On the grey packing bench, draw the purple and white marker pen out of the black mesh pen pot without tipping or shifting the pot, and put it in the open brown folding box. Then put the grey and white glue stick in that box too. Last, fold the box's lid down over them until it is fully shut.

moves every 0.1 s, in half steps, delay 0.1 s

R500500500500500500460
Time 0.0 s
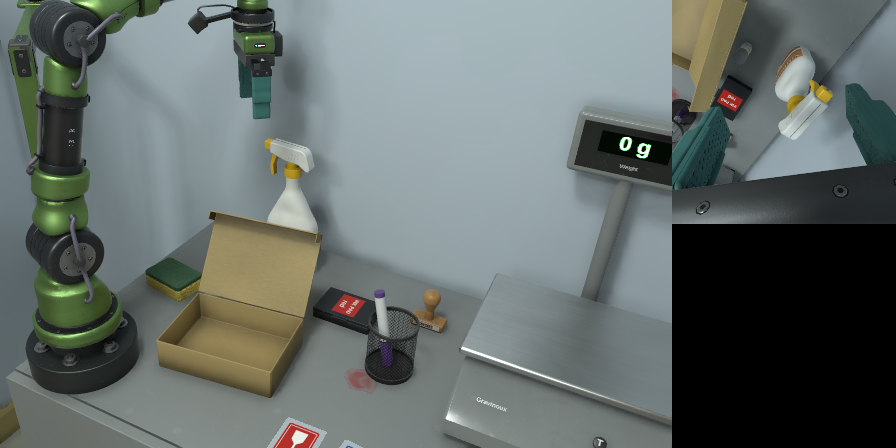C530 R468599519500600500468500595094e414556465

R505504493499500498460
R513510484499502496460
R528522468499504490500
R544534450498508486500
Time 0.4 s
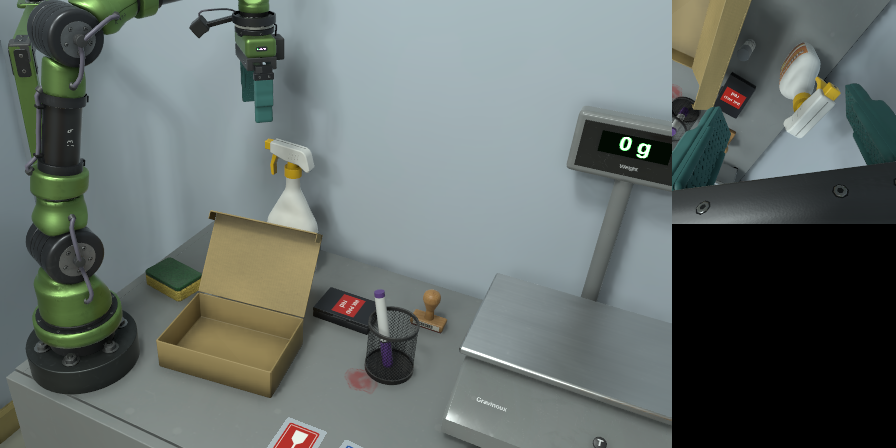C530 R469600517502600500469501595094e413556464

R557542437497508481500
R562548430498510478466
R563550429496510477500
R563552429496510477500
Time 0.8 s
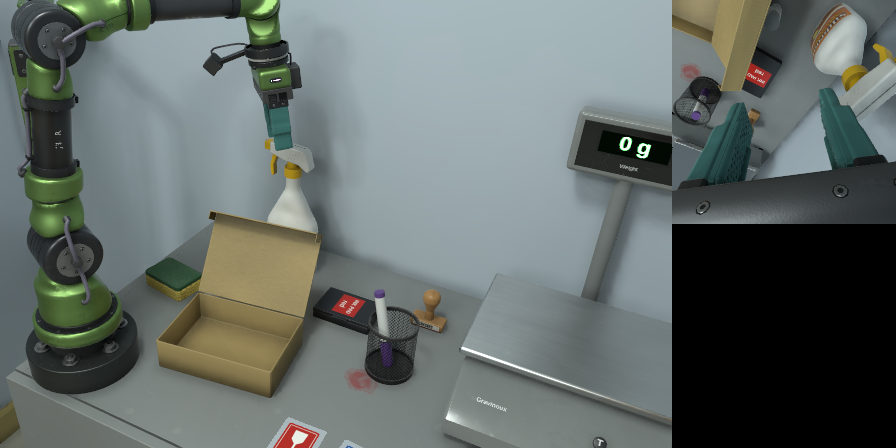C530 R481610503516599497476507597054e410555460

R563552429496510477500
R562554430496510477500
R562554430496510477500
R561554433496510477500
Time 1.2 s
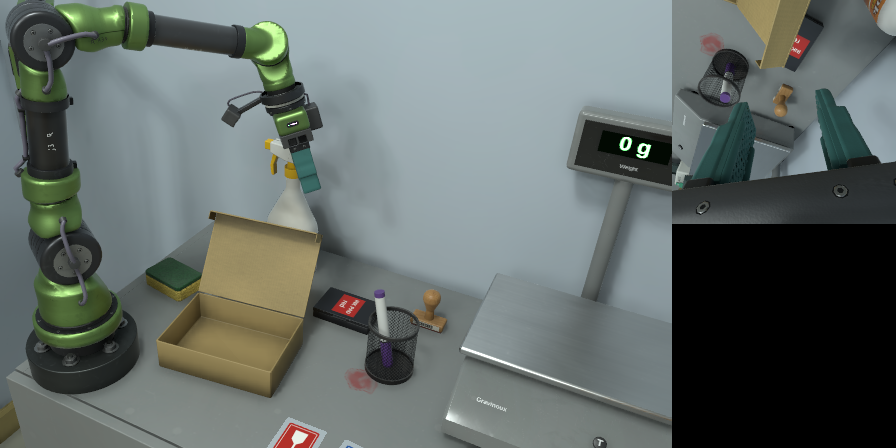C530 R495622488532595493485513598050e408555457

R561556433495510475500
R560558432495510475500
R557558437496510477500
R554556440498510478500
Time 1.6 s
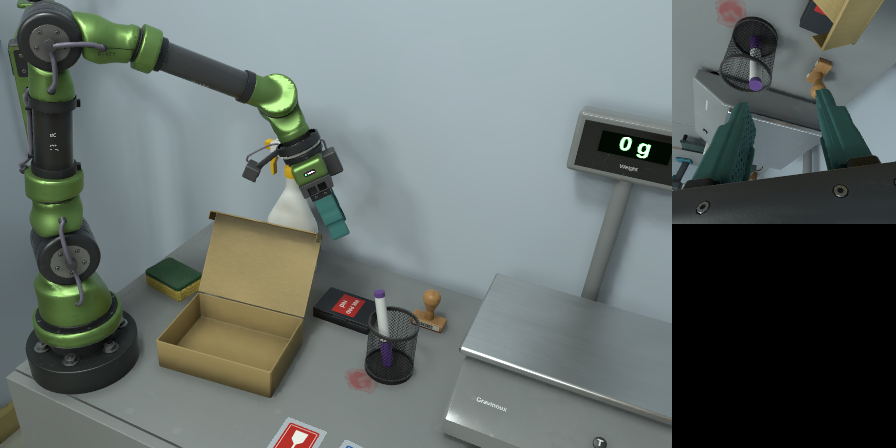C530 R507634473546588487495518598050e411555458

R543546451497508481500
R528530468500504487500
R517514483499502493500
hold
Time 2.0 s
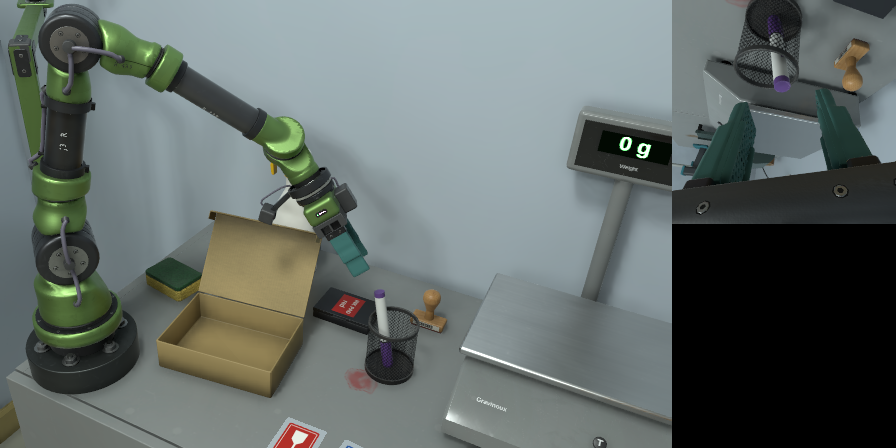C530 R515642464555582484502518598050e417556460

hold
hold
hold
R504510499
R513520497500500497500
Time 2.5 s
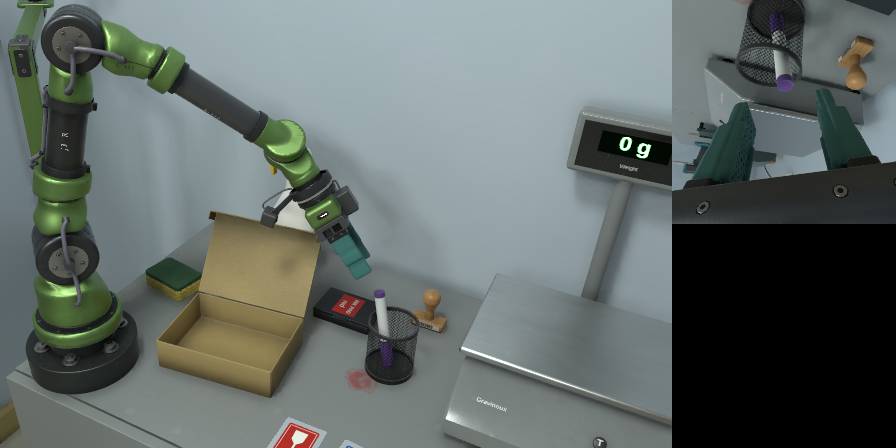C530 R516642464556581483502519598050e418556460

R522536492499500496500
R528546490499500496500
R531550490497498497500
R529544491499498496500
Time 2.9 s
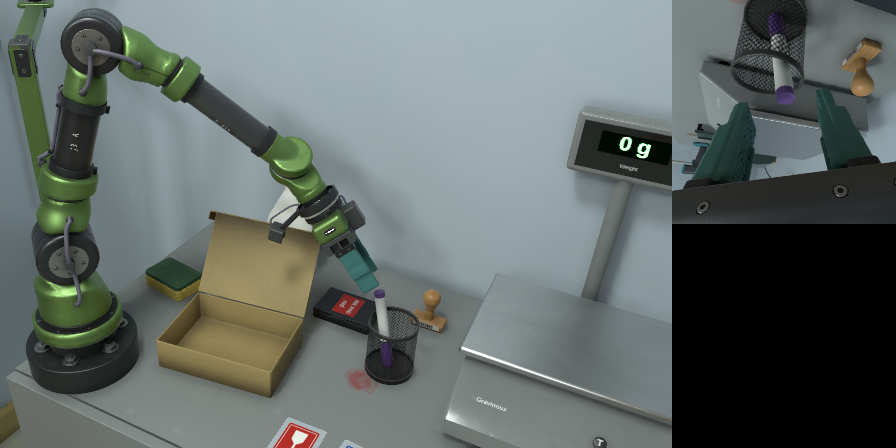C530 R520650462557580483502519598050e424558463

R522532492
R513522494499500498500
R506510498
hold
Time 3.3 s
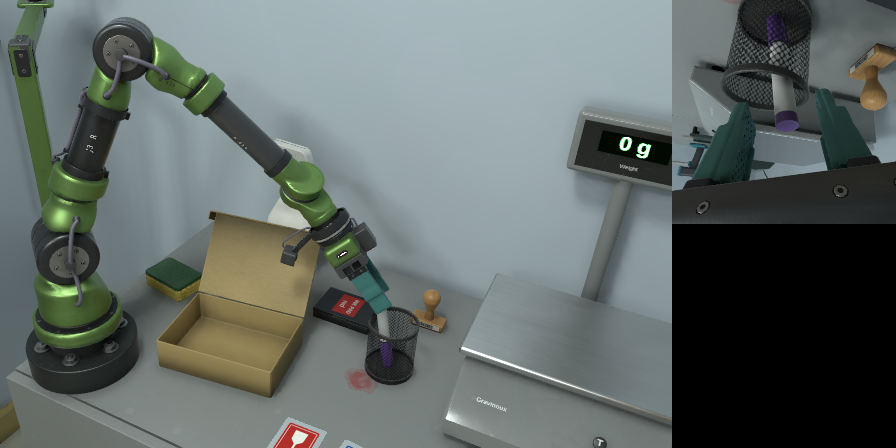C530 R525657461559579482502520598050e432561467

R500500500
hold
R500500500500500500462
R500500500
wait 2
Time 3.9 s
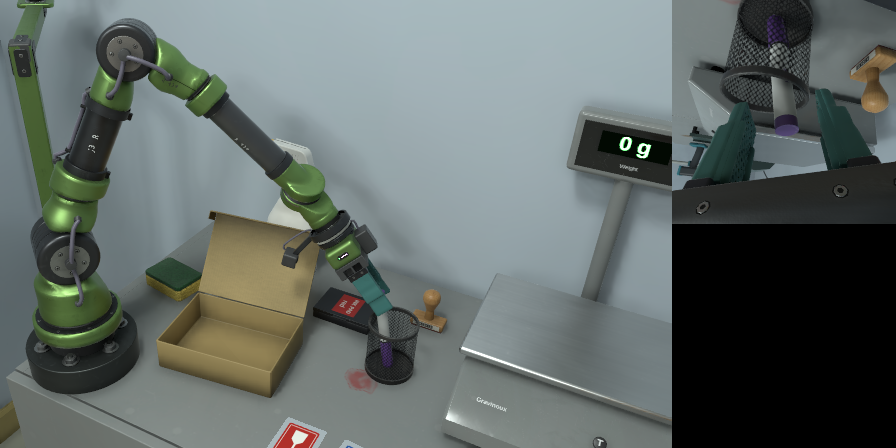C530 R525657461559579482502521598050e432561468

hold
hold
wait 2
R500498500
R500486500
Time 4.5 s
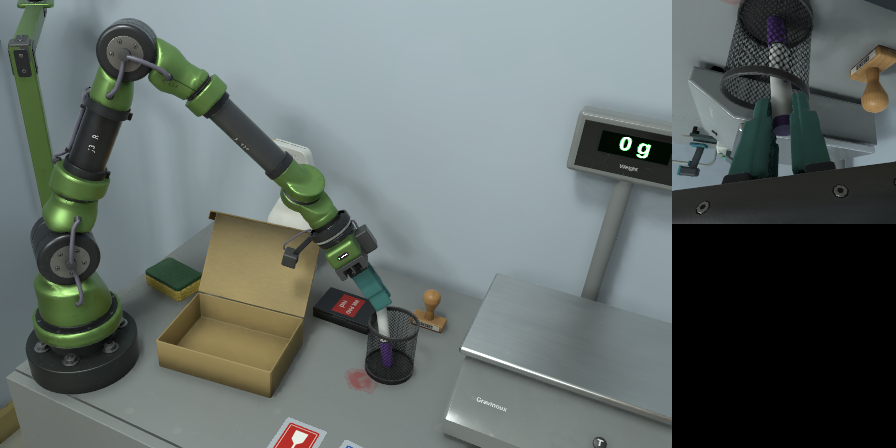C530 R525657461559579482502521598016e432561468

R500466500
R500438500
R500414500
R500402500
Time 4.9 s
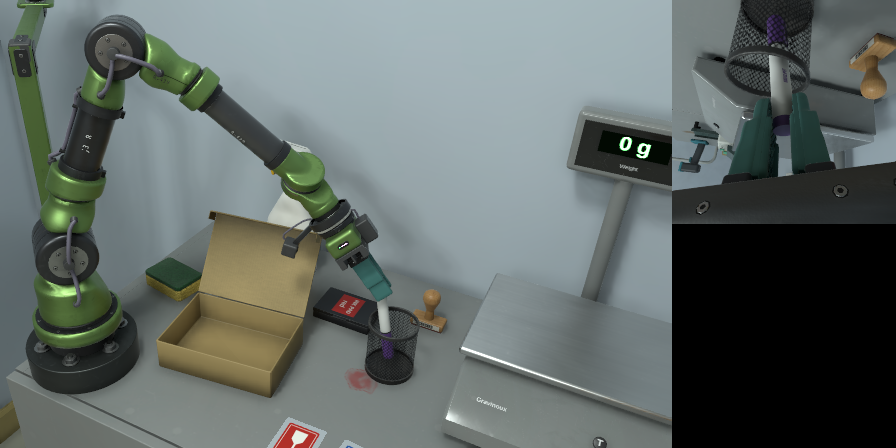C530 R525650461559578482502521598016e428559464

R502404499
R502426499
R501454502
R501478502
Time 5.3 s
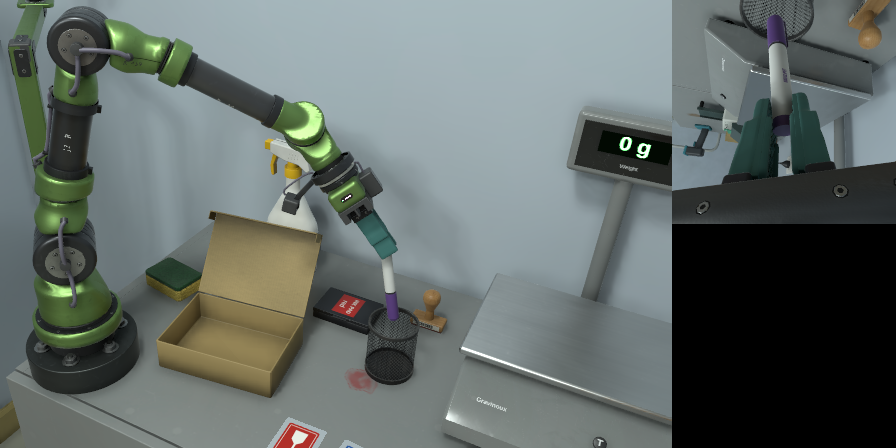C530 R525631461559579482502520598016e420557460

hold
hold
hold
R492502496501502504508
R482502494503504510500
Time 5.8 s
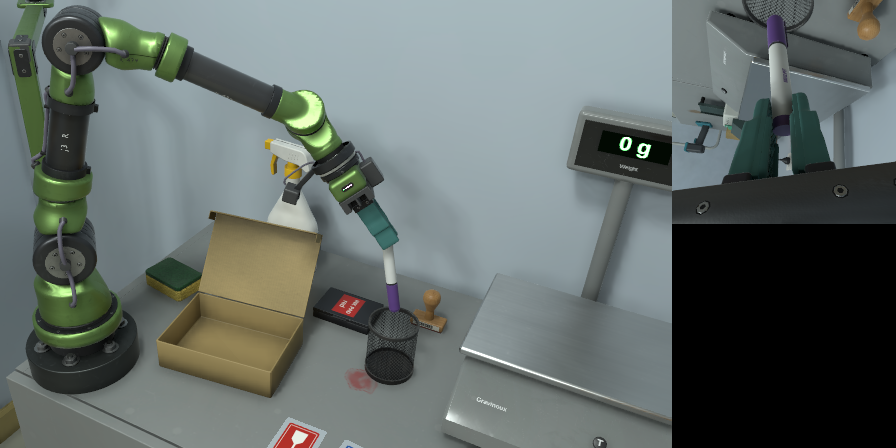C530 R525628461559579482502521598016e419556459

R465504493507508520500
R451510489510510528500
R443520488511510532500
R439526489511510535500
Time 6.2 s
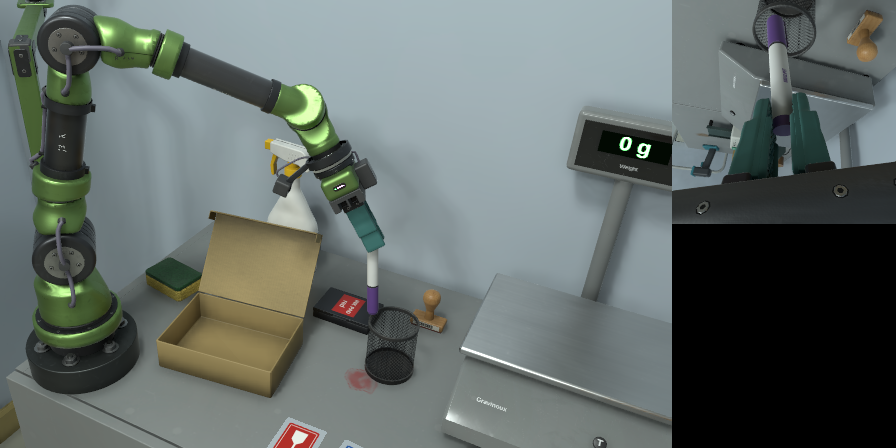C530 R518630459547587484505516599016e417556459

R439532489511510538500
R439536489511512538500
R440538488511512535500
R440540490511512535500
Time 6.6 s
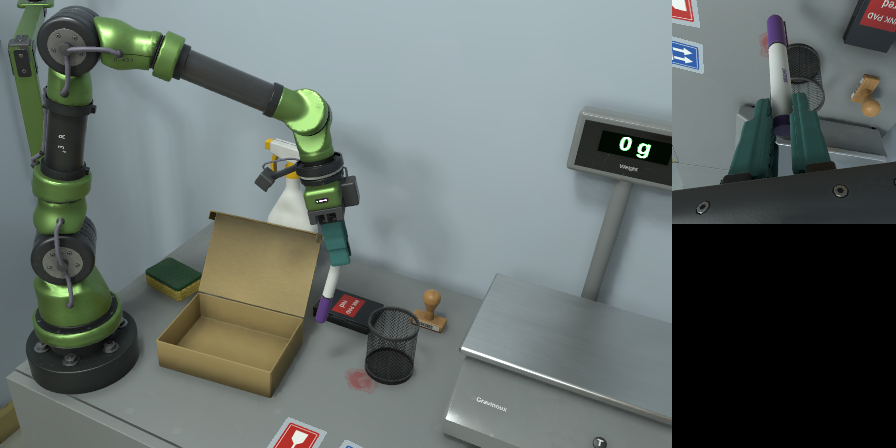C530 R505636457522597489509509599016e419556458

R440542490511512535500
R440544490511512535500
R440544490510510536500
R440544490510510536500
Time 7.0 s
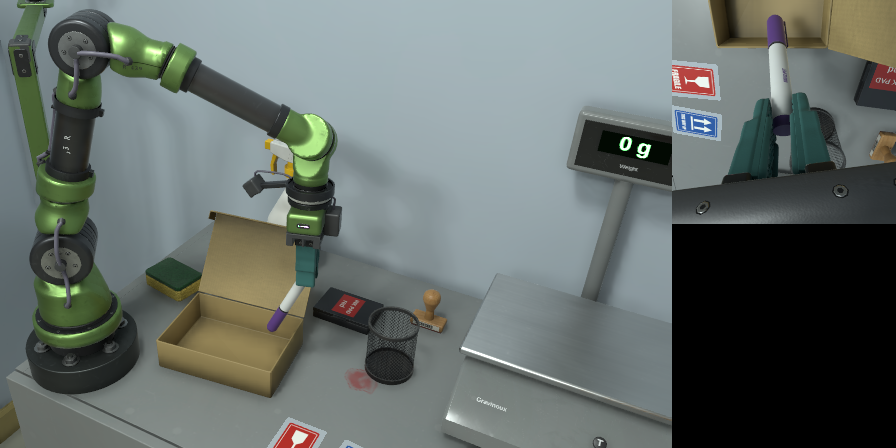C530 R492645455496600497516504599016e423557458

R443544491511512535500
R445542491511512535500
R450540493512512537500
R450540493511512535500
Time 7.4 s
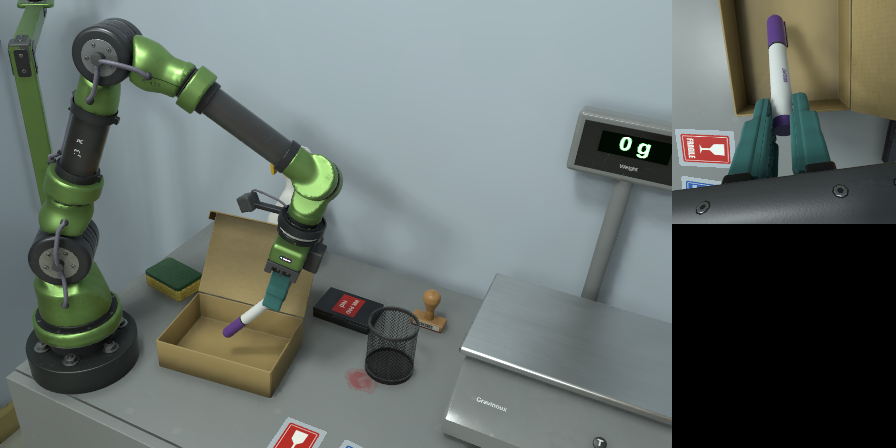C530 R480654453470595506523501597016e430560458

R452548493510510534500
R459554495510510531500
R473554496505506519500
R490550498501502507500
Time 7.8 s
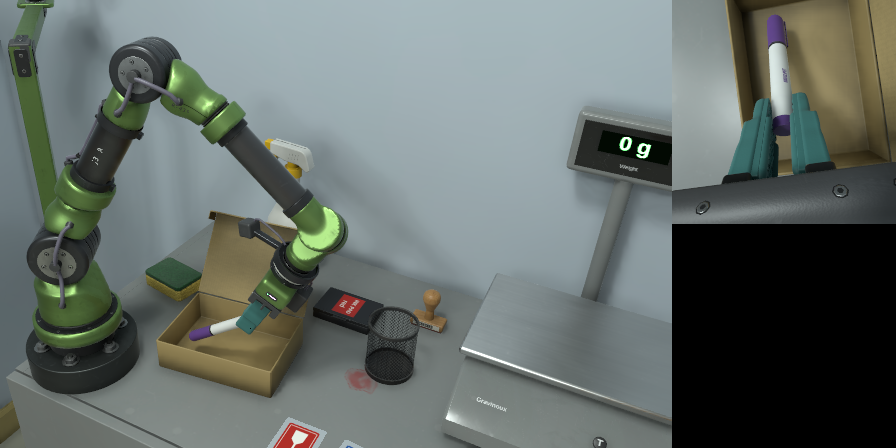C530 R470664452449584517531500595016e442565456

R506546498
R516544494500500500500
R518542493
R515542496
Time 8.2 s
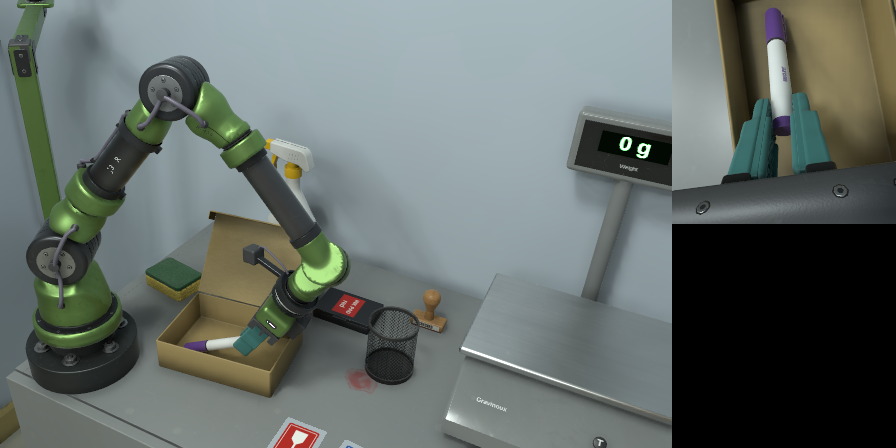C530 R470674451445582518532500595016e450570456

R510538497
R506532498
R504520499
hold
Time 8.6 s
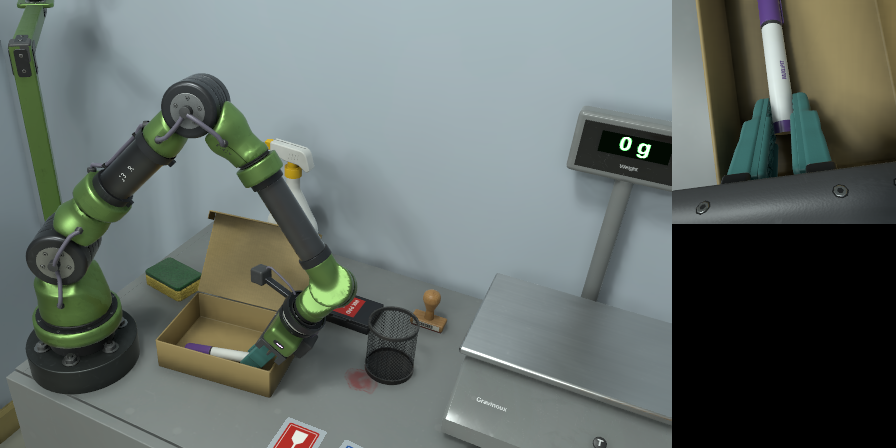C530 R472682450445582518532500595016e456575455

hold
hold
R500500500500500500520
hold
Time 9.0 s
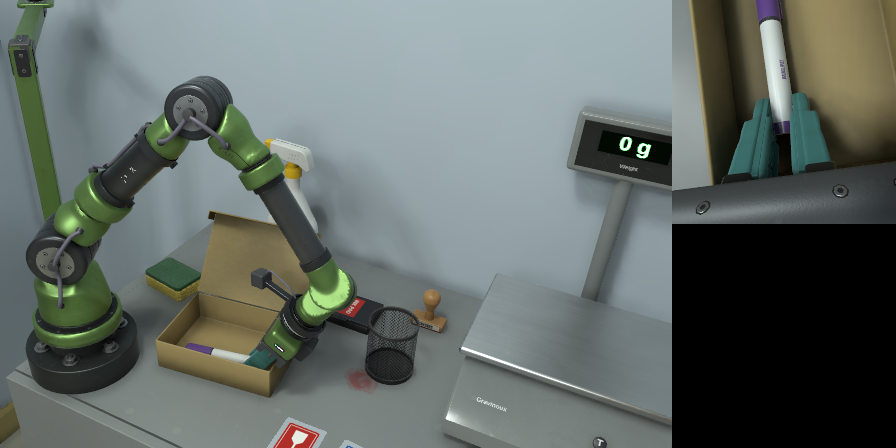C530 R472683450446582518532500595016e457576455

hold
hold
hold
hold
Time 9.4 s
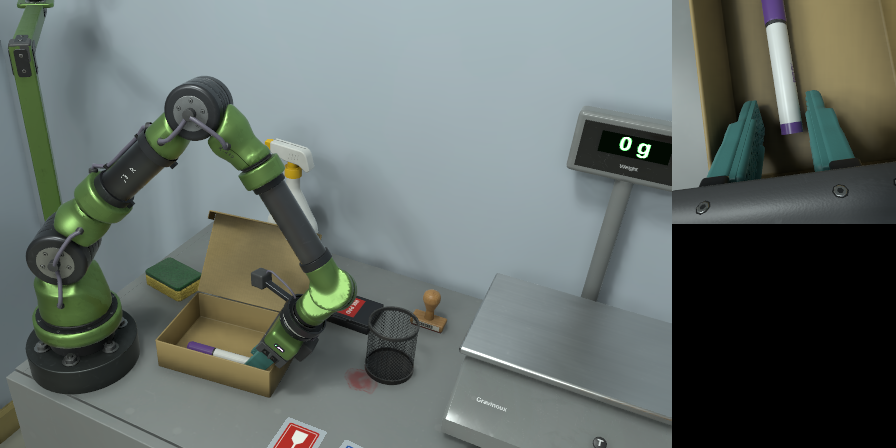C530 R472683450446582518532500595036e457576455

R500490500
R500476500
R500452503499500496500
R500426513495502488500
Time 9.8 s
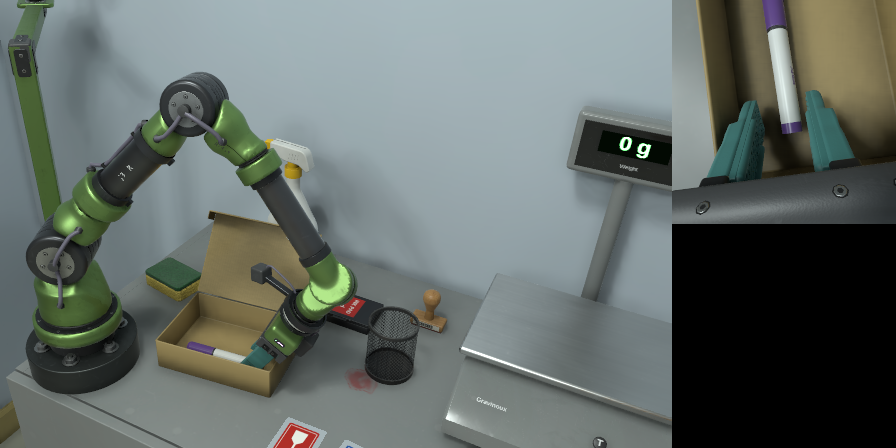C530 R472680451446582518532500595036e455575455

R501412523489504478500
R503414531484504472500
R502420537483504467500
R503428541485504466500
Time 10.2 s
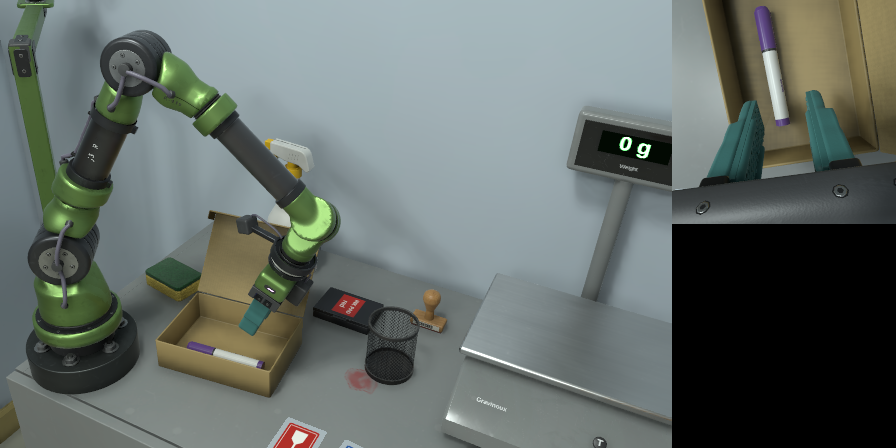C530 R473662456462592511534503594036e437563458

R502432543485504466500
R502434546483504467500
R500434550482504466500
R500434552483506464500
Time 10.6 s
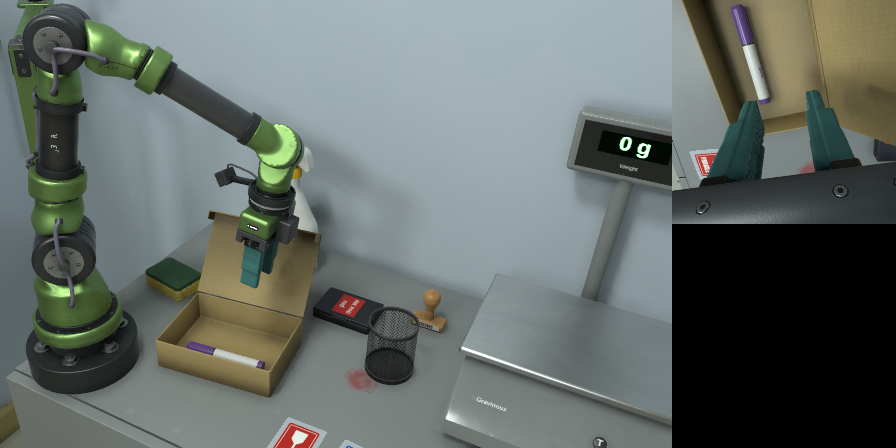C530 R473647465487599500538505592036e414556457

R498438557485506466500
R497444559485504466500
R494452565485504466500
R492460569483506464500
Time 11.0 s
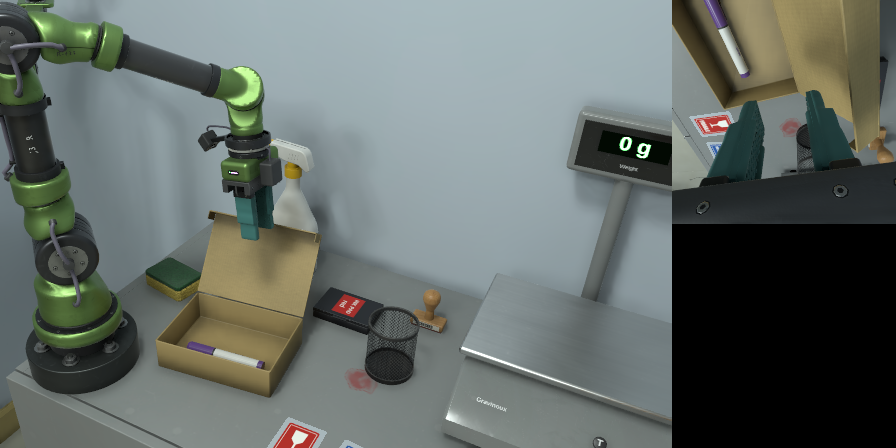C530 R473634477513598487543506590036e400555453

R491470570483506464500
R488482570485506466500
R487494568485506466500
R488504567485508466500
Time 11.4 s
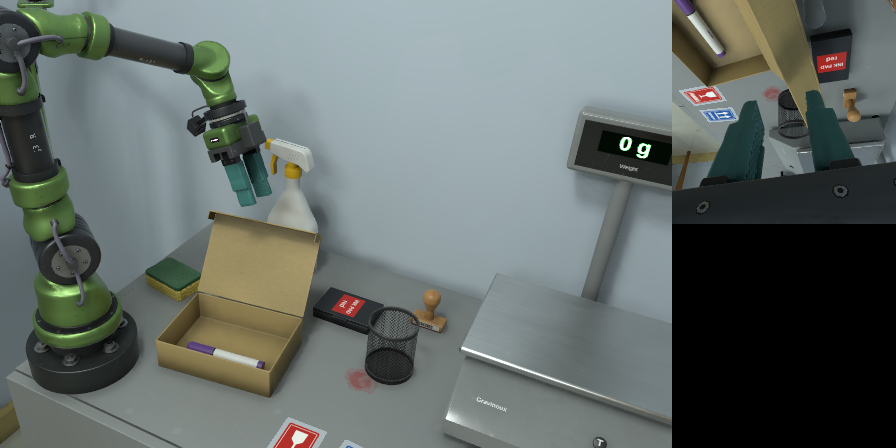C530 R471629492536590474548506588036e397555453

R490516563485508466500
R493528558483508467500
R495540551482510466500
R497554544482510466500
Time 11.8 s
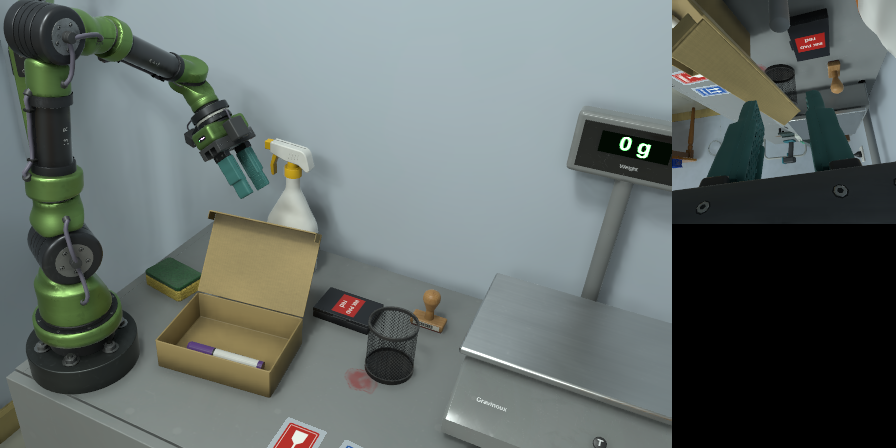C530 R469633505555574461554505584036e408555462

R497566534483510467500
R500576521483510467500
R498582504482510469500
R494584490482510469500
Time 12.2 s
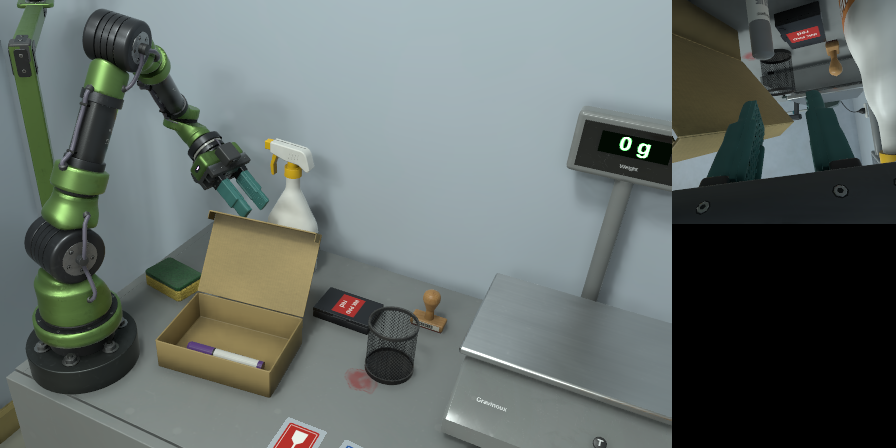C530 R469648512567552447561502579036e424563483

R493572482484508474500
R495552481489506483500
R497530487495504491500
hold
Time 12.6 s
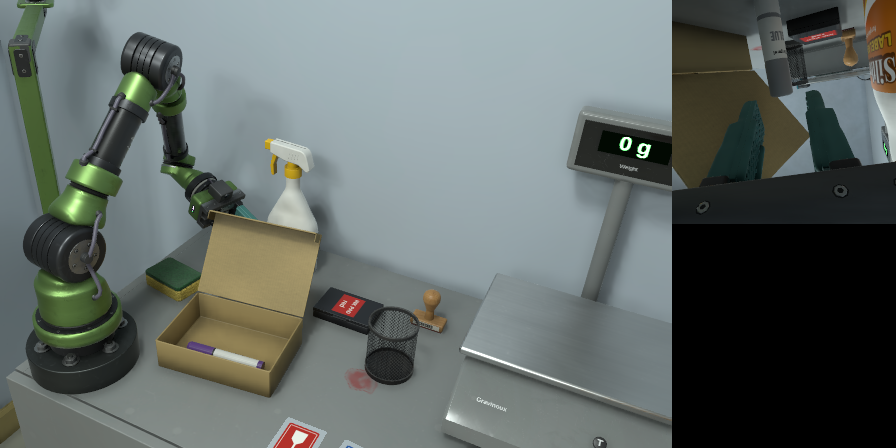C530 R467661508571535438566500575036e431575501

hold
hold
R506504492
R516508484
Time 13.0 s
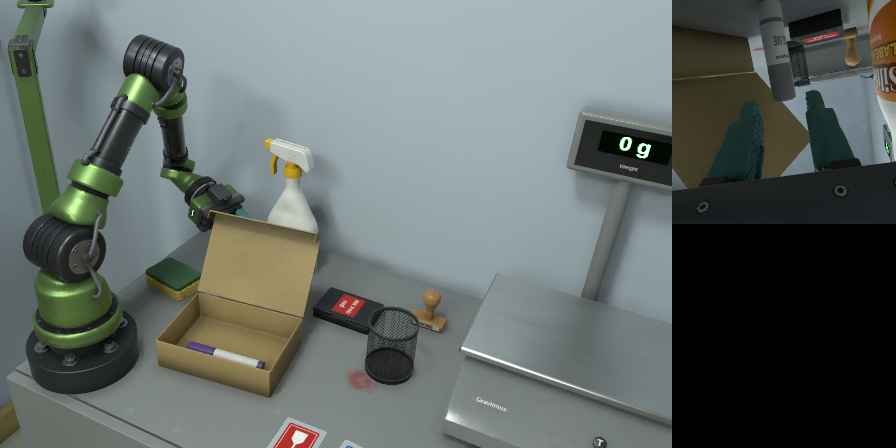C530 R467662508571534438566499575036e431577502

R528514474
R537518466
R540520464498500501500
R536518468
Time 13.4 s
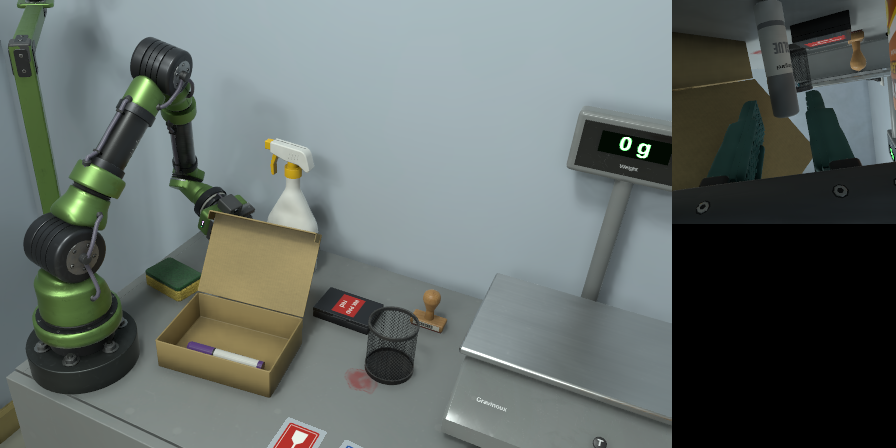C530 R474665502571534438566499575036e434577500

R526514475
R518510485
R509506492
hold
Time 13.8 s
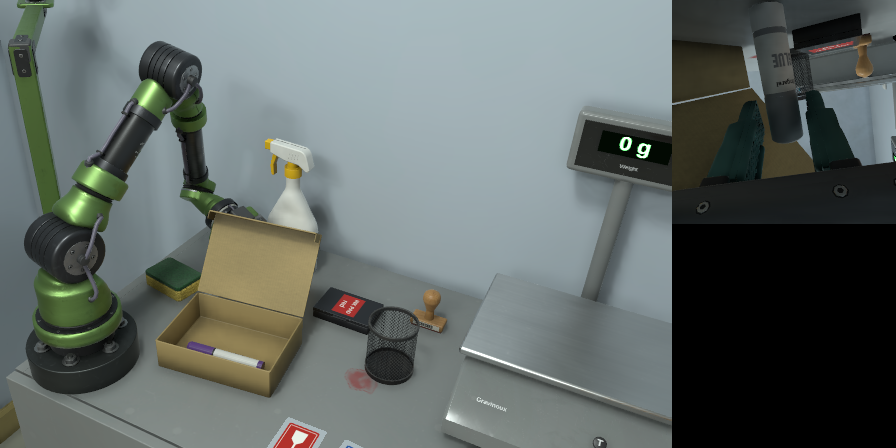C530 R479668497571534438566500575036e438578499

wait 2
R500498500500500500483
hold
R500500500
hold
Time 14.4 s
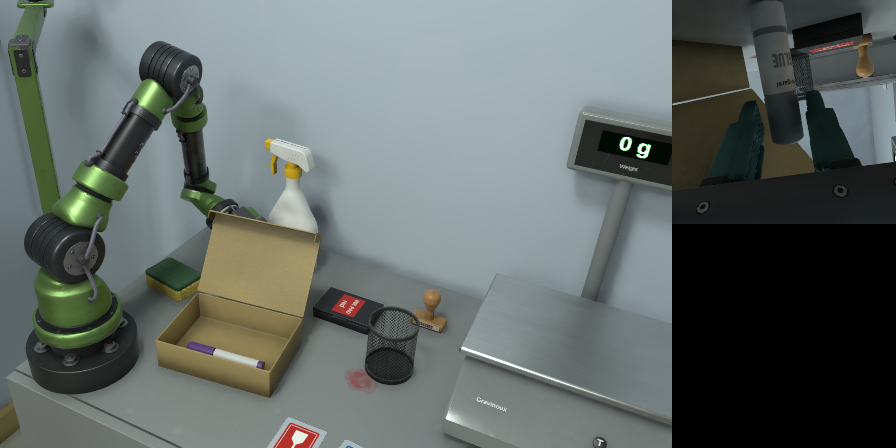C530 R479668497571534438566500575032e438578499

hold
hold
R498494501500500500495
R497484503
R486474512
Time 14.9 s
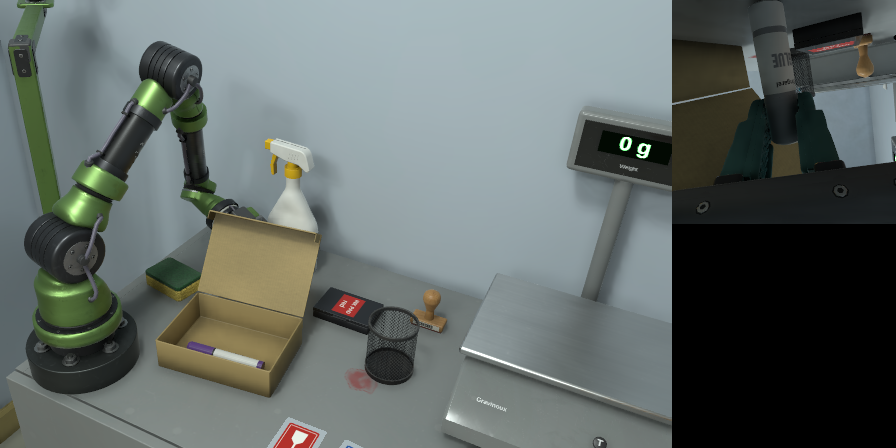C530 R479667497571534438566500575023e438578499

R469468526
R464470532
R469480526
R482492515
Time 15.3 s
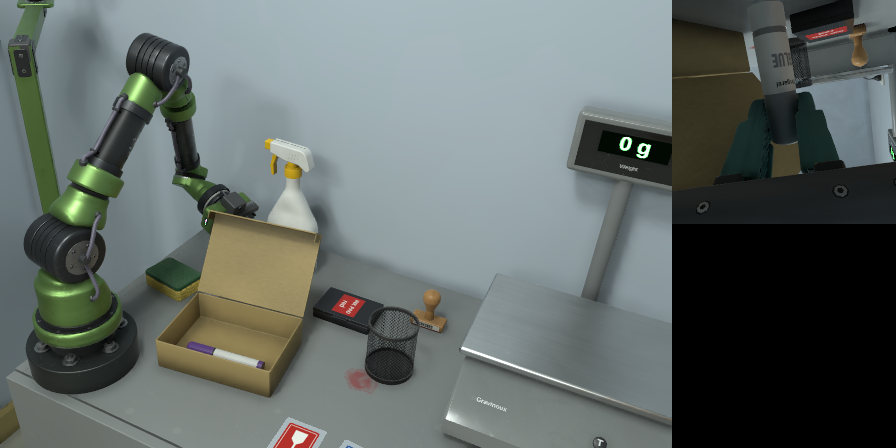C530 R474662501571535438566500575023e433574498

R492498506
hold
R500500500
hold
R501494504501498502506
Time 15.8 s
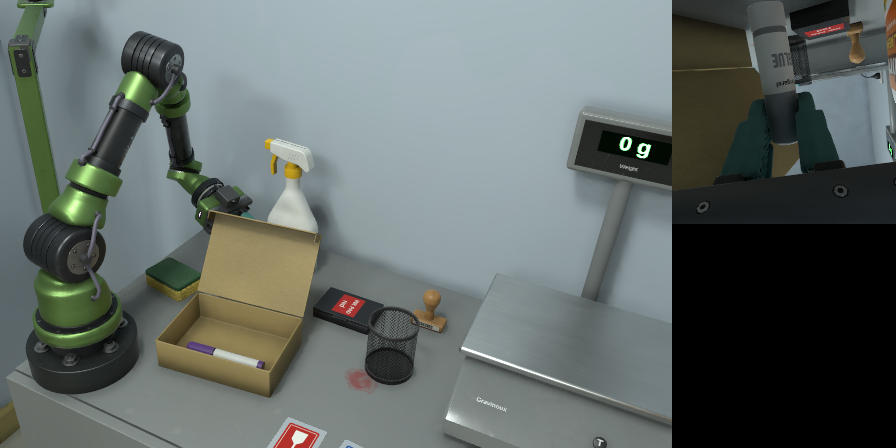C530 R471660504571534438566500575023e432574499

R500482513505496503500
R500458521512492511500
R497432528517488517500
R496410524521488522500
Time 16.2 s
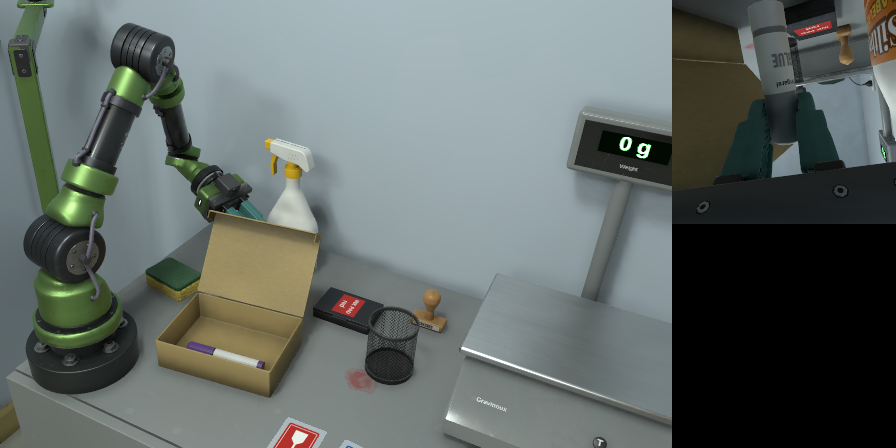C530 R471654507571542443563499578023e429570494

R496400511523488525500
R495398494523488528500
R494400477522488529500
R496410461523490530500
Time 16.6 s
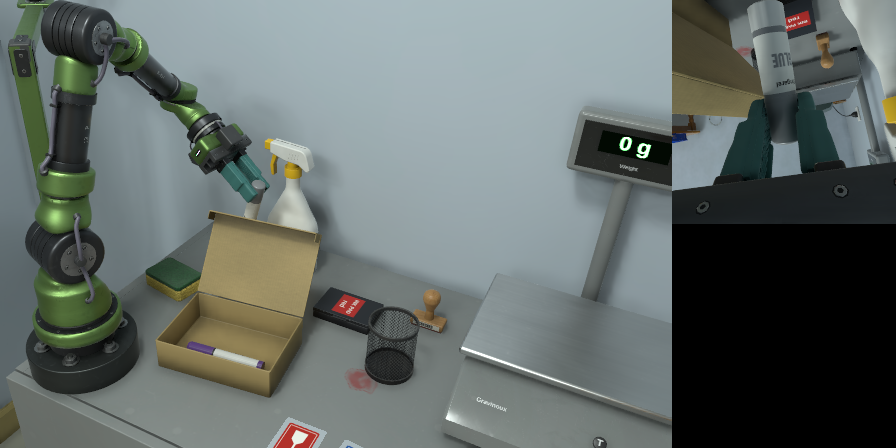C530 R470633508565563459556497583023e415557471

R500426448521494532500
R504444436517496533500
R506464430515496534500
R507486427517496536500
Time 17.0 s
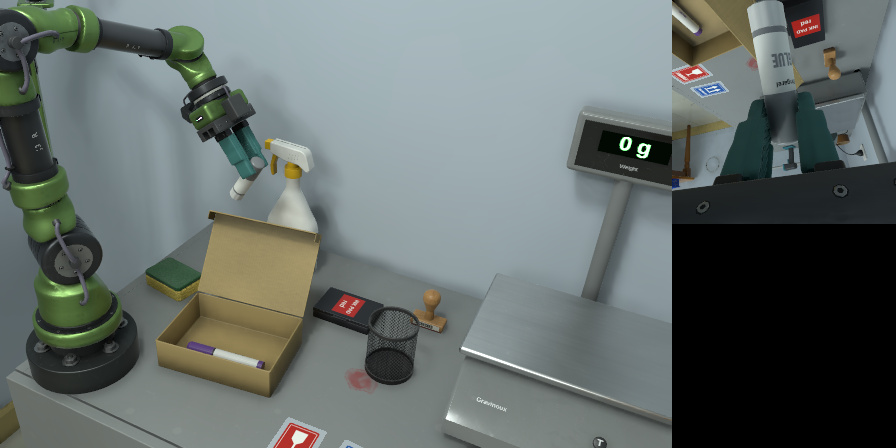C530 R470619496550582473552497585023e396555453

R508510425517496536500
R508536428515498537500
R506562432515498537500
R504584442515498534500
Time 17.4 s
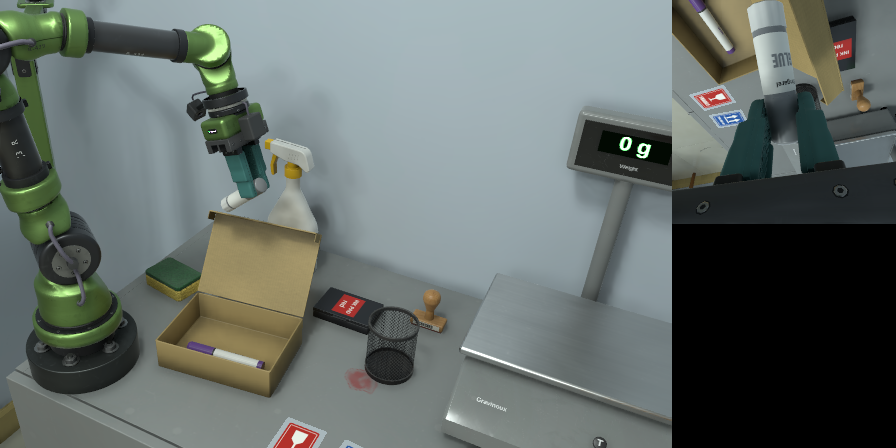C530 R472623481526595485551499586023e391556448

R503598451517498533500
R501602457517498533500
R500602463517498533500
R499600467518498534500
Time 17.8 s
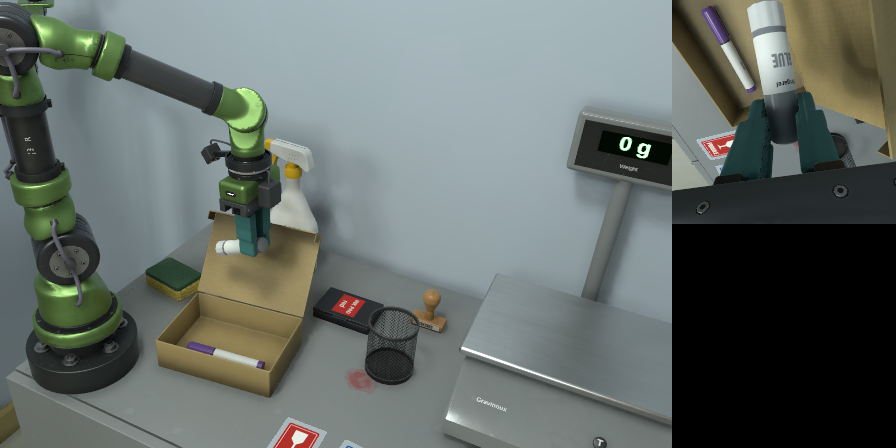C530 R472644470502600498550500587023e400555452

R498598470520498533500
R499600474518496531500
R499604477517498530500
R499598483514498523500
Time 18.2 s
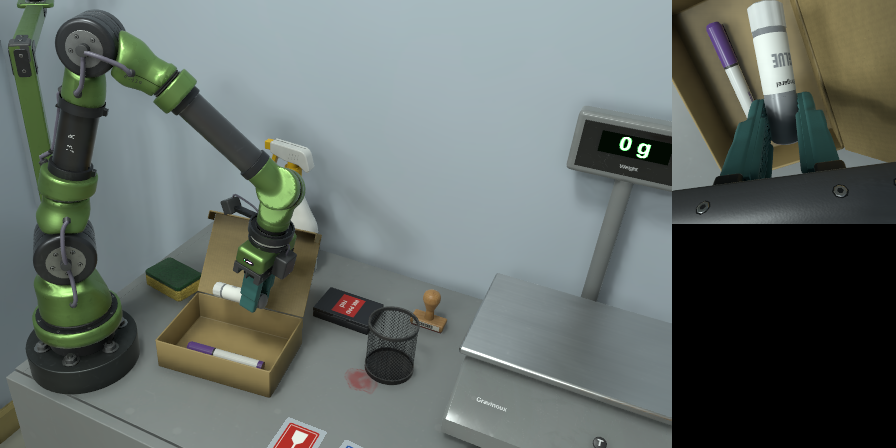C530 R472665464477597512548500587023e423557460

R498582491509498514500
R499562496
R499544498501500502500
R500526500
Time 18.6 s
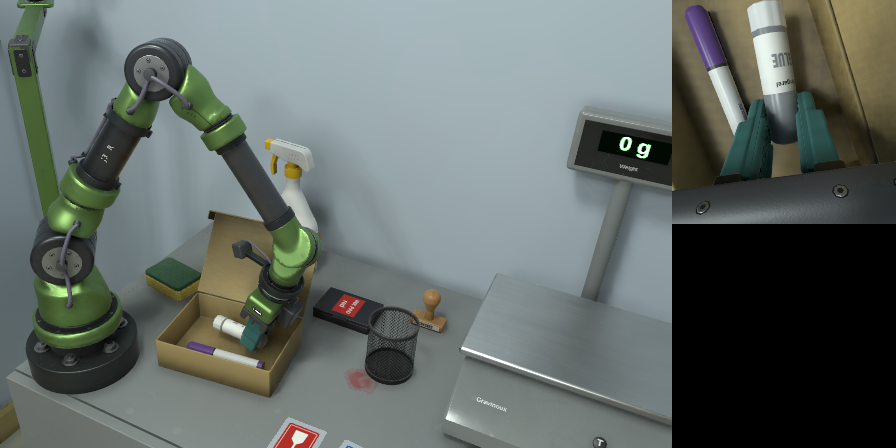C530 R472682462469593517548500588023e443566463

hold
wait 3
R500500500500500500510
R500500500500500500508
hold
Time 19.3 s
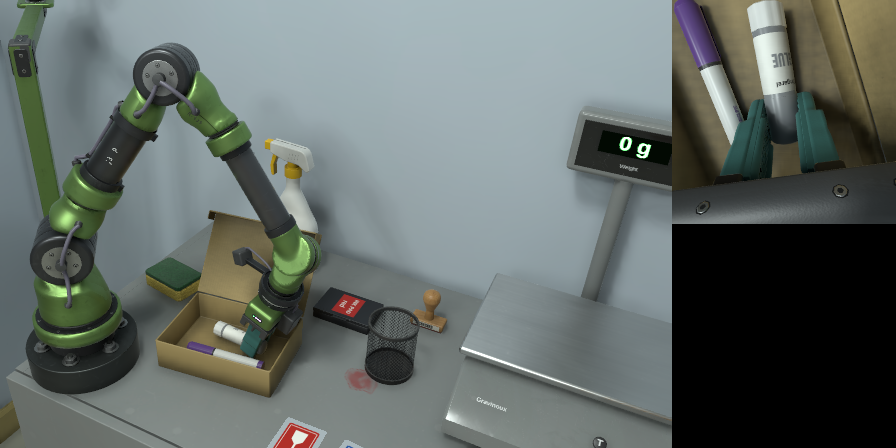C530 R472684463468593518548500588023e445567463

hold
R500498500
R500486500
R500468500
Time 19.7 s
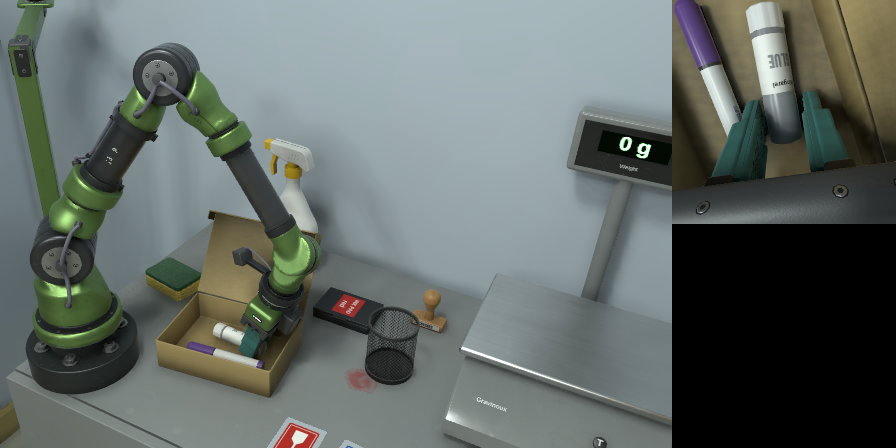C530 R472684463468593518548500588031e445567463

R503440503498498501500
R505416509
R511404517500498503500
R515398524501496504500
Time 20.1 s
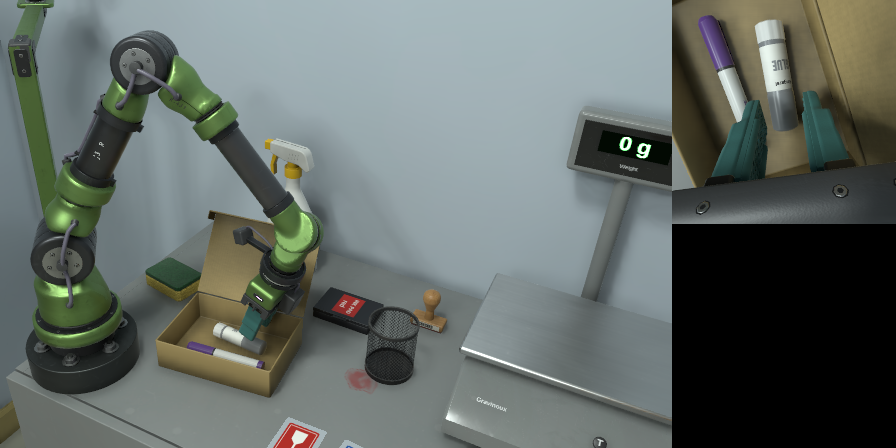C530 R472672463468593517547500588031e437563462

R519398529499494506500
R521398535499492506500
R524400538502492506500
R525402542502494506500
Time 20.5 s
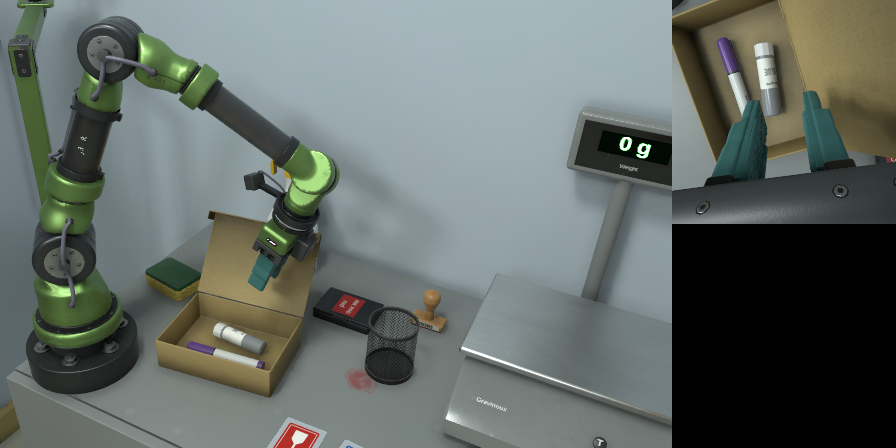C530 R476650469465592515544502590031e429559461

R528412552502494506500
R534424566502492506500
R541444578504492505500
R546466587504492505500
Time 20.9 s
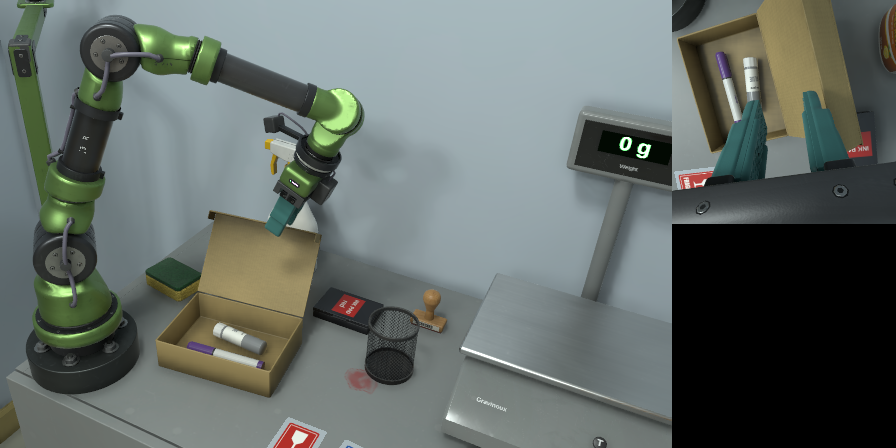C530 R482631480461591515539502592031e430560463

R546496587505492506500
R543520579504492505500
R532526560503494503500
R519522539504496502500
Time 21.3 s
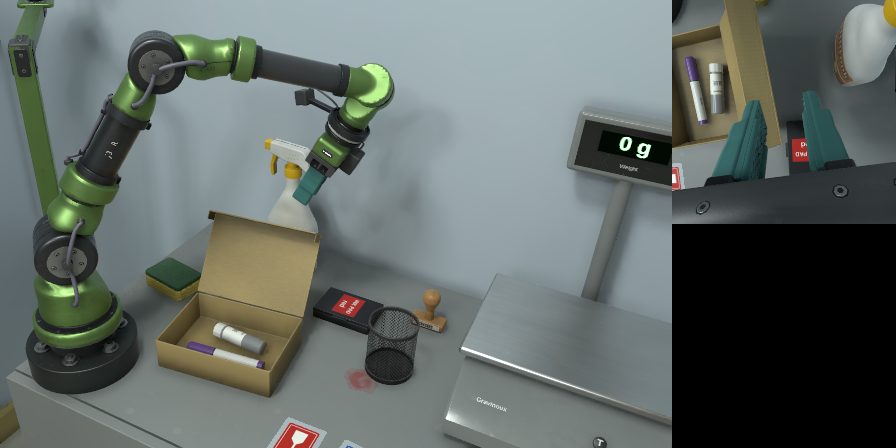C530 R492629497456589515534501594031e442567470

R510512518503498500500
hold
hold
hold
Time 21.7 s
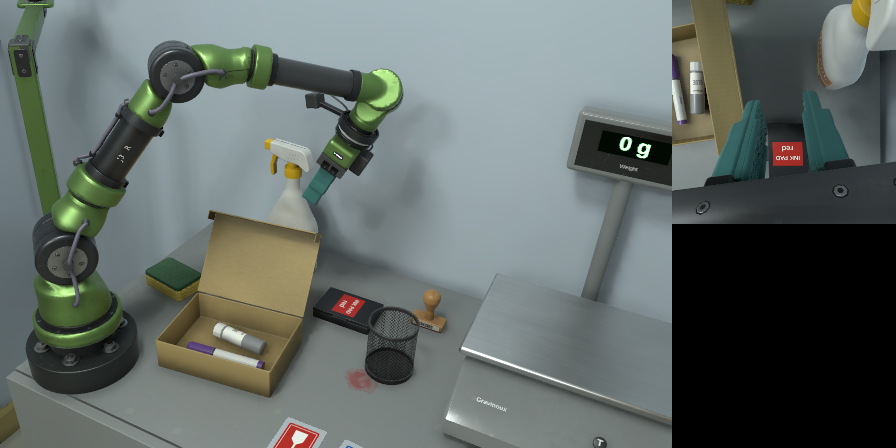C530 R494631502455588515532500595031e446570473

R501516502
R501534502
R500558500
R500572497
R497562490
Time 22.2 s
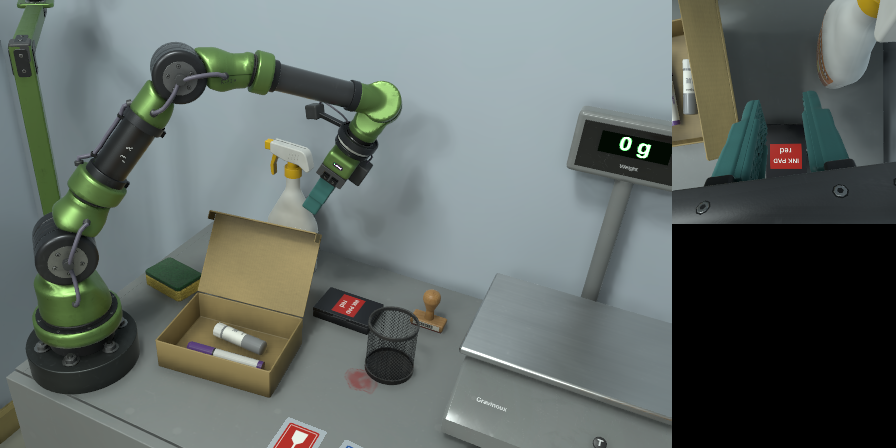C530 R495638502456588515532500595031e447571474

R493536480
R489500465
R484472453
R482460444
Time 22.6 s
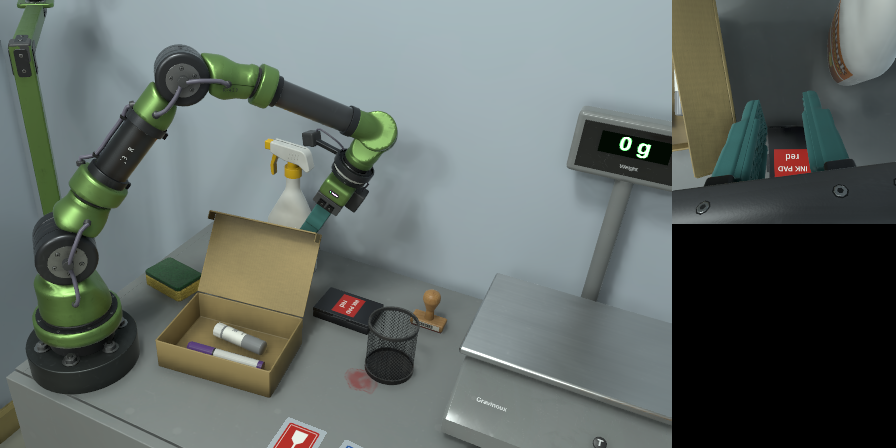C530 R493646498455588515532500595031e447570473

R480464439
R478474430
R476488421
R474502415
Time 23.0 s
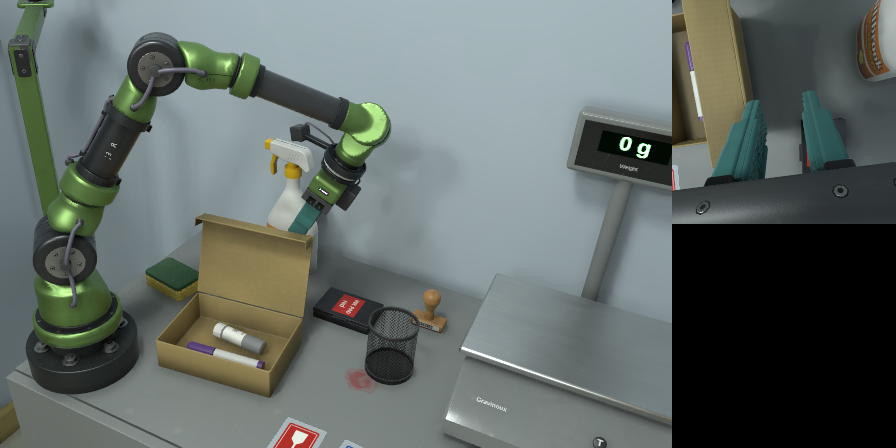C530 R489639485456588515532500595031e440565467

R471516412
R471532412
R472544417
R476558424
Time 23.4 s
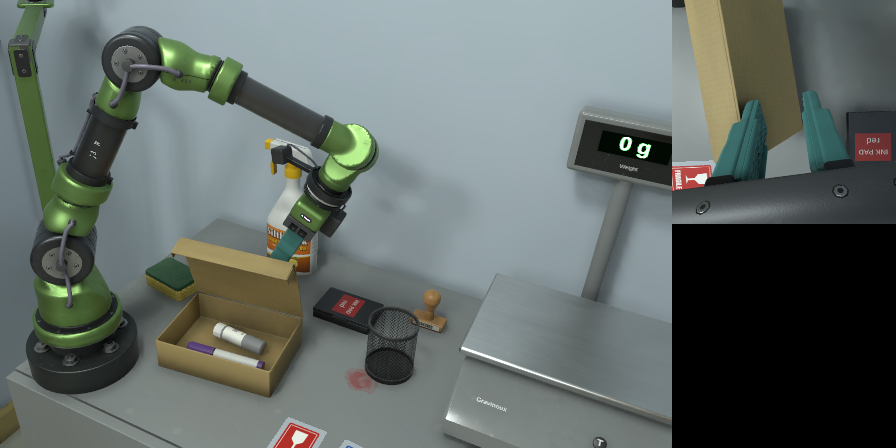C530 R483642467456588515532500595031e436562461

R479570434
R484580446
R487582459
R491572474
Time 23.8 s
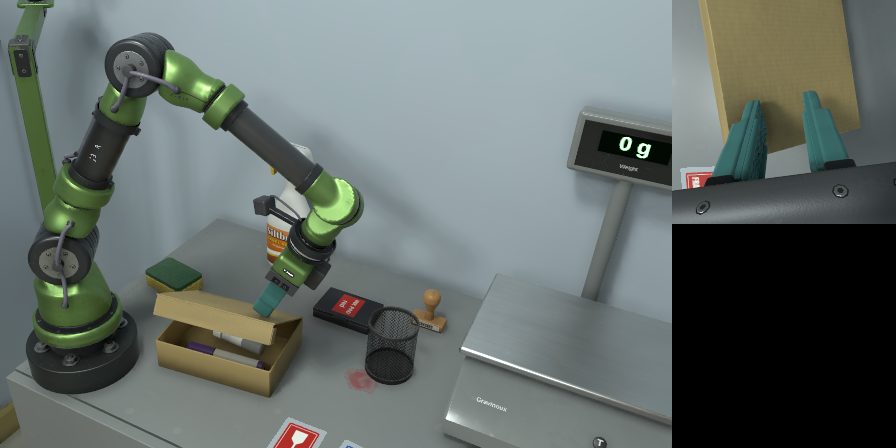C530 R478657452455588515532500595031e440564458

R496558485
R499540493
R500526497
R500514500
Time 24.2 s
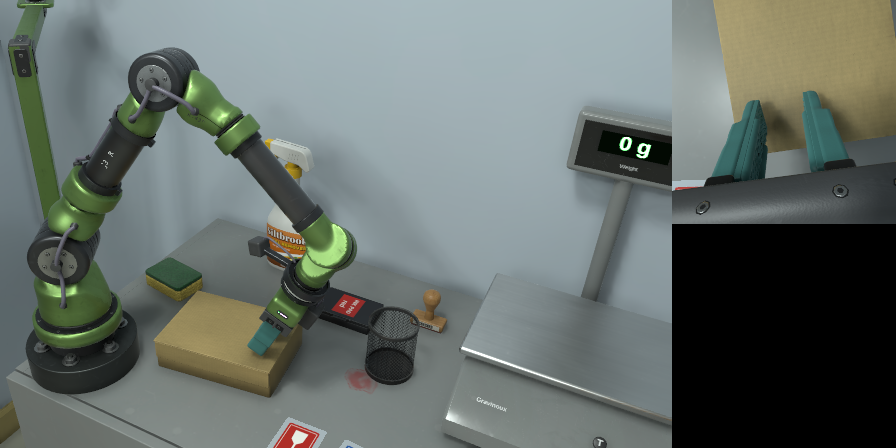C530 R476669448455588515532500595031e446568457

hold
hold
hold
hold
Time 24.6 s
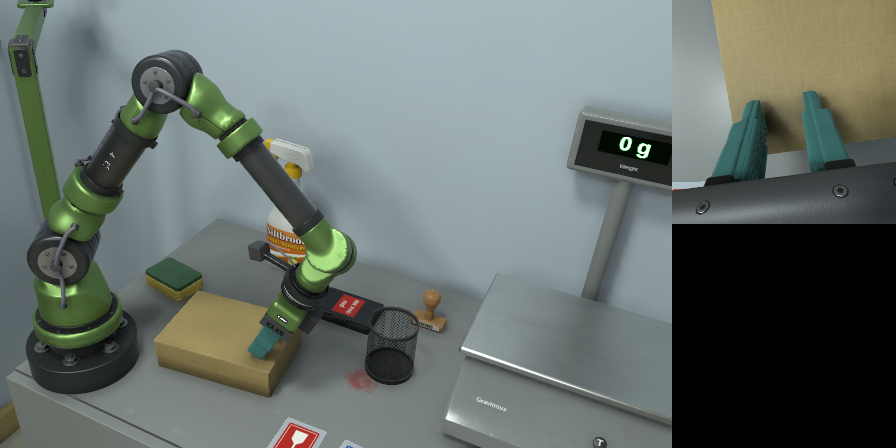C530 R476671448455588515532500595031e447568457

R498494501500500500540
R500480500500500500540
R503454500500500500540
R507432499500500500540
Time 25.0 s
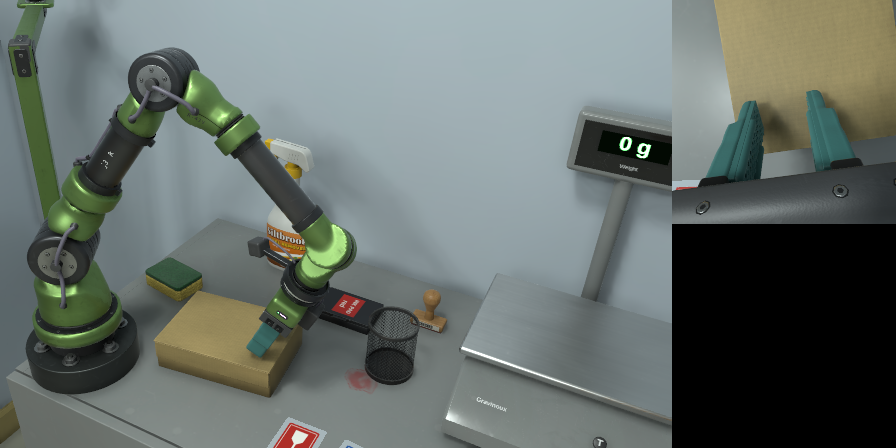C530 R476668448455588515532500595044e446567457

R515418496500500500540
R523414494500500500528
R531420490
R534432487
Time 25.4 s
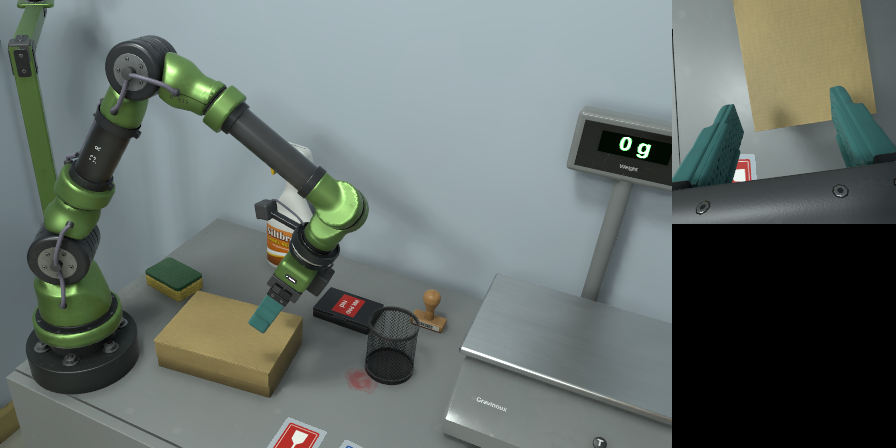C530 R480650447456588515532500595078e439564457

R526452491
R517472496
R509488498
hold
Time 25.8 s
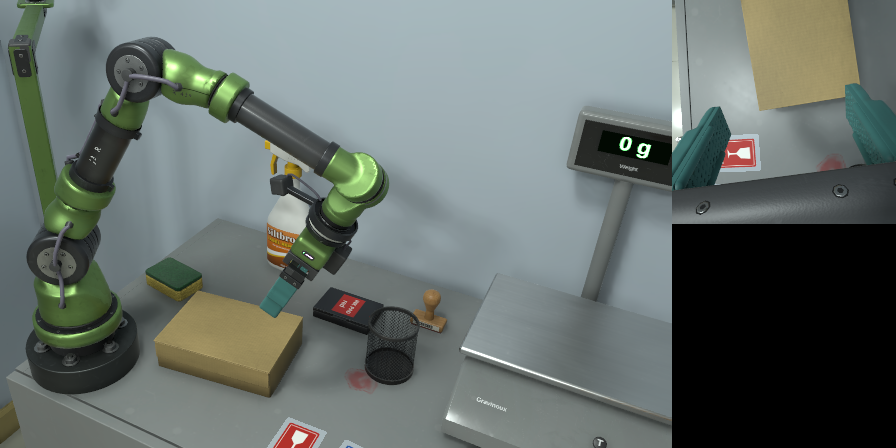C530 R485641445456588515532500595094e440564456

hold
R500500500
hold
hold
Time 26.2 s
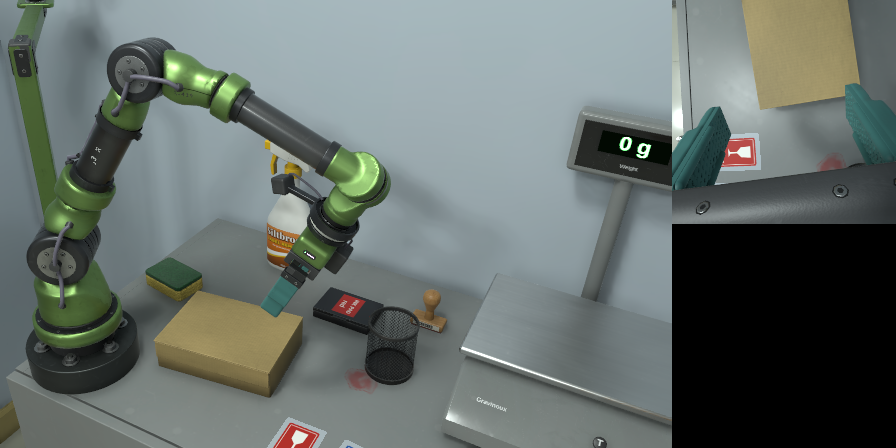C530 R485641445455588515532500595094e440564456

hold
hold
hold
hold
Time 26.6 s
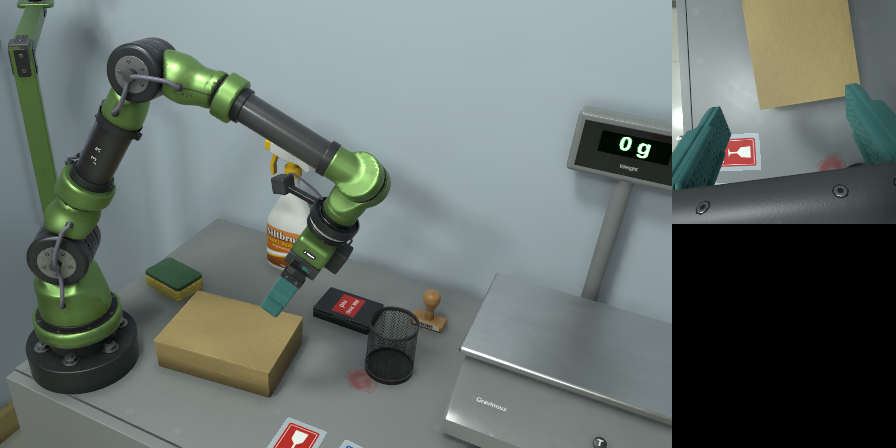C530 R485641445456588515532500595094e440564456

hold
hold
hold
hold
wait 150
done
